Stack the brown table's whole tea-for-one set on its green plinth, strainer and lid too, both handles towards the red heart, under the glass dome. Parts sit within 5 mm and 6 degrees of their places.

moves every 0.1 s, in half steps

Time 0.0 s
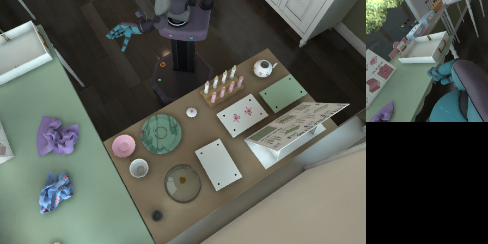C570 R410738440435542436432505573096t515488623i521606624m504606625r487607622l472604602e484663518

R498500501
B502498500
B508494500
B516487500
B524480500
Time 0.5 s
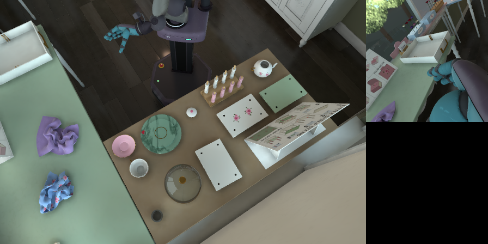C570 R406738437435542436432505573096t515488623i521606624m504606625r487607622l472604602e481663515

B531474500
B537469501
B543465501
R499500498 B547462501
B550460500
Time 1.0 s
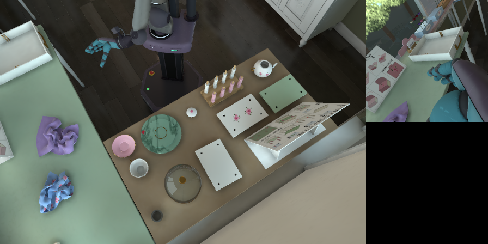C570 R384738417435542436432505573096t515488623i521606624m504606625r487607622l472604602e461663497

B551458500
B552457501
B552457501
B550459500
B547462500
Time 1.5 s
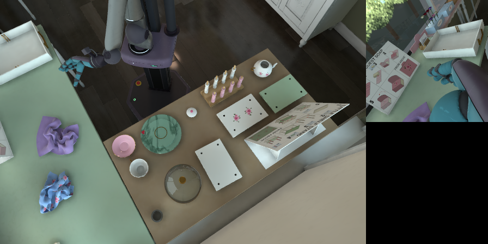C570 R357738392435542436432505573096t515488623i521606624m504606625r487607622l472604602e434663473

B542465501
B537469501
B531474500
B524480500
B517486500
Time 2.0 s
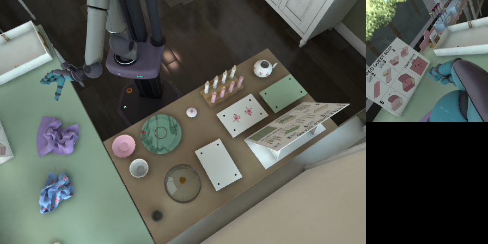C570 R341739377436542436431505573096t515488623i521606624m504606625r487607622l472604602e416663456

B509493500
hold
hold
hold
hold
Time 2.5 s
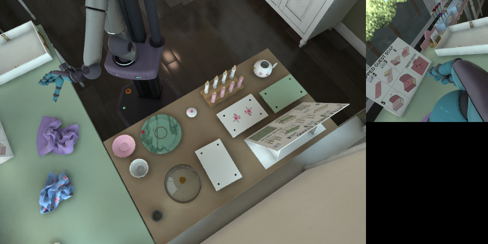C570 R340738376435542436431505573096t515488623i521606624m504606625r487607622l472604602e414663454

hold
hold
hold
R507500490503496500500
R516500478508490501500
R532498462513482501500
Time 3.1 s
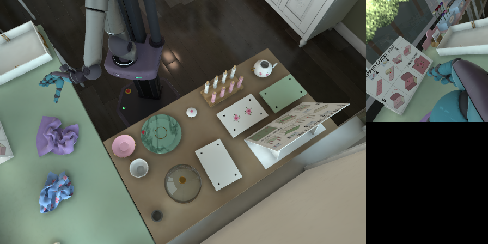C570 R341738374437543435429504571096t515488623i521606624m504606625r487607622l472604602e413663454

R543498451517476503500
R558498437521470502500
R569498432525466504500
R581498428528462504500
R587496429530460503500
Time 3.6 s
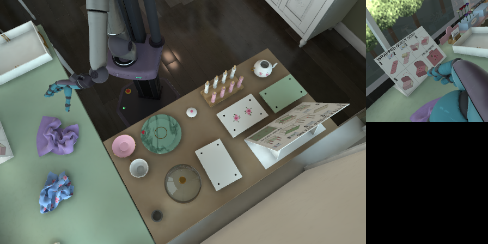C570 R353738363449551431418493556096t515488623i521606624m504606625r487607622l472604602e412663452

R593496434530460503500
R595496437530460503500
R596500442530460503500
R596506444530458503500
R590514451530458503500
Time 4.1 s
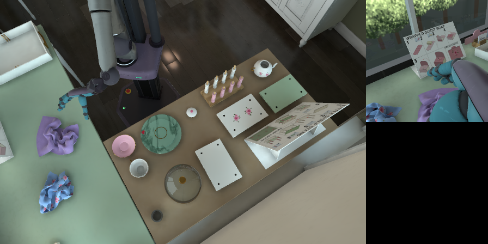C570 R372739350466565432406482529096t515488623i521606624m504606625r487607622l472604602e411663451

R582524457530458503500
R574538463530460503500
R566550469530460503500
R558566475530460503500
R550578480528460504500
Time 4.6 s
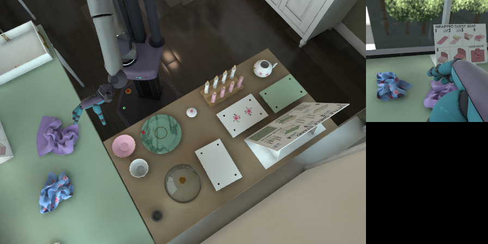C570 R389749342484579441403477495096t515488623i521606624m504606625r487607622l472604602e411663446

R542590486528460504500
R534600490530460503500
R530608493530460503500
R528612497530460503500
R528614497530460503500
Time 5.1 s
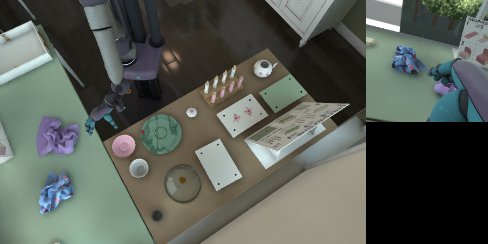C570 R397769340496589455409478464096t515488623i521606624m504606625r487607622l472604602e409664433

R526616498530460503500
R528616497530460503500
R528614497530460503500
R528612497530460503500
R526610495530460503500
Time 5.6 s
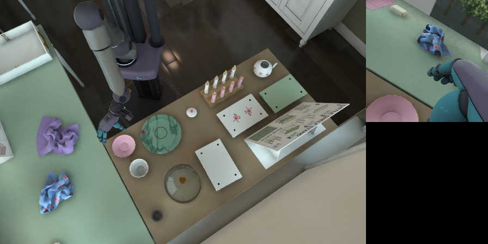C570 R402793339503597474423486437096t515488623i521606624m504606625r487607622l472604602e407669414

R525600497527464503500
R522588499521470502500
R517568500517476503500
R511550502513482501500
R506530501
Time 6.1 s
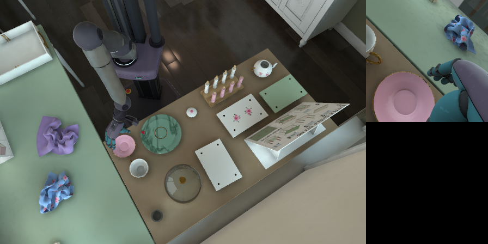C570 R406808339505599489437495423096t515488623i521606624m504606625r487607622l472604602e405677399

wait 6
R500498503
hold
hold
Rt500499500i500502500
Rt500493497i500508496m500504498r500502499
Rt500485492i500515492m500513493r500509495l499505497
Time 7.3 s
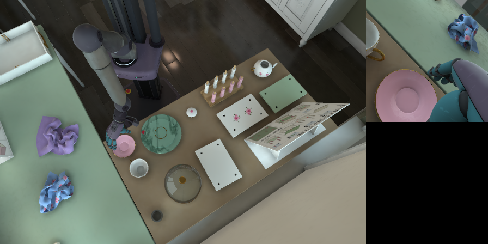C570 R407809339506599490438496422096t515486622i521607624m504607625r487607621l472604602e405678398

Rt501480487i500520487m500516489r500517489l499509494
Rt500483486i500519485m500515488r500518487l498516486
Rm500511491r500511491l498515485
Rm500508494r500508493
hold
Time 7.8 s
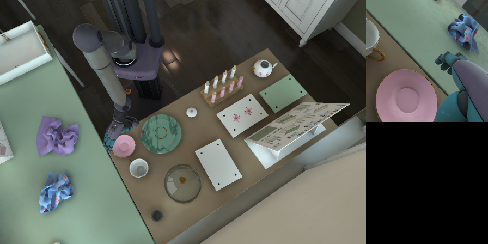C570 R407809339506599490438496422096t515464606i521630607m504629610r487628607l470621588e405678398

hold
R498510494t500501501i500499501m500499500r500500501l500503497
R498522487t500502502r500497502l500501498
R500538480501500502500t500503503i500497502r500497502e488534457
R502548479i500497503m500497503r500498502l500499501e488542447
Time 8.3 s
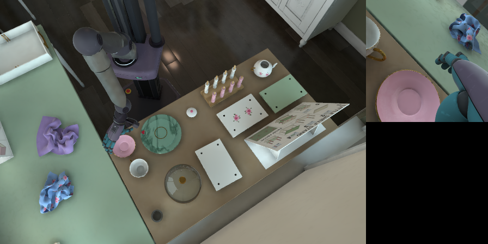C570 R407812337505599490438496422096t515465608i521628608m504629609r487628606l470622586e404681394

R507552480t500502502i500498502m500499501
R508554484t500501501i500499501m500498502r500499501
R509550488t500504502i500497501m500499500
R508542491t500500501i500499500m500499501
R506526495t500499500i500501500
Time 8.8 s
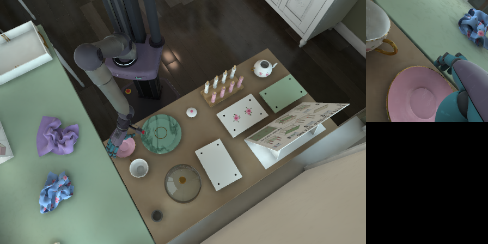C570 R408822334505599491438496422096t515469611i521625611m504627611r487627608l470622587e403689384

hold
R501504502
Rt500503502i500493505m500495504r500495504l501498502
Rt500505504
Ri500493505m500495504r500495504
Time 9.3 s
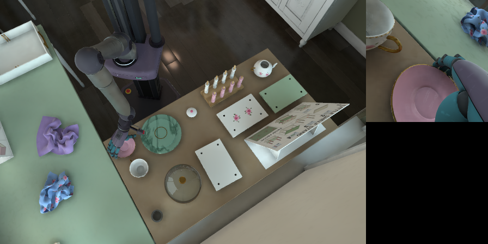C570 R409824334505599490438496422096t515470612i521621614m504623614r488623611l471621588e403691383

Rt500503502i500495504m500495504r500495504l500499502
Ri500500499m500495504r500495504
Rt500502501i500501499m500495504r500495504l501498503
Rt500503502m500495504r500494504l501496504
Rt500504503m500497502r500494504l501495505
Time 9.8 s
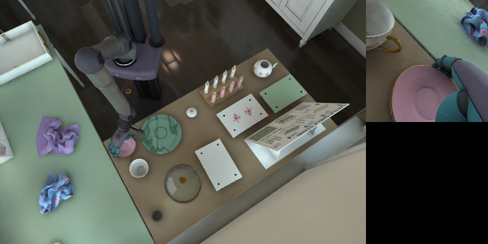C570 R409824334505599490438495422096t515474615i521621615m504616620r488616617l472617592e403691383

Rt500502501i500498501m500499500r500498501l500492506
Rt500506502i500495502m500497500r500497501l500494505
Rt499512504i500492503m500496500r500496501
Rt499513505i500493503m500495501
Rt499513505i499493504m500493502l500498501
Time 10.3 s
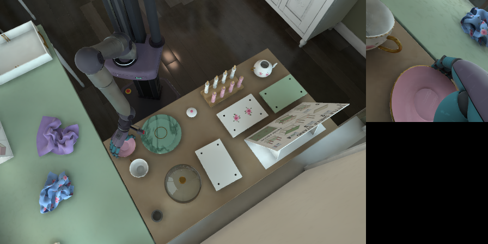C570 R409824334505599491438496422096t516478617i521617617m504614620r487615618l472610598e403691383

Ri499493504r501496501l500498501
Rt498512504i499492503m501493502l500498501
Rm501493502r501497501
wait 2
R498498501
R498496501
R498494501t497511503
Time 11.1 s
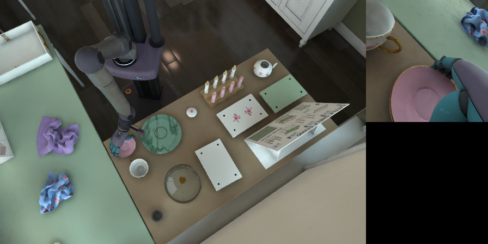C570 R409824334505599491438496422096t516479618i521616617m504614621r487614617l472607600e403691383

R498490501
R498486501
R498482501
R498480501t496509503i499491504m501492502r501496502
R498480501
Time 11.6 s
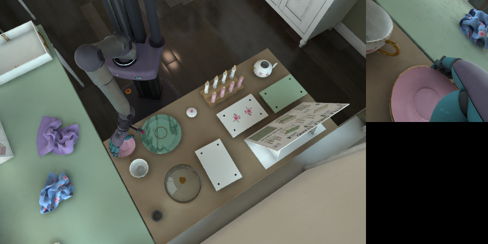C570 R409822333505599490438496422096t516480618i521617617m504614621r488615617l472607600e404689385

hold
Ri499492503r501495502
hold
hold
R500482503
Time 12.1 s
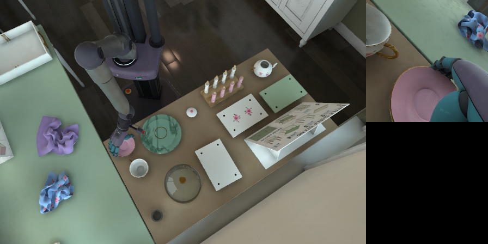C570 R409820333505599490438496422096t515479618i521616618m504614621r488615618l472607600e404688386

R504470505
R523462511t498509503r500494502
R546462518
R573466528
R593470536499500498500
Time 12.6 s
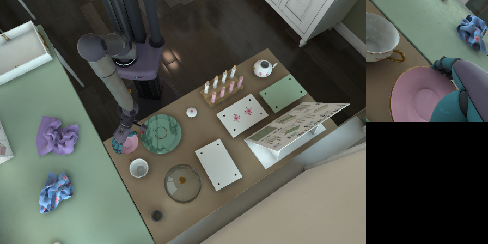C570 R416814336505599490438495422096t515478618i521616618m504613621r487614618l472607600e408683391

R610478541
R619484544
R624490548
R624494548
R622498547
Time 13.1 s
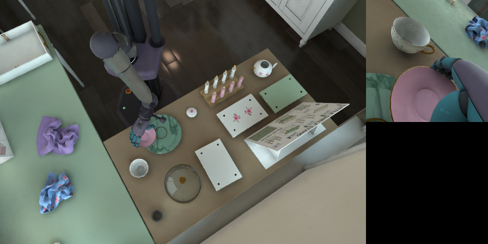C570 R440811344505599490437495422096t515478618i521616618m504613621r487614618l472607600e419682393

R614498543
R601500540499498498500
R584502533t499509503i498492503r501495502
R555512524
R531518515
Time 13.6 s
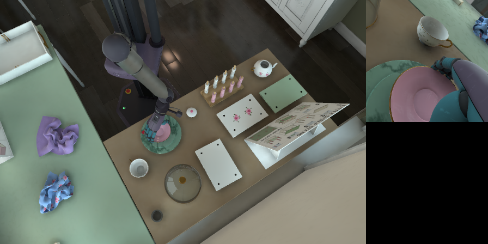C570 R458812351506599489438495422096t516478618i521616618m504613621r487614618l472607600e429685392

R512516506
R502510503
Rt497508502
hold
hold
R498508501
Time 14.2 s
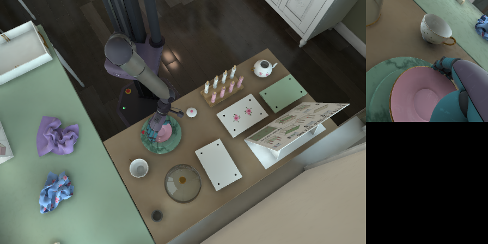C570 R459814351506599489438495422096t516479618i521616618m504613621r487614618l472607600e431687390

R498516501
R498522501
R498524501t499506503i499494503m501494502r501496501
R498516501t499502501i500498501m500498501r500499501
Rt499500500i500501499m500501499r500501499l500501499
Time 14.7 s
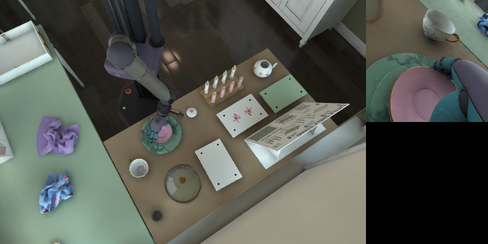C570 R459818351506599489438495422096t516477618i521616618m503613622r487614618l472607600e433690387

Rt500499499i500502498m500502498r500503498l500502498
Rt502499499
Rt499499499l500502499
Rt500497498i500504498m500503498r500503498l500503498
Rt498496497i500504497m500504497l500503498
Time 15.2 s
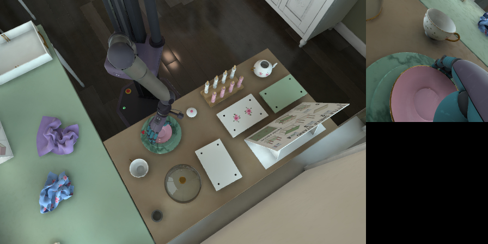C570 R459819351506599489438495422096t517475616i521619615m503616619r487618616l472610598e433690387

Rt496497498i500502499
Rt499499499i500498501m500503497r500504497l500506495
Rt500497498i500501499m501505496r500506495l499508493
R500498503l499507494
R500496503t500496497i500504497m500504497r500504497l499504495
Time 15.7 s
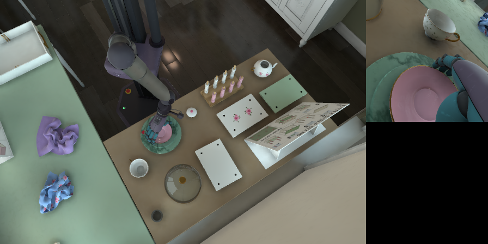C570 R459819351506599489438495422096t515470612i521622613m504623614r487625610l471620590e433690387

R501496504t500498498i500503498
R501496504
Rm500501500
hold
R500498503
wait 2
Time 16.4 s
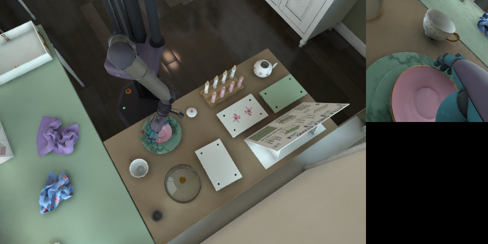C570 R459818351506599489438495422096t515468610i521625611m504626612r487627609l471619590e433690387

R497482502
R496466498499502498500t500502502i500498502m500498502r500498501l500501499
R485456483495510496500t500503502i500498501m500498501
R474458465492518493500t500502502i500496504m500495504r500495504l500498502
R459464444487530489500t500504503i500496503
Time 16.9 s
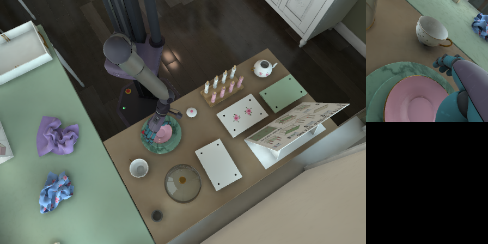C570 R457812348508599486433495426096t515471613i521622614m504622615r487623612l471618592e430686390

R445466426483536487500i500495504m500495504r500495504l500496504
R440468418481542484500t500503502i500495503m500495503r500495503
R436468413478544484500t500503502i500494504m500494504r500494504l500496503
R436468410478544484500
R436470410478544484500t500503502i500496503m500496503r500496503l500497502
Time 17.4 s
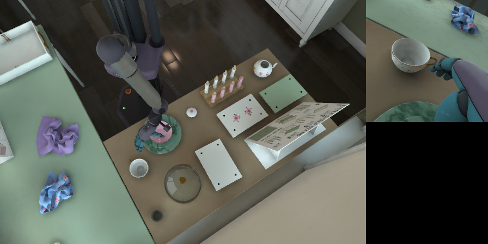C570 R447806332512595472416494445096t515475616i521614619m504615620r487616617l472612597e424685390

R436470410478544484500t500504501m500498501
R439470413479542485500t500504502l500499501
R443472423481538487500t500501500i500498500m500499500
R450476432483534487500t500505502i500496501m500497501
R461480447487528489500t500501501i500499500m501500500
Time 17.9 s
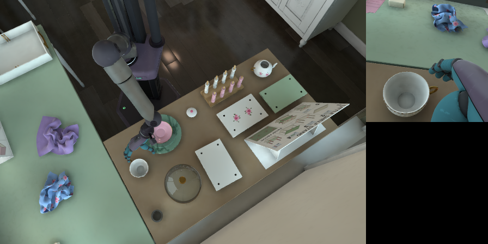C570 R435801314511589456404498473096t515482619i521610621m504612622r487613618l472611598e420687387

R470486460490520493500t500504501i500498501m500499500
R481490477494512495500t500499500i500502499m500501500
R490494490496506498500
hold
Ri500501500
hold
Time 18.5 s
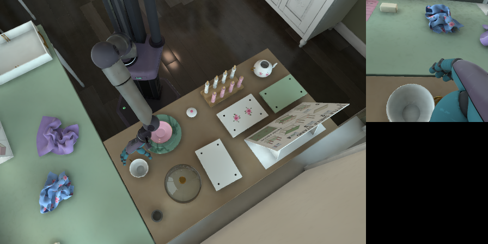C570 R432799309510587452402500480096t515481619i521612621m504613622r487613618l472610598e419688386

hold
R496512495
R495524486t501501500m500499500r500499500l500499501
R495540479t501505502i500497501m500498501
R494548475t500502501i500498501r500498501l500498502
R497554475t500504501i500498501m500499500
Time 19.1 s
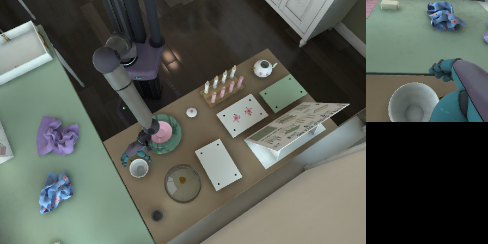C570 R431804306510587452402500480096t515484621i521610621m504611623r487612619l472609599e420692382

R499554476t500500501i500499501m500498501r500498501l500498501
R502548479t500503501
R500538483t500499501m500499501
R499524488t500506501i500496501m500498500
R499512496t500499499i500499500m500501500
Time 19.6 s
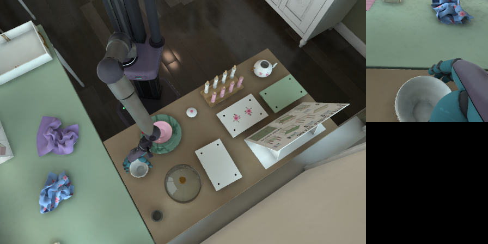C570 R431814302510587452402500480096t515487622i521608623m504609624r487610620l472607600e421699376

Rt500498499i500501500m500501500
Rt500500501i500499501m500496501r500496502l500496503
Ri500497502m500495502
Rt500504502i500496502r500496501
Rt500504501i500496501m500494500r500495500l500497502
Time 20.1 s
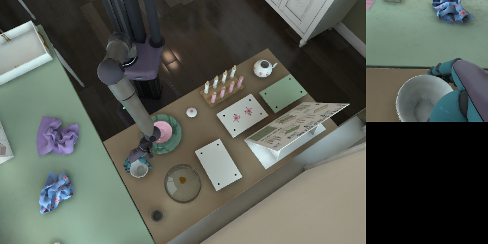C570 R432814302510587452402500480096t515488623i521606624m504605625r487606621l472604603e422700376

Rt500499500i500496501m500495500r500494500l500497502
Ri500502500m500495500r500494500l500497502
Rm500495500r500494500l501496502
Rm500495500r500494500l500501500
Rm500499500r500494500
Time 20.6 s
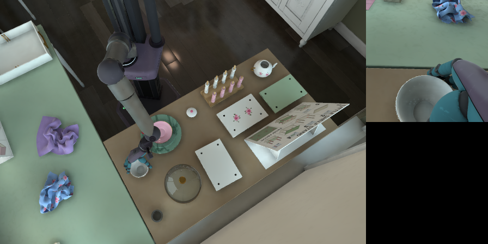C570 R431814302510587452402500480096t515487623i521605624m504597625r488595621l472600605e422700376

Rt500510503i500496501m500499500r500501500l500501500
Rt500519504i500492502m500496500l500504498
Rt500525504i500489503m500494500l501500500
Rt500523504m500493500l500499501
Rt500520503m500492500l500499501
hold
Rl500499500
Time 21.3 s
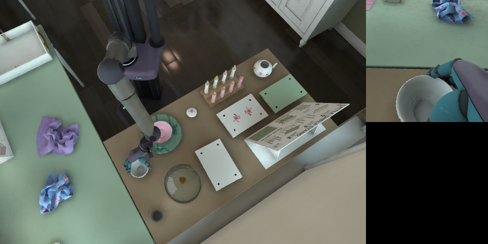C570 R432814302510587452402500480093t516492624i522602625m504598625r488597621l472601604e422700376

hold
R498502501499500498500t499519503i498490502l500498501
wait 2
R500502503
R500500503
R500486503
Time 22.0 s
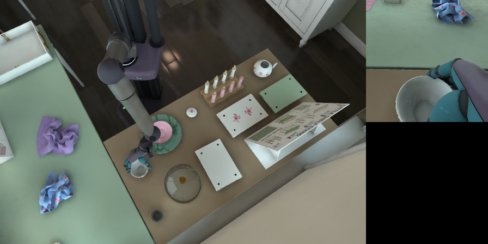C570 R431814302509587451402500480093t516492624i521602625m504597625r488597621l473598605e422700376

R501468504
R506448515500494500500
R514434532500488500500
R528434561500474500500
R540440588500464500500
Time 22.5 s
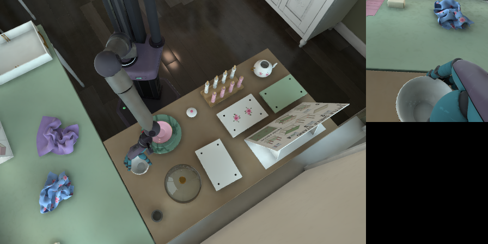C570 R434805306513587452403500475093t515491624i520602625m503597625r488597621l473598606e420692382

R551454609500456500500
R557468622500454500500
R561482627500452500500
R563492630500452500500t498521503i500491502m502493500l498501500
R562496628502452499500
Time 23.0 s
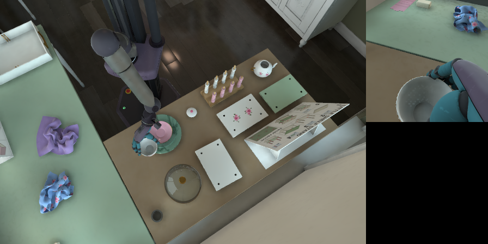C570 R444799326525587457414499449093t515491624i520602625m503597625r488597621l473598606e420680395

R558498623502454499500
R552498611502458499500t501520503l500501499
R544502594500464500500
R531510566500474500500
R517520540t502520503i499492502m500493500l500507496
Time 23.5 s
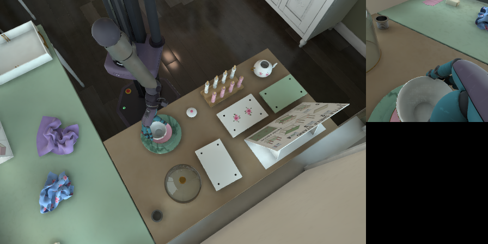C570 R457799349537587467433500425092t514492624i521601626m505597625r488597621l471599605e422676402

R507518520
hold
hold
hold
hold
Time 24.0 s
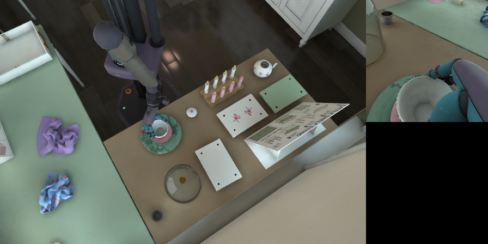C570 R458802351538587468436500424092t515493624i521602626m504597626r488597621l471606601e423677400

R498510501t502519503
R498522501500500503500
R498528501e508528464
R498528501t501514503i499494502m500494501
R498518501t500505501i500498500m500498500
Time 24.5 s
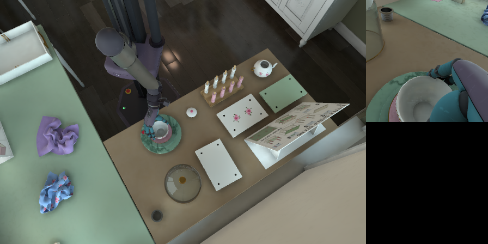C570 R458806351537587468436499424093t516492624i521602625m504598626r488597621l471606601e424681395

R498510501t500499500i500501500m500501500r500501500l500501499
Rt499497499i500503499m500502500r500504500l500503498
Rt499496499i500505498m500504500r500506500l500505496
Rt499492496i500510495m500513497r500512498l500507495
Rt500493497i500507497m500510498r500510498l500503498
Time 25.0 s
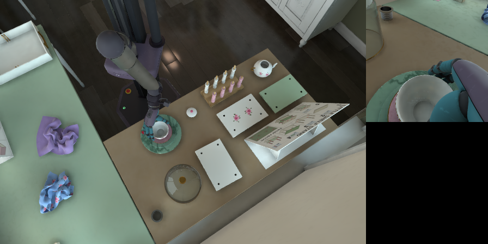C570 R458807351537587468435499424096t515485622i521610622m504608624r487607620l471613596e425682394

Rt500497498i500502499m500506498l500498502
Rl500495504
hold
hold
R500482503
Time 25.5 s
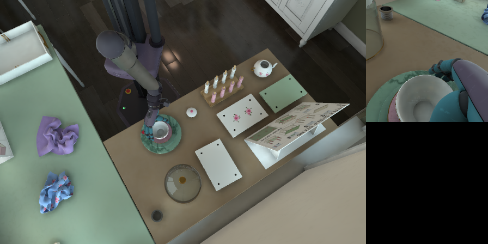C570 R458807351537587468436499424096t515484621i521610622m504610623r487611619l471608600e425682394

R501462504
R510440507500498500500
R525426514499494498500t500499500i500501500m500501500r500501500l500501499
R551418525499488498500
R576414536499482498500t500499499i500501499m500501499r500501499l500502499
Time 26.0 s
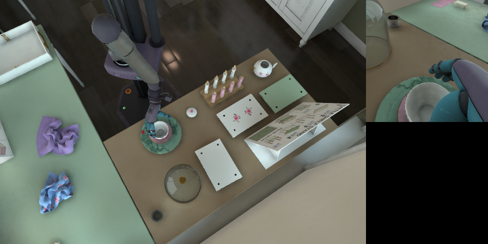C570 R463795354538587469438499421096t515483621i521611622m504611623r487612619l471609599e422674405

R593414546499478498500m500501499r500501499
R602418551502476499500t500499499i500501499m500501499
R606426556502476499500
R608432559500476497500t500498499i500501499m500501499r500501499l500501499
R609438561500476497500
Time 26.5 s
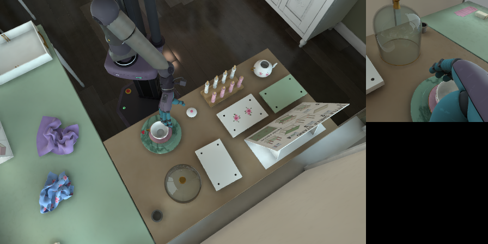C570 R484780364543587475451500413096t515481619i521612620m504613622r487613618l472610598e421668419

R612444564500476497500i500502499m500502499r500502499
R611452567499474498500
R611460570499474498500t500499499l500501499
R613468573500476497500
R613474576500476497500t500498499i500501499m500501499r500501499l500502499
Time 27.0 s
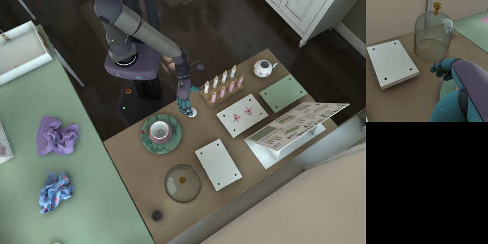C570 R506772377548586483467500406096t515480618i521614620m504614621r487615617l471612597e425668421

R615480579500476497500
R616486581500476497500i500502499m500502499r500502499
R616492583500476497500
R616496583502476499500t500499499l500501499
R617498585500476497500t500499500
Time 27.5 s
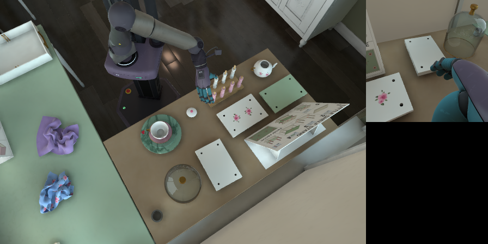C570 R528770392550586490481500402096t515479617i521616618m504616620r487617616l471613596e436672416

R618500587500476497500t500498499i500501499m500501499r500501499
R616504586500476497500
R613506586500476497500m500501499r500501499l500501499
R610512585499476498500
R608518587500476497500i500501500
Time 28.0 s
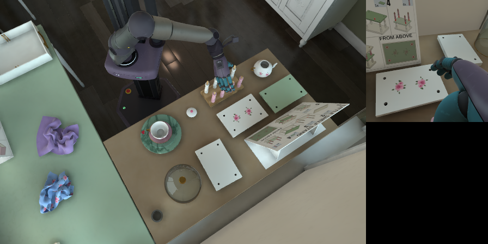C570 R553771411552585500499500400096t516477617i521617617m504617619r487618615l471615594e452681413

R606524586500476497500r500501500
R603530586500476497500
R600538585500476497500
R598546587500476497500t500499499i500500499m500501499r500500499
R594552587500476497500
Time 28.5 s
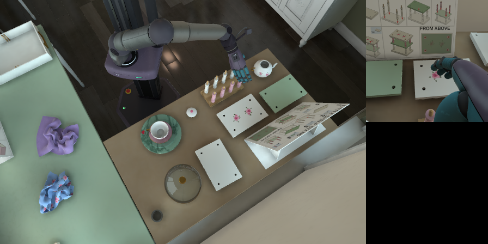C570 R574778428552585509515501401096t516476616i521617617m504618618r487618614l471615594e469693415

R591558587500476497500m500501500
R587564585500476497500
R583568583499476496500
R573566575500478497500
R561560567500482497500
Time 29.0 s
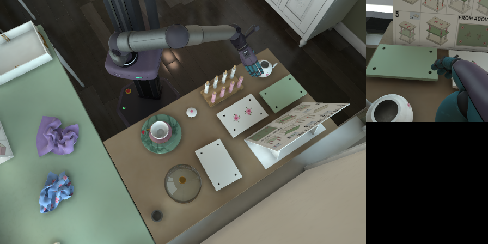C570 R591791444551584517531501405096t516476616i521618617m504619618r487619614l471615594e483708422

R548550552500486497500
R533538538500490497500
R519522523
R508510511499496498500
hold
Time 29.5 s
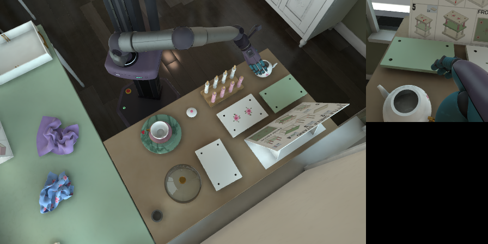C570 R597797451551584520536500407096t516476616i521618617m504619618r487619614l471615594e489716427

hold
hold
R506512501
R514526499
R524544499
R532554499t499501501i500501500m500499500r500499501
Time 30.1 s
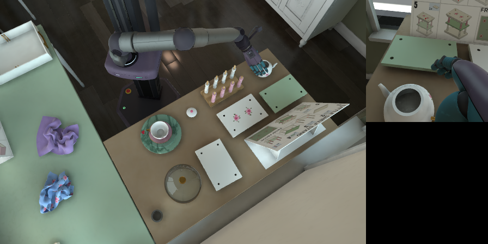C570 R599800451551584520537500407096t516476616i521618617m504619618r487619614l471615594e491720428

R533560501t500504502i500499500m500498500
R532560503t500500501i500497502m500498501r500498502l500499501
R529558506t500503502i500498501
R526556508500500500500t500511504i500495502m500497501l500498502
R523550508t500501500i500499501m500499501
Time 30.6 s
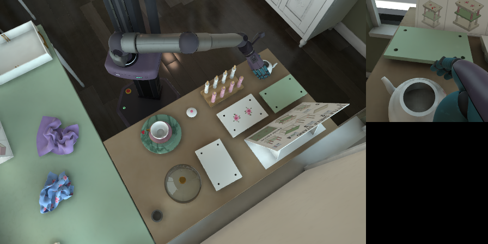C570 R606812452550584520537500407096t515481619i521615618m504616619r487617616l471614595e495732432

R518542507t500505501i500498501m500498500
R511528504t500493498i500501500m500500501
Rt500501500i500499500m500499500
Rt500510503i500495502m500497501
Rt500502502i500498502m500496503r500495503l500495503
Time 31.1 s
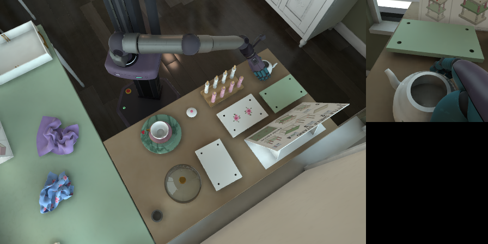C570 R609818453550584520537500407096t515485620i521612619m504614620r487616616l471613596e497738435

Rt500499501m500498503
Rt500498501i500499502m500497503r500495503l500496503
Rt500503502i500496503m500495503r500495503l500495504
Rt500504502i500494503m500494502r500495502
Rt500502501i500493503m500494501r500495502l500495503
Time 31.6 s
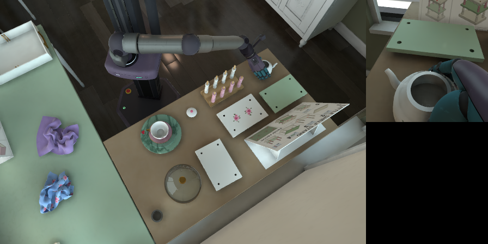C570 R609818453550584520537500407096t515485622i521610622m504607625r487608621l472604602e497738435

Ri500497501m500495500r500495501l500497502
Rt500505502i500497501m500499500r500494500l500497502
Rt501523506i499489504m500496501
Rt501542506i499480505m500492501
Rt502555503i499473506m500487501
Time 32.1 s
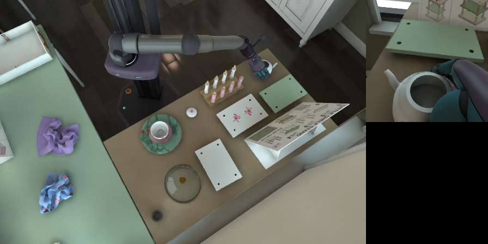C570 R609818453550584520537500407096t515485622i522609623m504604625r487601621l472600605e497738435

Rt502552502i499472506m500486501
Rt501548501i498470506m500485501r501494501
Ri498470506r501493501
Ri498470506r501495501
Rr500498501
hold
R497498500r500495501
R497484500
R496466498
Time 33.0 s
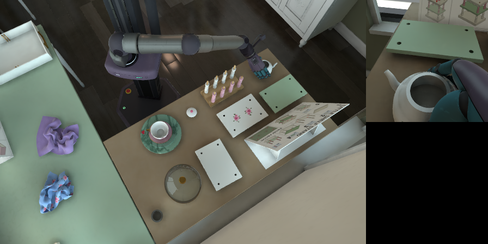C570 R608818453550584520537500407096t515489623i522608623m503603626r487599622l472600605e497738435

R490442490
R480420480502502499500
R462404466
R447394452500504500500
R437388442500504500500
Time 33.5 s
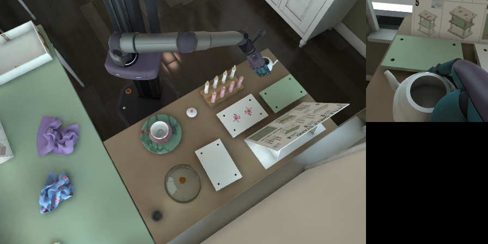C570 R603801447551584519535500406096t514489623i522608623m503603626r487599622l472600605e493725428

R431386437500504500500
R427388432500506500500
R425390431
R419398430500504503500
R416406430500504503500
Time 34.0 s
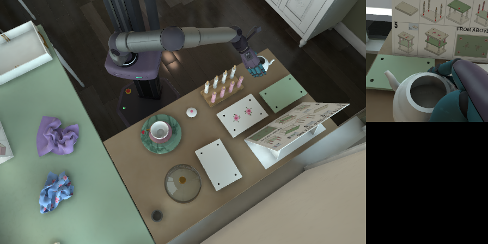C570 R589780434552584518532500405096t514489623i522608623m503603626r487599622l472600605e479705417

R411416429500504500500e411414464
R408424429500506500500
R404434427
R400442425500506500500t502549502i497472505m502487501r502495500
R394454424
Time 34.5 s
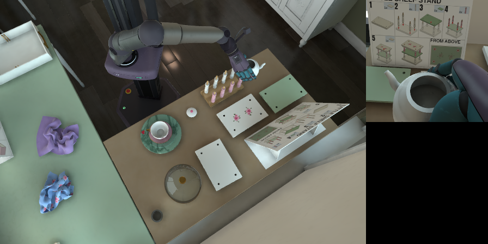C570 R571767419552584516529500404096t515489623i521608623m504603626r487599622l472600605e460688410

R389462423500504500500r501497500
R385472421500504503500r501499500
R382480421500506503500
R379488420
R376494420500506500500
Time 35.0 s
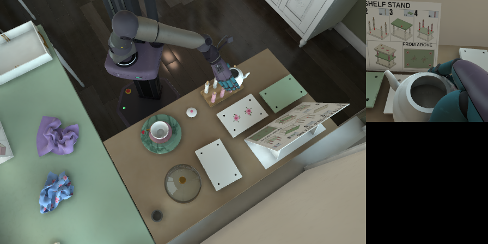C570 R548762403552584514526500403096t514489623i521608623m504603626r487600622l472600605e438676410

R374496419
R372498420500506500500
R372498420
R372500420498506501500
R373506422
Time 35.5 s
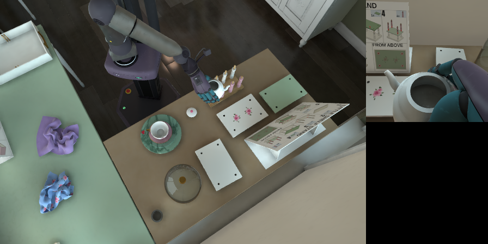C570 R523762386553584512522500403096t514489623i521608623m504603626r487600622l472600605e420668419

R374510424498506501500
R375516425
R376522430500506500500
R381530436501506502500t503548502m501487500
R385534441e449506481
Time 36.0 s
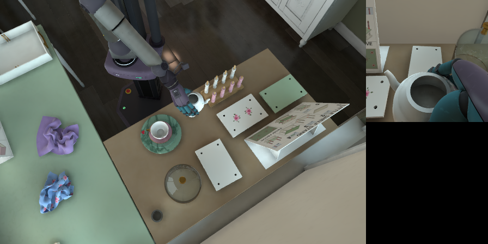C570 R500766372553584510519500402096t515489623i521608623m504603626r487600622l472600605e411665429

R386542443501504502500e430516452
R384546444500504500500e407526434
R381552446499506498500e392540423
R381556446499506498500
R383560449
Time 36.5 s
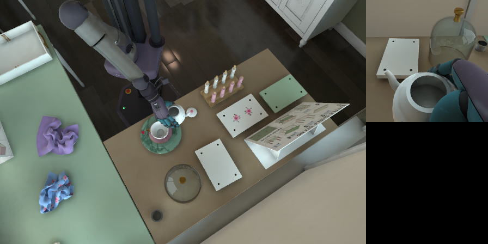C570 R477777360553584509516500401096t515489623i521608623m504603626r487600622l472600605e393670416

R388566453499504498500
R402564461500504500500
R414560467
R438552476498504501500
R461546487
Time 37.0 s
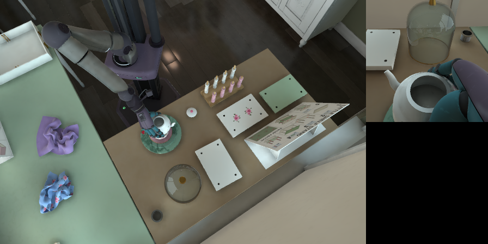C570 R459789353554584507513500401096t515489623i521608623m504603626r487600622l472600605e373683406

R479532495
R490518500
R496506501500500500500
hold
hold
hold
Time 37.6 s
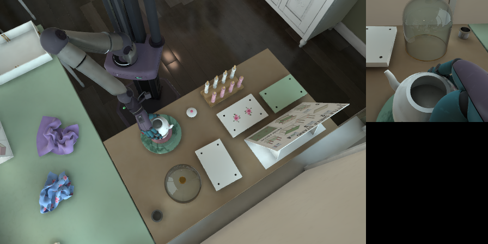C570 R458793352554584507513500401096t515489623i521608623m504603626r487600622l472600605e369687402

R500508503
R500518503498500501500
R501526502
R501526502
R501524502
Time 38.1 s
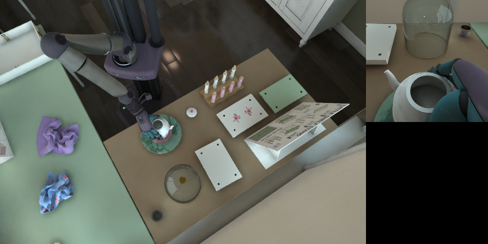C570 R458796352553584507513500401096t515489623i521608623m504603626r487600622l472600605e368691399

R500522503t501536504i498480505m501491501r500498501
R500516503t500512503i499493503m500497501r500499500
Rt500499500i500501500m500501500r500501500l500501500
Rt500498499i500504498m500503499r500504500l500502499
Rt501498499i500506497m500505498r500506500l500504498
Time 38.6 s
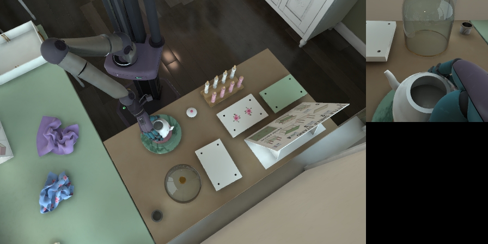C570 R458799352553584506513499401096t515483621i521609623m504605626r487601622l472600604e367694396

Rt500490494i499508494m500513492r500514495l501509494
Rt499492494i500514489m500510494
Rt499493494i500509492r500509495
Rt500500499i501500500
Rt501503502i500495504l499504497
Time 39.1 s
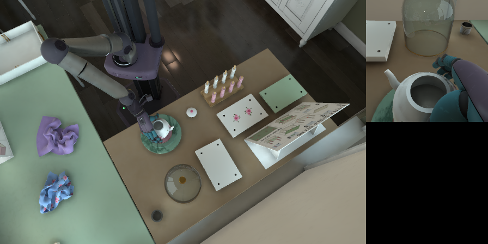C570 R458799352553584506513499401096t514473615i521621614m504616619r487616616l474607600e367694396

Rt501504502i500495504
hold
Rl499504497
hold
hold
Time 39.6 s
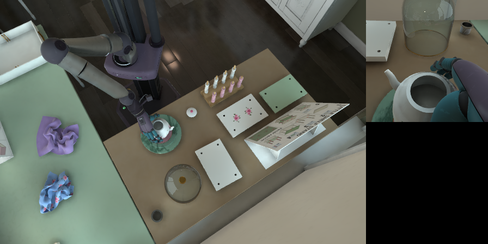C570 R458799352553584506513499401096t515478618i521616618m504616619r487617616l473609599e367694396

R498482501l499504497
R498464501
R498438501l499504497
R498422497t500501500i500499500r501499501l499502499
R498416477500506500500m500499501
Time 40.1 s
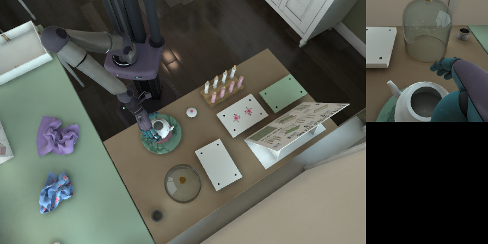C570 R458790351553584506513499401096t515478618i521615618m504616619r487616616l472613596e370686403

R496420451500510500500t500501501m501500500r500498501l500499501
R495430419499518498500t500506502i500497501m500499500
R493440396499522498500t500503502i500497502m500497502r500498501l500498502
R492452382499526498500t500510503i500497501m500497501
R492460374500526500500t500500501i500499501m500497502r500498502l500498502
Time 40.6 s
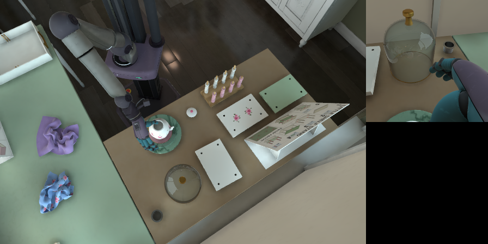C570 R457778333554584499500499400096t515486621i521611620m504613621r488614618l472611598e383676410

R491468370500528500500t500504501i500498501m500498501
R492476367500528500500t500514503i500493503m500495501r500497502l500498502
R490484366500528500500t500501500i500501499m500501500
R490490366498528501500t500509502i500497501m500498501r500497501l500498501
R490498366498528501500t500492499i500502501m500499502
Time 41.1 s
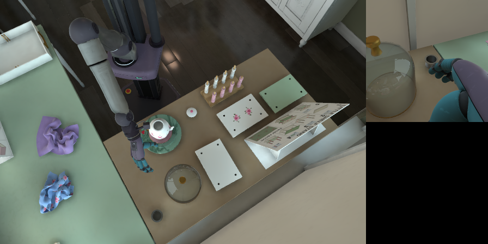C570 R455775306553584490481501402096t515493623i521608621m504610622r488610620l472607600e402675402

R490504368498528501500t500494500i500501501m500497503r500498501l500499501
R491514373498528501500t500494499i500499501m500500501
R492522377498528501500t500508502i500495501m500497500r500499501l500499501
R492534382498530501500t500501500i500497501m500498500
R491544387498530501500t500499500i500499501m500498501r500499501l500498501
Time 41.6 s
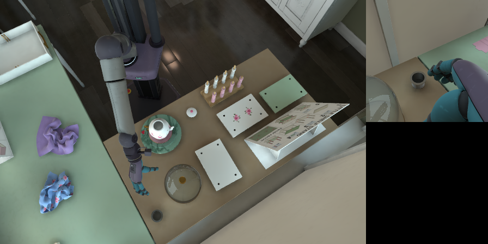C570 R453779280551584480463501407096t515490623i521606623m504607624r488608621l472606601e423684390

R492558392498528501500l500499501
R493568399498528501500r500499500
R493580406498528501500
R493588413498528501500
R495588426497526500500
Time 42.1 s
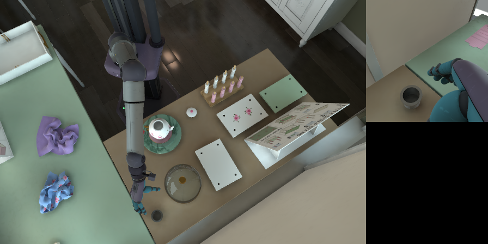C570 R452792260546584471446500416096t515487623i521607624m504606625r488607621l472605602e442705378

R495582439497522500500
R494568455500518500500
R493552468500512500500
R496532481500508500500
hold
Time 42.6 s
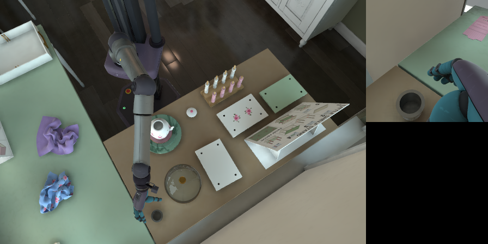C570 R452804251543584467438500421096t515487623i521607624m504606625r488607621l472605602e449724372

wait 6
R497496502
hold
hold
Rm500499500
Ri498500500m500485500r500492501l500498501
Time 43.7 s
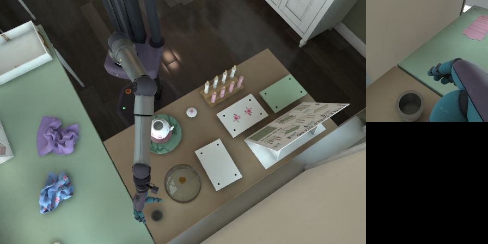C570 R452804251543584466438500422096t515487623i521607624m504606625r488607621l472605602e450725372

Rt500501500i496499500m500453485r500462497l501479507
Ri495499500m501446465r501438471l505448498
Rm502461454r502447452l507439471
Rm502484467r501476453l505462453
Rl501489465
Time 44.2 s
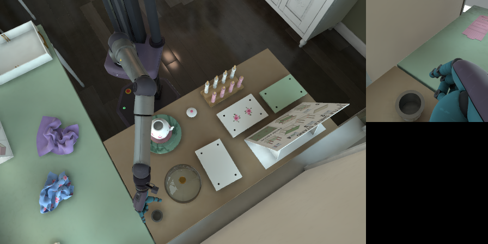C570 R452804251543584466438500422072t515488623i516606624m506545579r489539576l479538576e450725372

Rm500499495r501500494l500500486
Rm500500498r501500498l501500498
Rr500500498l501500498
Rr500500498
Rr500501499l500500498
Rr500501499
Rl500500499
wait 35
R500510497t500506502i499497501
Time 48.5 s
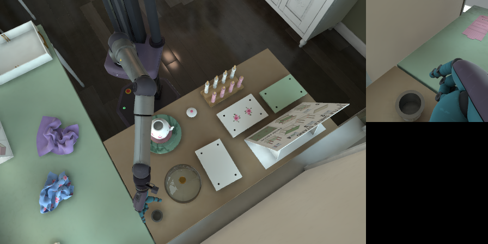C570 R452804251543584466438500422072t515488623i516606624m506544574r490540566l479539560e450725372

R504522492t500511502i499490502
R507536485t500509501i500488501
R511544482t500510500i500488500
R514548482499502498500t500502500i500498500l500500499
R515548484t500509501i500493501m500500497r500500498l500500498
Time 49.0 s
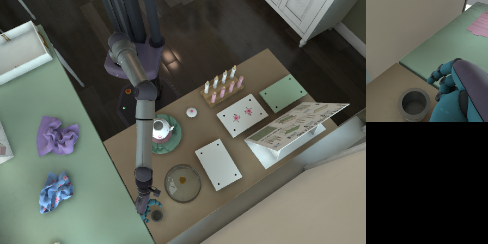C570 R453811248543584467438500422051t515501625i515591625m506544574r490540566l479539560e450734370

R515544487t500504500i500496500m500499500r500499500l500501500
R512534489i500498499m500500501r500500501
R508522494t500501499i500500499l500500501
Rt500502500i500497500
Rt500501500i500500501
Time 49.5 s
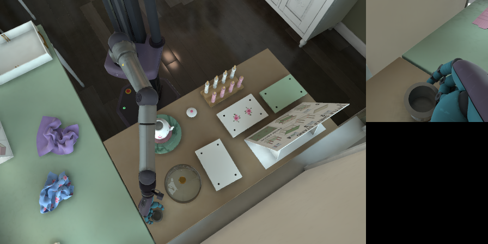C570 R456818246543584466437500422044t515506624i515587625m506544574r490540566l478539560e450743369

Rt500504500i500494500
Ri500496500
Rt500504500
Rt500504500i500495500
hold
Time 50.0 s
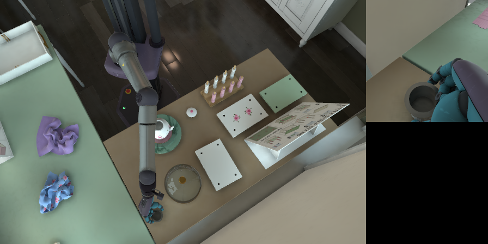C570 R456818245543584466437500422036t515512624i515581626m506544574r490540566l478539560e450743369

Rt500503500i500495500
Rt500504500i500495500
Rt500504500i500495500
Rt500504500i500494500
Rt501500500i500498500
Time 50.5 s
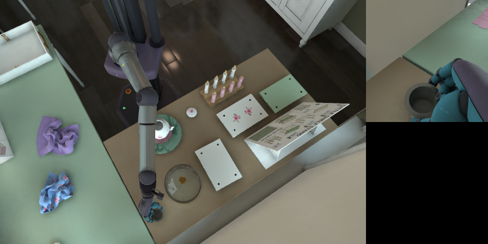C570 R456818245543584466437500422028t515516625i515574626m506544574r490540566l478539560e450743369

Rt501505499i501495499m500500499r500500499l501500499
Rt501510499i501490498m500500497r500500497l501500497
Rt500512498i501488497
Ri501489498m500500497r500500497l501500497
Rt500513498i501488498m500500497r500500497l501500497
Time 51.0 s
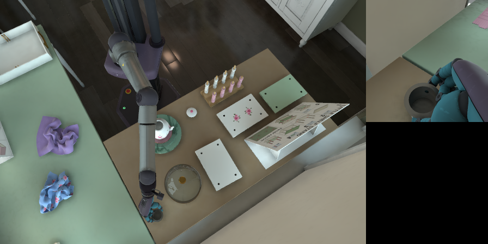C570 R456818245543584466437500422026t515517624i515572625m506544571r490540563l479539557e450743369

Rm500500497r500500497
Rm500500497r500500497l500500498
hold
Rm500500497r500501497l500500498
hold
Rm500500497l500501498
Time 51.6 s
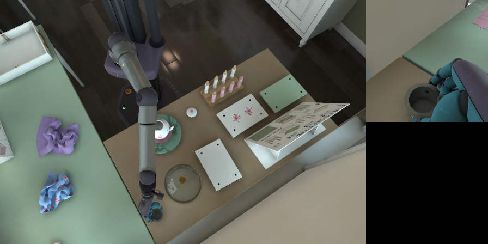C570 R456818245543584466437500422026t515517624i515573625m506544565r491541558l479539553e450743369

Rm500501498r499501499e486492495
Re476484491
R497498502e470480490
Rm500500499r500501499l500501499e466482488
Re470486490
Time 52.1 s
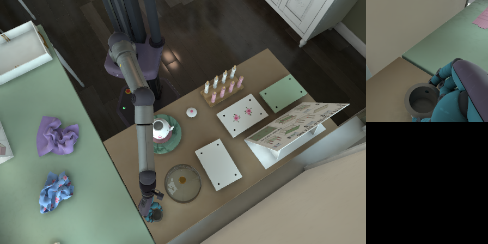C570 R456818245543584466437500422027t515517624i515573625m506545563r490542557l478541551e446740367

Re470488490
Re470490490
Re467490489
Re467492489
Re467494489
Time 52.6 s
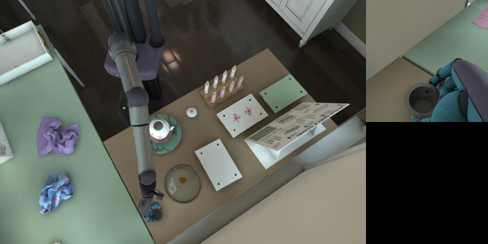C570 R456818246543584466437500422026t515517624i515573625m506545563r490542556l478541551e440737365

Re465496489
Re465498489
Re463498490
R500492503e466496490
R500478503e474488495
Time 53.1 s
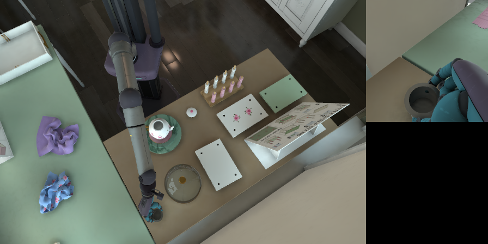C570 R456818246543584466437500422026t515517624i515573625m506545563r490542556l478541551e433735363

R499458506e482470503
R501434514498502501500
R500414527498504501500
R500398547500508500500
R501388562500512500500
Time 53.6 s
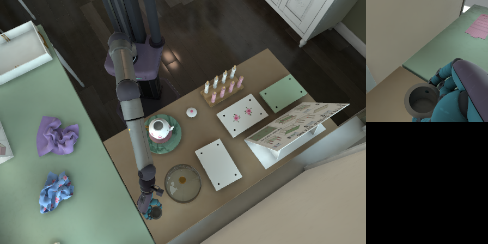C570 R456804250542584464435500424026t515517624i515573625m506545563r490542556l478541551e433723367

R499382576500516500500
R500386584500518500500
R499392593500518500500
R499402600500518500500
R499414607500518500500e530406595
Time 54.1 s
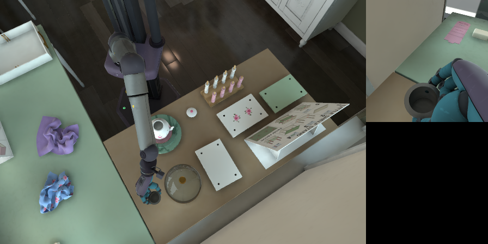C570 R456782267537583459427499432026t515517624i515573625m506545563r490542556l478541551e442700382

R499428613500518500500
R499442620500518500500
R498454628500518500500
R499466637500518500500
R500476642500518500500
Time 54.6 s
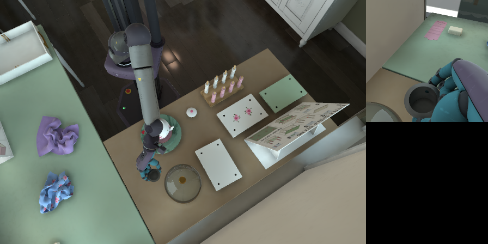C570 R456772291532583455419499441026t515517624i515573625m506545563r490542556l478541551e448684403

R499486647500518500500
R499494650500518500500
R500500652500518500500e508464608
R500504652500518500500
R500508652500518500500
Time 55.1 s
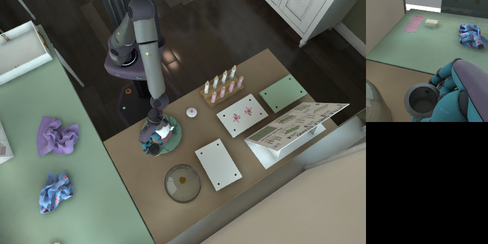C570 R457772320527583451413500452026t515517624i515573625m506545563r490542556l478541551e452676426

R499512650500516500500
R501516646500516500500
R499518637500516500500
R499520620501514502500
R498520598501512502500
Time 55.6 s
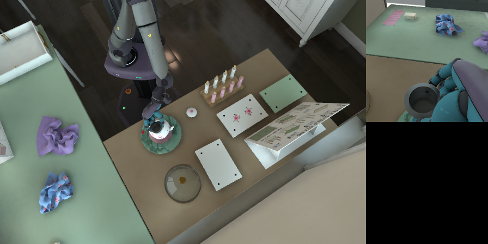C570 R457775346522583448408500461026t515517624i515573625m506545563r490542556l478541551e448671443

R499526566
R498526538
R499522518500502500500
hold
hold
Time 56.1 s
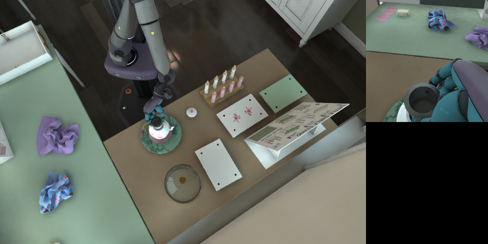C570 R457779353520583448407500464026t515517624i515573625m506545563r490542556l478541551e450672446

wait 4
R500498500
R500500500
R500500500
hold
hold
R497506500498500501500
R497512500497500500500
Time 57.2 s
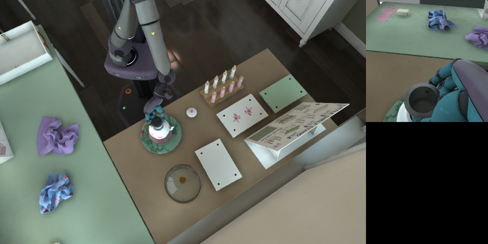C570 R457780353520583448407500464026t515517624i515573625m506545563r490542556l478541551e450672446

R497516500
R498512501497500500500
hold
R497502502
hold
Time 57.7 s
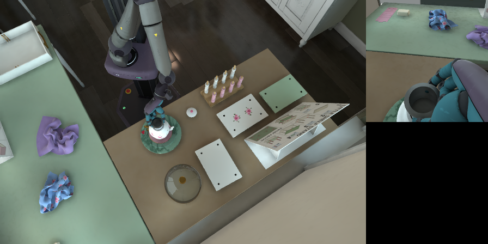C570 R457782353520582446407499463026t515517624i515573625m506545563r490542556l478541551e454674446

hold
hold
R498502501500510500500t501509499i501491498r500501500
R500504500500518500500t500503500i500497500
R501510502500524500500t500499500i500501500r500499500
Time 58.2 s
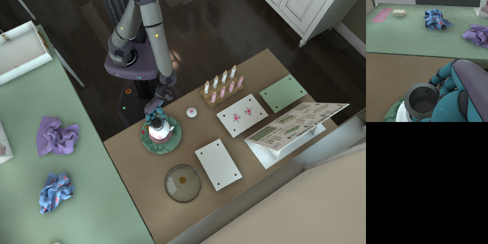C570 R457782353517582445405499469028t514516624i515574625m506545563r490543556l478541551e455675446

R501516502500522500500t500497500i500503500r500499500
R500522500500516500500t500495500i500505500e538524494
R498524501t500486500i500516500m500499505r500499504l500499501e537524500
R498518501t500489500i500513500m500498507l500498505e528518501
Rm500498507r500499507e514510502
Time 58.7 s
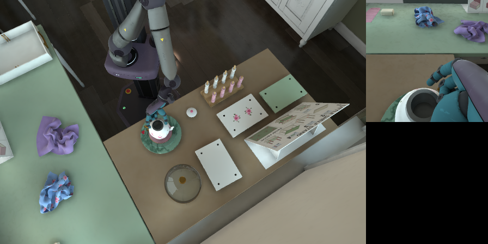C570 R457786352512582444403499477047t514504624i514589626m506543568r490541560l478539554e461679445

Rt501500500m500500506
Rt501508500i501495500m500501505r500500505l501500505
Rt500513500i500489500
Rt500501500i500499500
Rt500505500i500495500m500500499r500500499l500501500
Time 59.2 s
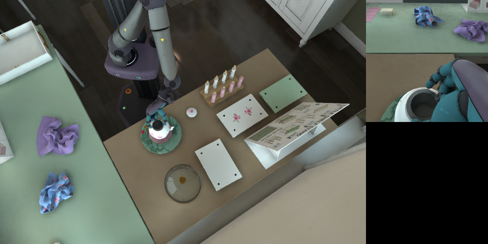C570 R457787353512582444403499477038t515511624i515583626m506543574r490541566l479539560e462679445

Rt501510499i501491499m500500497r500500497l500500497
Rt501513499i501487499m500500497l501500497
Rt500499500i500499500m500500502r500500501l500500501
Rt499502500i500497500m500500502l500500502
Rt499504500i500496500m500500499r499500500l500500501
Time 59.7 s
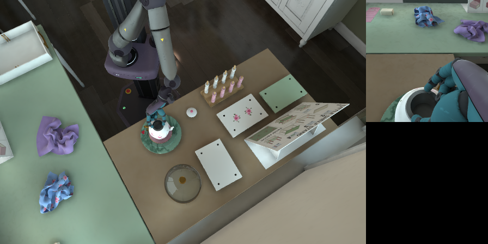C570 R457786353512582444403499477027t516517624i515574625m506543574r490540565l479539559e462679445

Rt499503500i500498500m500500499r500500499
R498502501t499498500i500504500m500500501r500500501
Rt499496500i500507500l500500501
Rt498495500i499507500
Rt498495500
Rt498495500
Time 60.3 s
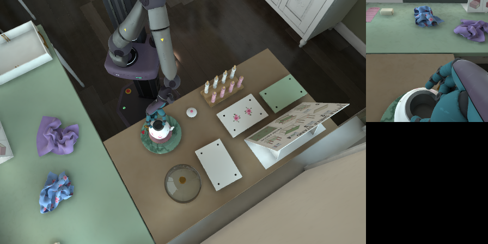C570 R457787353512582444403499477032t517515624i515580625m506543574r490540566l478539559e462679445

Rt497496500
Rt497493500i500503500
R498502501
R498504501t497492500i500505500
Rt497493500
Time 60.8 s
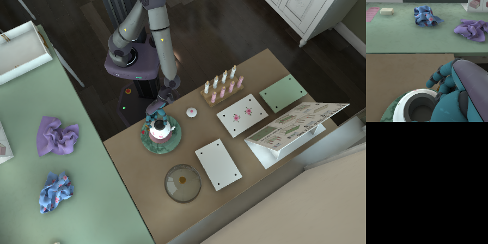C570 R457787353512582444403499477041t516508624i515584625m506543574r490540566l478539559e462679445

R498506501t497492499i500505500
hold
R498506501
Rt497500500
Rt497502500
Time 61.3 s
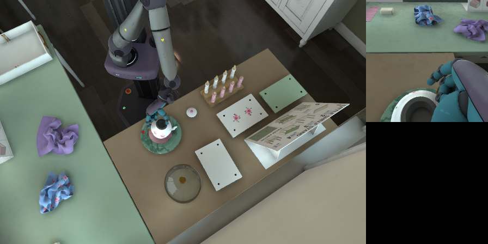C570 R457787353513582444403499477052t516499624i515589625m506543574r490540566l478539559e462680445

Rt496503501
Rt496504501
Rt496504500
Rt495505500
Rt495504500
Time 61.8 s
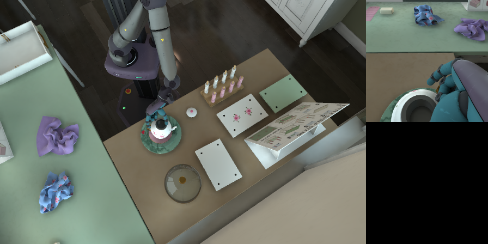C570 R457787353513582444403500477049t517502624i515589625m506543574r490540566l478539559e462680445

Rt494504500
hold
hold
Rt494502500
R497504500
R494504499t493501500
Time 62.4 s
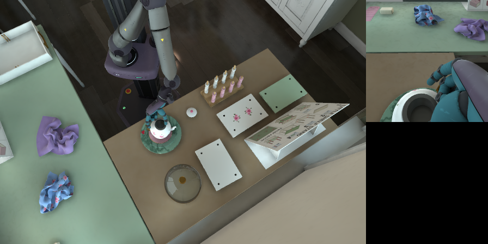C570 R457787353513582444403500477045t516506624i515589625m506543574r490540566l478539559e462680445

R493502498
R490502497
R490502497
R490502497t493501499
R492502499
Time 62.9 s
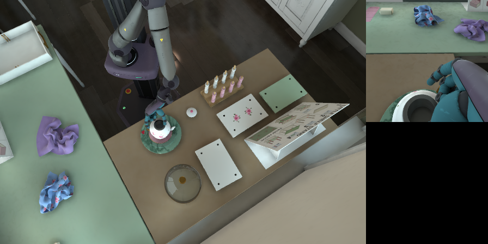C570 R455787352513582444403500477045t515506625i515589625m506543574r490540566l478539559e461679444

R492500499
R492498499
R493496500t495499500
R493490500t497499500
R496480501t498499500
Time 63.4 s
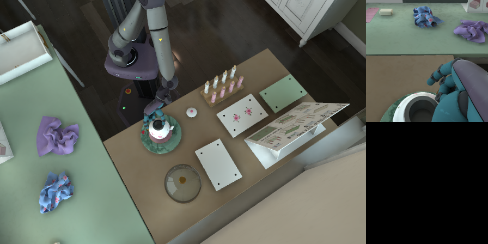C570 R454786352512582444403499477045t512506624i515589625m506543574r490540566l478539559e461679445

R497468500t500499500
R498452501t502499500
R498438501t503499500e439464505
R498426501t503500500e421456501
R498420501e416458500
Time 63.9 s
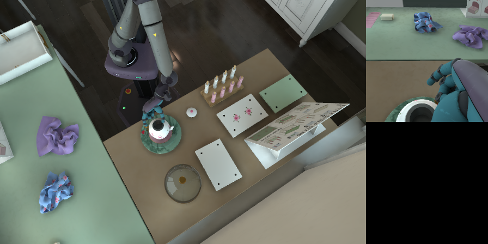C570 R454777352512582444403499477046t514505624i515589625m506543574r490540566l478539559e451673446

R497420500
R498428501
R498442501
R498458501
hold
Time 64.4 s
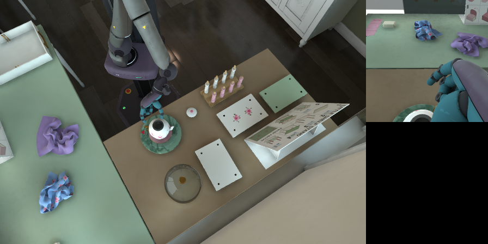C570 R454763352512582444403499477046t515505624i515589625m506543574r490540566l478539559e438667447

R497488500
hold
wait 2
R498500501
R502504503502498499500
R510512507505494496500
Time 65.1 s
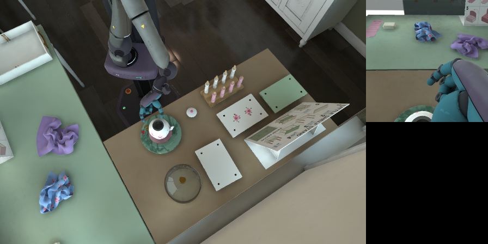C570 R454762352512582444403499477046t515505624i515589625m506543574r490540566l478539559e437667447

R521522515510490493500
R534534522516486488500
R547546530521480485500
R561554539525474479500
R576560549527468473500
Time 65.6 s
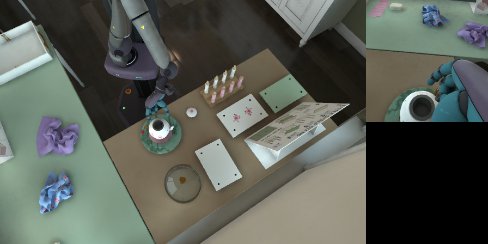C570 R460768356522586453405507469046t515505624i515589625m506543574r490540566l478539559e436667446

R588560559528464467500e494498495
R600556565527460463500e495498496
R612550574526456458500e494498495
R620538578523454453500e491498492
R625524579516452448500e490498490
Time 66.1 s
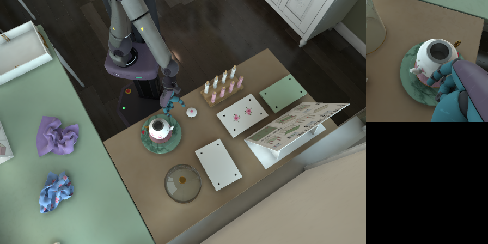C570 R484781370554582481424539448046t515505624i515589625m506543574r490540566l478539559e436667444

R627506578510454443500e489498488
R625488575501456440500e489496488
R616468566492462439500e488496487
R605450555481468440500e486496488
R587436540472476441500e485498486
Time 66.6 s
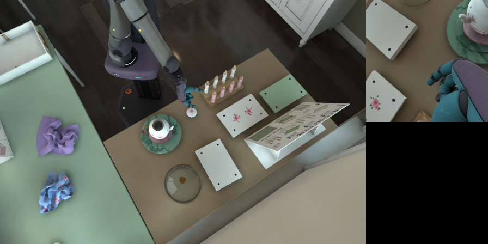C570 R509778385584555502462561431046t515505624i515589625m506543574r490540566l478539559e434666443

R567426523461486447500e487498485
R543422508452496456500e489498486
R524428495449506468500e496500488
R506442488450516482500e503502490
R494462485454522499500e511504492
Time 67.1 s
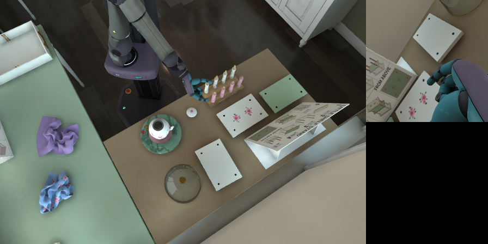C570 R519764387595530495481548415046t515505624i515589625m506543574r490540566l478539559e432666440

R485482486459524512500e515504494
R477500489468526524500e520506493
R469512495474528532500e521506495
R458522501480528540500e519506496
R450530507484528546500e518506494
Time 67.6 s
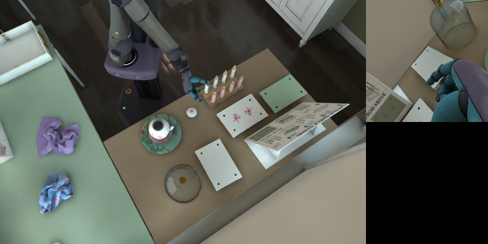C570 R516762384589536472462523410046t515505624i515589625m506543574r490540566l478539559e435666439

R444534509491528552500e515506494
R443532510498526554500e510504493
R444526509504522552500e502502493
R452520508511518549500e495498494
R458512506515516544500e490498493
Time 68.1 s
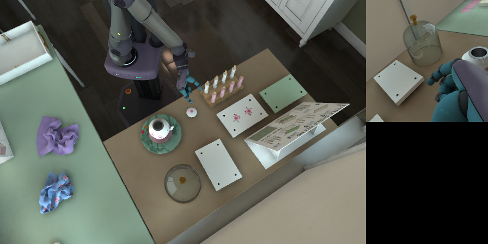C570 R504769385565562456443502418046t515505624i515589625m506543574r490540566l478539559e436667438

R466506508518512539500
R474502509519508533500
R479500508521506529500
R486498511521502525500
R488498511520502520500
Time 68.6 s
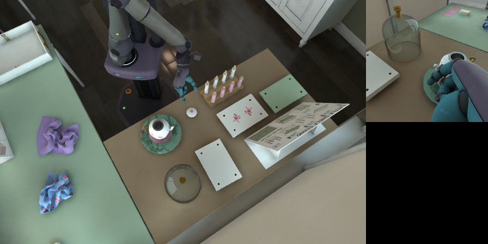C570 R498771386543582462437497422046t515505624i515589625m506543574r490540566l478539559e433666437

R491496512516500515500
R493498510514500512500
R494498509512498509500
hold
hold
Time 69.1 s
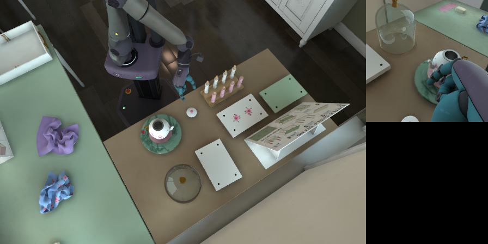C570 R496771389536588470438499422046t515505624i515589625m506543574r490540566l478539559e431666437

R497498502503500500500
hold
hold
hold
R498502501t500501500i500498500
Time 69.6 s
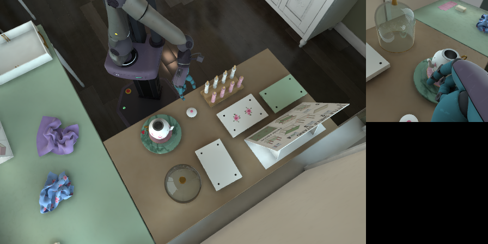C570 R496771389536589471438500422046t515505624i515589625m506543574r490540566l478539559e430666437

R498516501t500504500i500496500
R498536501t501508500i501492500m500500498r500500498l501500498
R497562500t500505500i500494500m500500501r500499500l501500500
R497584500t500509500i500490500m500500501r500500501l500500501
R498606501t500510500i500490500r500500501
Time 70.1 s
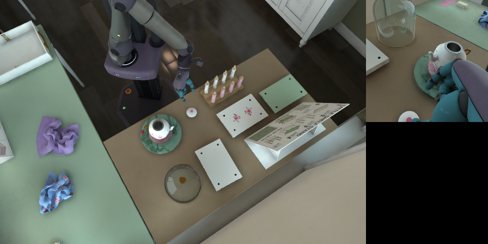C570 R496781389536589471437500422030t515515624i515577625m506543574r490540566l479539560e437668435

R498618501t500510500i500495500
R497618502t500503500i500495500
R496608501t500502500i500496500
R497586502t500503500
R497564502t500501500
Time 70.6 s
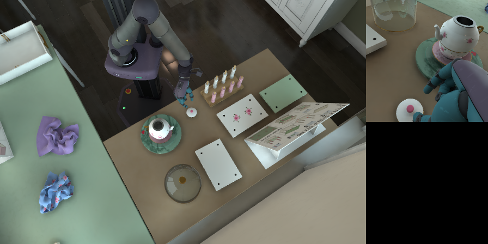C570 R496802389536589471438500422019t515523624i515570625m506543574r490540566l478539560e455677428

R497538502t500506499i500494499m500500498r500500498l500500498
Rt500501500i500498500m499500500r500500499l501500500
Rt500505499i500495499m500500499r500500499l501500499
R498502501t500499501i500502501m500500501r500500501l500500501
hold
hold
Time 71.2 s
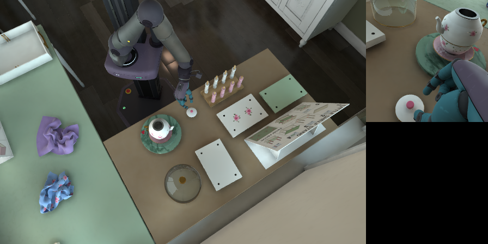C570 R496806389536589471438500422016t515525625i515568626m506543574r490540566l479539560e460681427

R500514493i500501500
R504530485t500501500i500499500
R509548478
R515556477500500500500t500502500
R516554481
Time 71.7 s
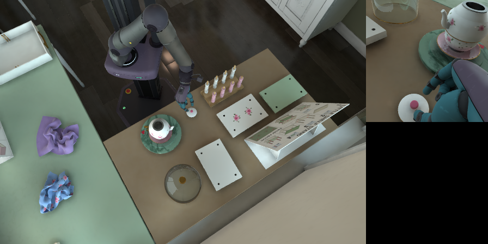C570 R498812386536589471438500422015t515525625i515568626m506543574r490540566l478539560e465685424

R514546485
R508532491
R504516495
hold
Rt500506500i500493500
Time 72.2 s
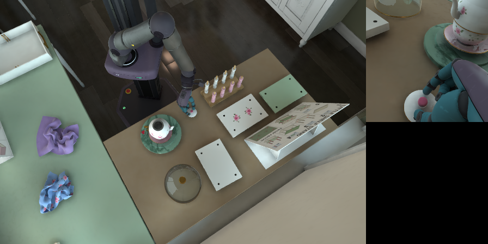C570 R500819384536589471437500422014t515526625i515568626m506543574r490540566l478539560e470691422

hold
Rt499506499i500493499
Rt499507499i500492499
hold
Rt500501499i501498499
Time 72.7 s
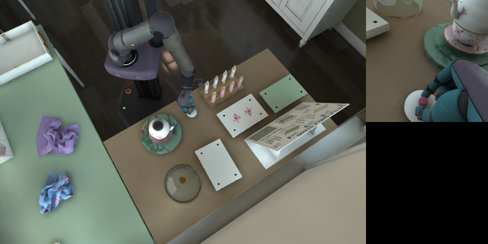C570 R499818384536589471437500422005t515532624i516560626m506543574r490540566l478539560e470691422

Rt500505498i501494498m500500499r500500499l501500499
Rt501510497i502490497m500500497r500500497l501500497
Ri501490497
Rt500511497i501490496m500500497r500500497l501500497
Ri501489496m500500497r500500497
Rm500500497r500500497l500500498
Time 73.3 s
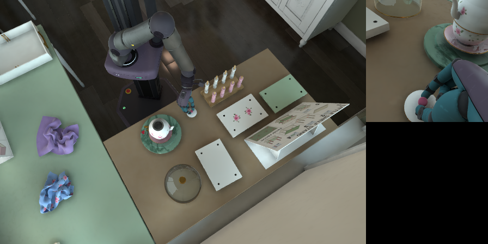C570 R500818384536589471438500422003t516533624i516559625m506544569r490540561l479539556e470691422

Rt501510497i502491497m500500497r500500497l500500498
Rt501511497i502490497m500500497r500500497l500500498
Rm500500497l500501498
R498498501t500505498i500495498m500500497r500501498l500501498
R500484500t500507498i500493498
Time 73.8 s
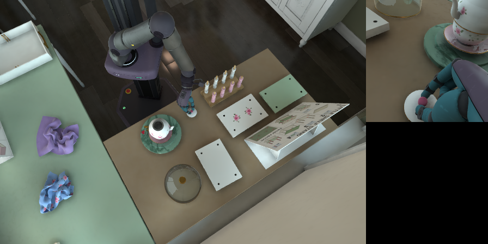C570 R500818384536589471438500422004t515533624i516559625m506544565r491540558l479540552e470691422

R497466500t500504499i500496499m500501499r499502500l500501500
R495442496500502500500m500500501
R488422494500504500500l500500501e443446517
R482400489500510500500m500500502r500500501
R475384483500514500500
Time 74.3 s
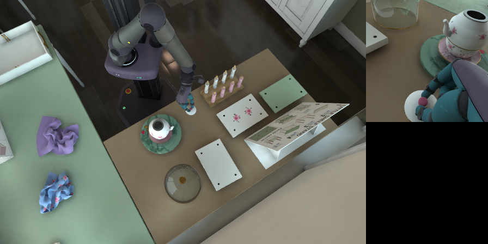C570 R498805383535589470435500424004t515533624i516560626m507544566r490542558l478541553e461682424

R467374479500516500500
R462370476500518500500t501506498i501495498
R455380469500518500500t501507498i501493498
R444394461500518500500t501508498i501492498m500500499r500501499
R430416452500518500500t501509498i501491497m500500498r500501498l500501499
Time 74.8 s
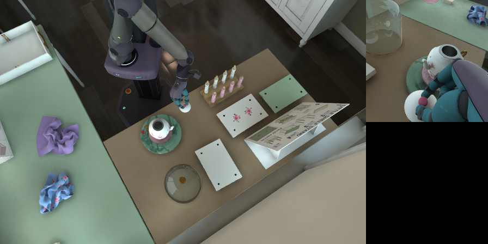C570 R489782376531589467427500432004t515533624i516559626m507544566r490542558l478541553e440670429

R417438442500518500500t501505499i501495498
R403462432500518500500t501504499r499500500
R393480425498518501500m500500501r500500501l501499501
R389492423498518501500
R391496426498518501500i500496499m500500502r500500501
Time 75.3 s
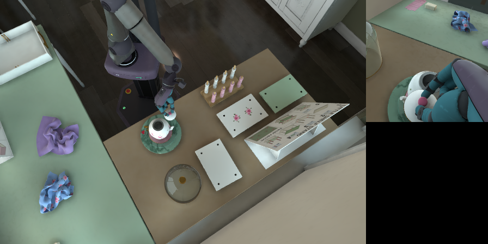C570 R470775362527589463419500442004t516533624i516559625m507544566r490542558l479541553e428666432

R401498433500516500500
R417500444500514500500
R443510463
R466520480
R484518492
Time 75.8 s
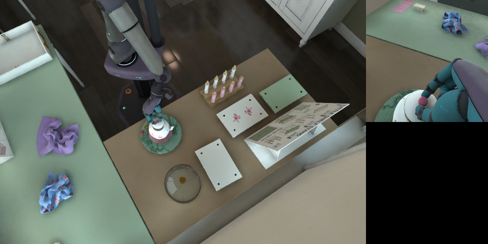C570 R457777353524589461415500447004t516533624i516560625m507544567r490542559l479541553e426666430

R493512498
hold
hold
hold
hold
R500508503
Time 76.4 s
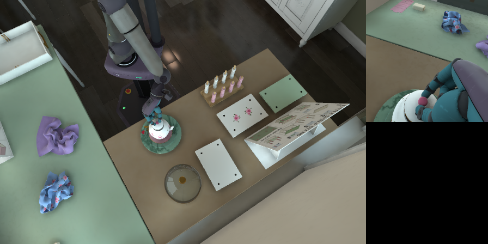C570 R457779353524589461415500448004t516533624i516560625m507544567r490542559l479541553e427666429

R498520501e520506493
R498528501
R498528501t500504499
R497520502t500501500i500499500
Rt500499500i500501500
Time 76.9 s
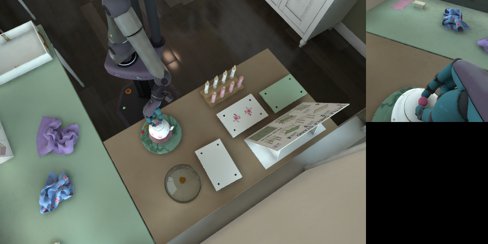C570 R457783353524589461415500448005t516532624i515560626m507544567r490542559l479541553e431668427

Rt500497500i500503500
Rt500495500i499505500
Rt499492500i499508500m500499503r500500502l500499502
Ri499508500m500499505l501498503
Rt500497500i500507500m500500505r500497504l501498503
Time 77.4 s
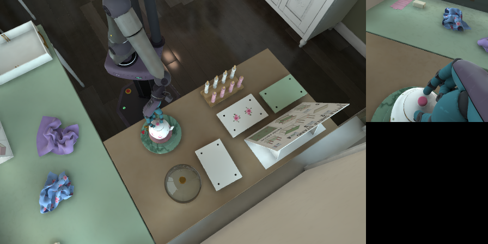C570 R457784353524589461415500448017t515524624i515569625m507543571r490542561l479539556e431668427

Rt500501500i500501500m500499503r500498504l501499503
Rt500501500i500498500m499500502r500499504l500500502
Rm499500502
Rr500500502l500500501
hold
Rl500501501
hold
R498496501
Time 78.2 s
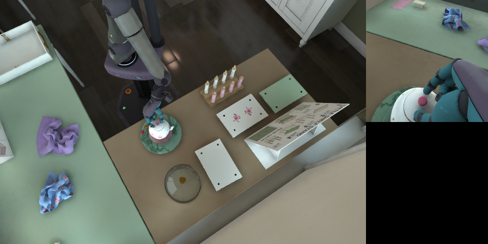C570 R457784353524589461415500448016t515525624i515569625m506543574r490540566l478539559e431668427

R498482501
R500466497t500499500i500501500
R509456481
R519452459t500497500i500502500
R532456429498502501500t500498500
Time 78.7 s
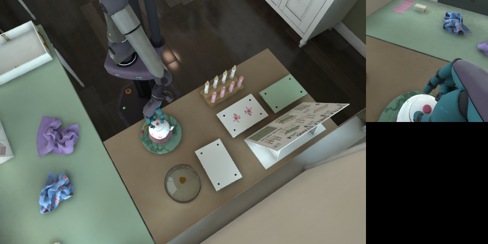C570 R458777349524589461415500448019t515523624i515571626m506543574r490540566l478539559e429667429

R544456405t500497500i500503500
R553458389500500503500
R555458383t500497500i500503500
R556458380498500501500
R556456380497500502500t500497500i499503500
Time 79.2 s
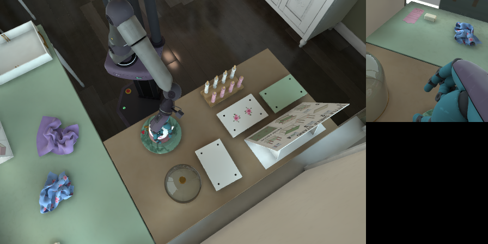C570 R469769327522589461414498448024t515520624i515574626m506543574r490540566l478539559e434671419

R556456380
R554456381497500502500t500498500i500502500
R555458383e542550432
R553458386498500501500
R547462398498500501500
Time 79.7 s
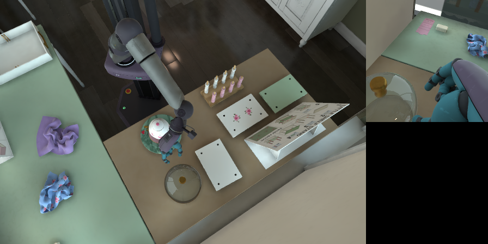C570 R479761305520589460414496448028t515518624i515577626m506543574r490540566l478539559e441680405

R540466413
R532474432498500501500
R522480449
R513488468
R507492485
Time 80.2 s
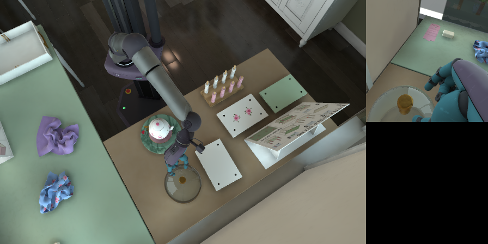C570 R486757291519590460414495448028t515518624i515577626m506543574r490540566l478539559e446688396

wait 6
R498496504
hold
hold
R498510497
R496526488498498501500i500499500
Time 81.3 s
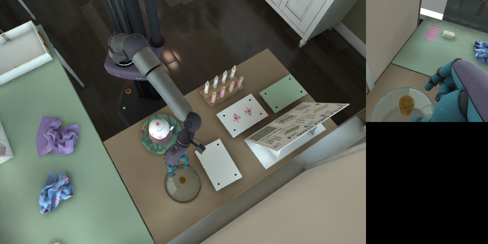C570 R486756290519589460414495448028t515518624i515577626m506543574r490540566l478539559e446689395

R497544480
R501554474t501501500
R505556474t501506499i500494499m500500499r500500499
R507558475t500503500i500497500m501500500r500501500
R507550480t500505499i500495499e522540479
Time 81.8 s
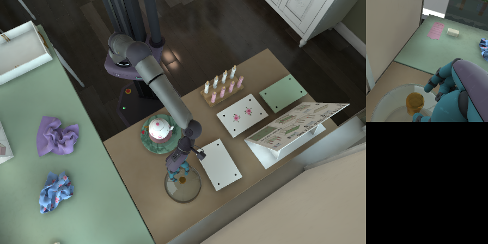C570 R487767285519589459415494448022t515521624i515573625m506543574r490540566l478539559e449695390

R505542484t500499500i499500500m500500501
R504526492i500501500
Rt500498501r500499500
R500504500
Rt500504500i500496500
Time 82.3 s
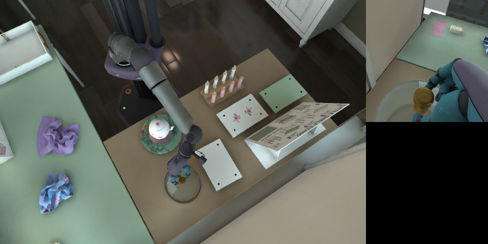C570 R488772283519589459415495448023t515520624i515573625m506543574r490540566l478539559e451699388

Rt500506500
Ri500496500
Rt500504500i500496500
Rt500504500i500496500
Rt500504500i500496500
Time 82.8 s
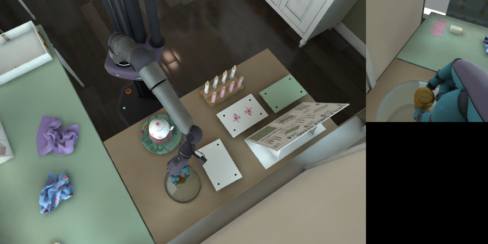C570 R488773283519589459415494448013t515527624i516567625m506543574r490540566l478539559e451699388

Rt500504500i500496500
Rt500504500i500496500
Rt500504500i500496500
Rt500499500i500495500
Rt500505499i500495499m500500499
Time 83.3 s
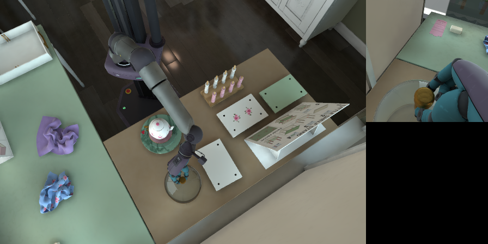C570 R488773283519589459415494448008t515530625i515563626m506543574r490540566l478539559e451699388

Rt501511497i501491497m500500497r500500497l501500498
Rt501517495i502487495
Ri502487495m500500497r500500497l501500497
Rt501517494i502486495m500500497r500500497
Rm500500497r500500497l501500498
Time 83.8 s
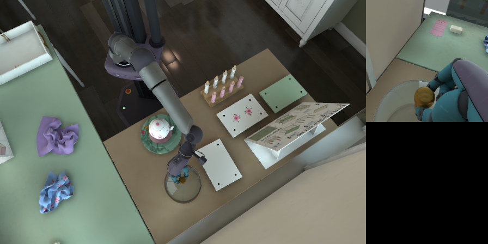C570 R488773283519589459415495448005t515532624i516561625m506544570r490540562l479539556e451700388

Rm500500497r500500497l500500498
hold
Rt501513496i502488496m500500497r500501497l500500498
Rt501508498i501493498m500500497l500501498
Ri501494498m500500497
Rm500501498r500501499l500501499
Rm500501498l500501499
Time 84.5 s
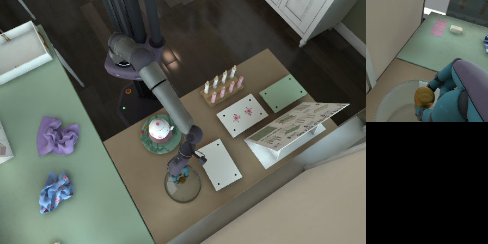C570 R488773283519589459415495448006t515532624i515561625m506545564r490541557l478541552e451700388

hold
R497494502r499502499
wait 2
R497490502
R497484502
R498474504
R496462505t501510498i501491498
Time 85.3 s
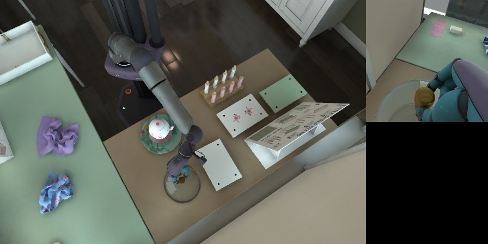C570 R488772283519589459415495448006t514532624i515562625m507545563r490543557l478541552e451699388

R496446508t502512497i502489497
R494432512t503513496i502487496
R491418519t503515495i502485495
R489408525t503516495i502484495
R483398535t503517494i503483494
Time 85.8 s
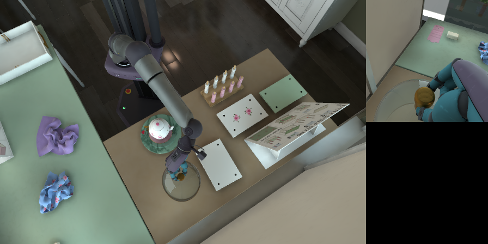C570 R487760285519589459415494448005t514533624i515562625m507545563r490543557l478541552e448694391

R479392543l500501499e476448542
R476388552r500501499e474442552
R472388560
R468394571
R463404582
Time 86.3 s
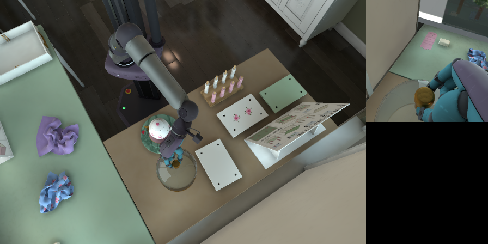C570 R482737296519589459415495448005t514533624i516561625m507545563r490543556l478542551e441682402

R459418592
R455432600
R449448610
R447462616
R446476622
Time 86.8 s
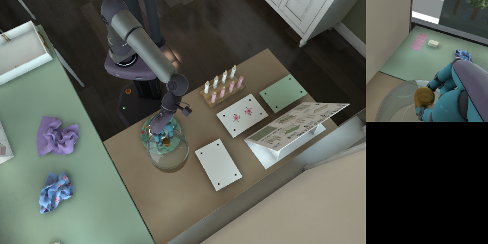C570 R473727316520589459415495448005t514533624i516561625m507545563r490543556l478542551e430670419

R445484625
R446490619
R447492614t504517495
R453494604
R457496594
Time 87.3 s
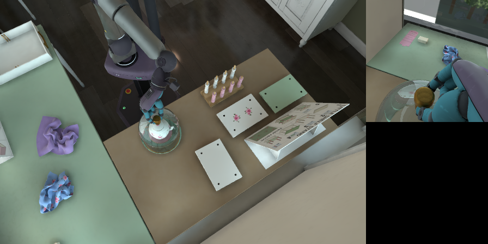C570 R463726338520589459415495448005t515533624i516561625m507545563r490543556l478542551e417664438

R463496582
R468496568
R473498555
R479502543
R485510531
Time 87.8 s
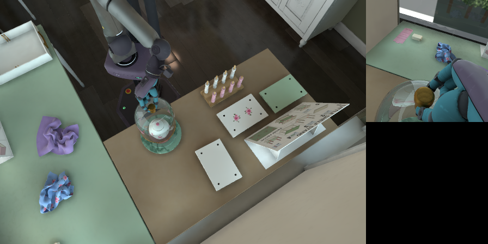C570 R458726350519589459415495448005t515533624i516561625m507545563r490543556l478542551e410663448

R489514523
R493520515
R496522508
R498524504
R497520502
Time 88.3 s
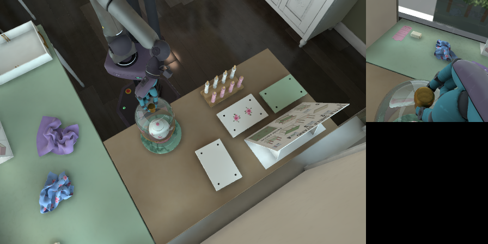C570 R457731352519589459415495448005t515533624i516561625m507545563r490543556l478542551e409663449

R497516502
R497508502
hold
R498500504
hold
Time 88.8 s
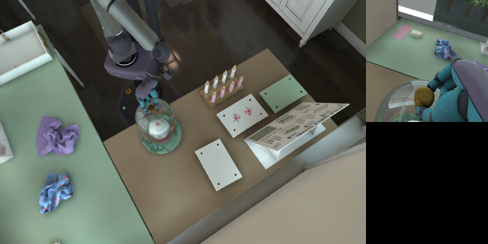C570 R457734352519589459415495448005t515533624i516561625m507545563r490543556l478542551e410663448

R498496504
hold
hold
hold
hold
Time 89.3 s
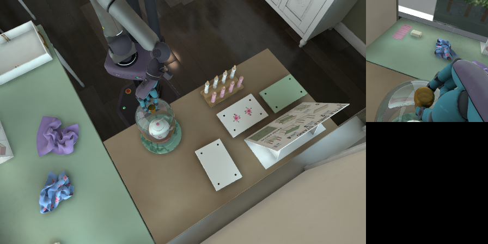C570 R457734352519589459415495448005t515533624i516561625m507545563r490543556l478542551e410663448

R497496502
hold
hold
R500500503
R502506503
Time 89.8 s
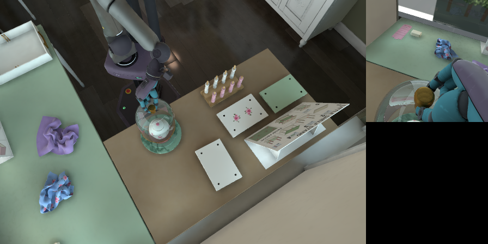C570 R457734352519589459415495448005t515533624i516561625m507545563r490543556l478542551e410663448

R504512505
R502518503
R500528503
R500538503
R498550504
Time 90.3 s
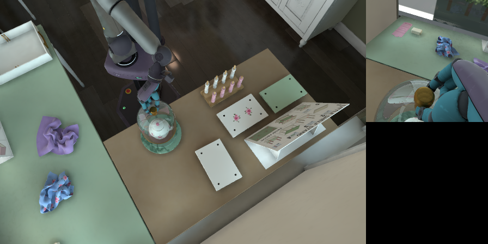C570 R458740352519589459415495448005t515533624i516561625m507545563r490543556l478542551e411663446

R498560504
R497568502
R497572502
R497574502
R496572505
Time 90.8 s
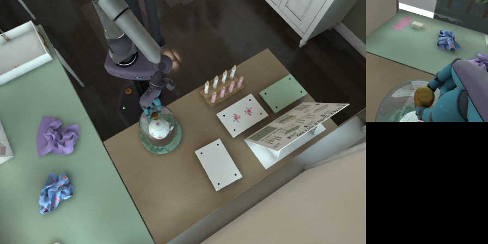C570 R458755351519589459415494448005t515533624i516561625m507545563r490543556l478542551e416663440

R496566505
R496558505
R496546505
R498536504
R498528504e521506485
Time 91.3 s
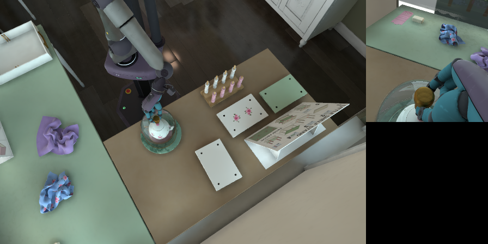C570 R458765352519589459415494448005t515533624i516561625m507545563r490543556l478542551e420664434

R497528502t503513496i502488496e521504487
R497518502t501504499i500496499
Rt500499500i500501500
Rt500497500i500503500
Rt500495500i500505500
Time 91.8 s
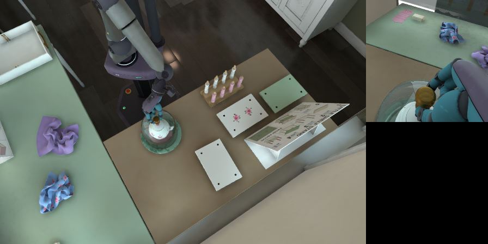C570 R458769352519589459415494448009t515531624i515564625m507545563r490543556l478542551e423665432

Rt500485500i500515500m500500502r500498503l501498503
Rt500487500i500512500m500499507r500499503l501497505
Rt500492500i500507500m500499509r500498506l500499503
Rm500499507r500499503l501498503
Rm500500504l501498503
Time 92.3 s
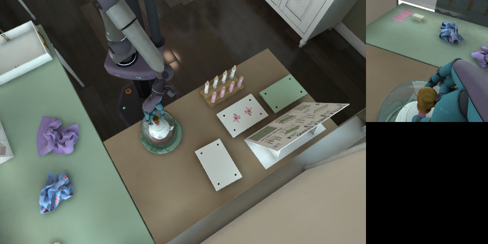C570 R458769352519589459415494448028t515517624i515577625m507543572r490541561l479538556e423665432

Rr500500502
Rm500500502
Rr500500502l500500501
Rm499501502r500500502
Rr500500502l500501501
Rr500500502
Rl500501501
R500498500r500499501
R498482501
R497464502t500497500i500503500m501500501
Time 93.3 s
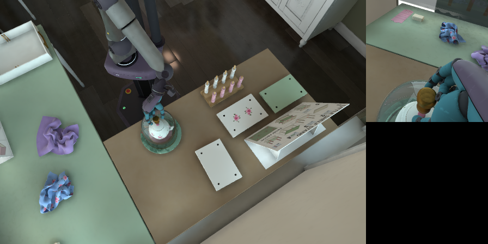C570 R458768352519589459415494448028t515517624i515577625m506544575r490540566l478539559e423665432

R491442514
R482430533t500494500i500505500
R468426561t500492500i500508500m500500499
R457430586t500495500i500505500
R451438596t500491500i500509500
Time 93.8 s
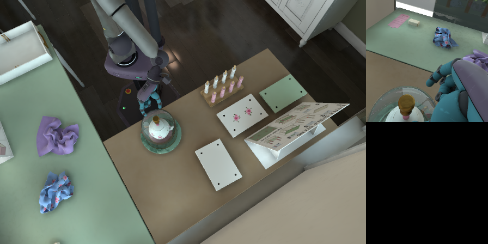C570 R453755361519589459415495448041t515509625i515586625m506544574r490540566l478539559e412663445

R453448592t500495500i500504500
R463460574t500492500i500507500
R471470556
R480482534
hold
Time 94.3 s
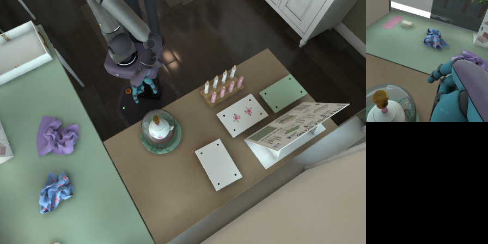C570 R447748374520589459415495448054t515500625i515594625m506544574r490540566l478539559e398665460

hold
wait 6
R499500498
hold
hold
R498500501
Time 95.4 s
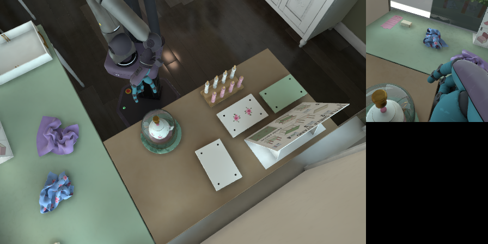C570 R447748374519589459415495448054t515499625i515594625m506544574r490540566l478539559e398665461

hold
hold
hold
hold
hold
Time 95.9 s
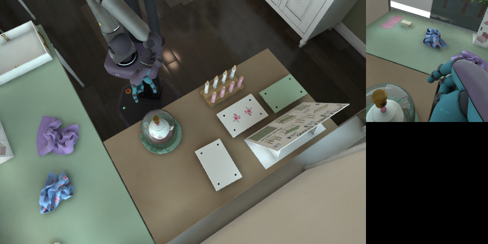C570 R447748374519589459415495448054t515499625i515594625m506544574r490540566l478539559e398665461

hold
hold
hold
hold
hold
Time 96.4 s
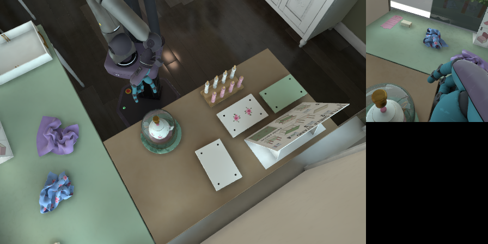C570 R447748374519589459415495448054t515499625i515594625m506544574r490540566l478539559e398665461

done
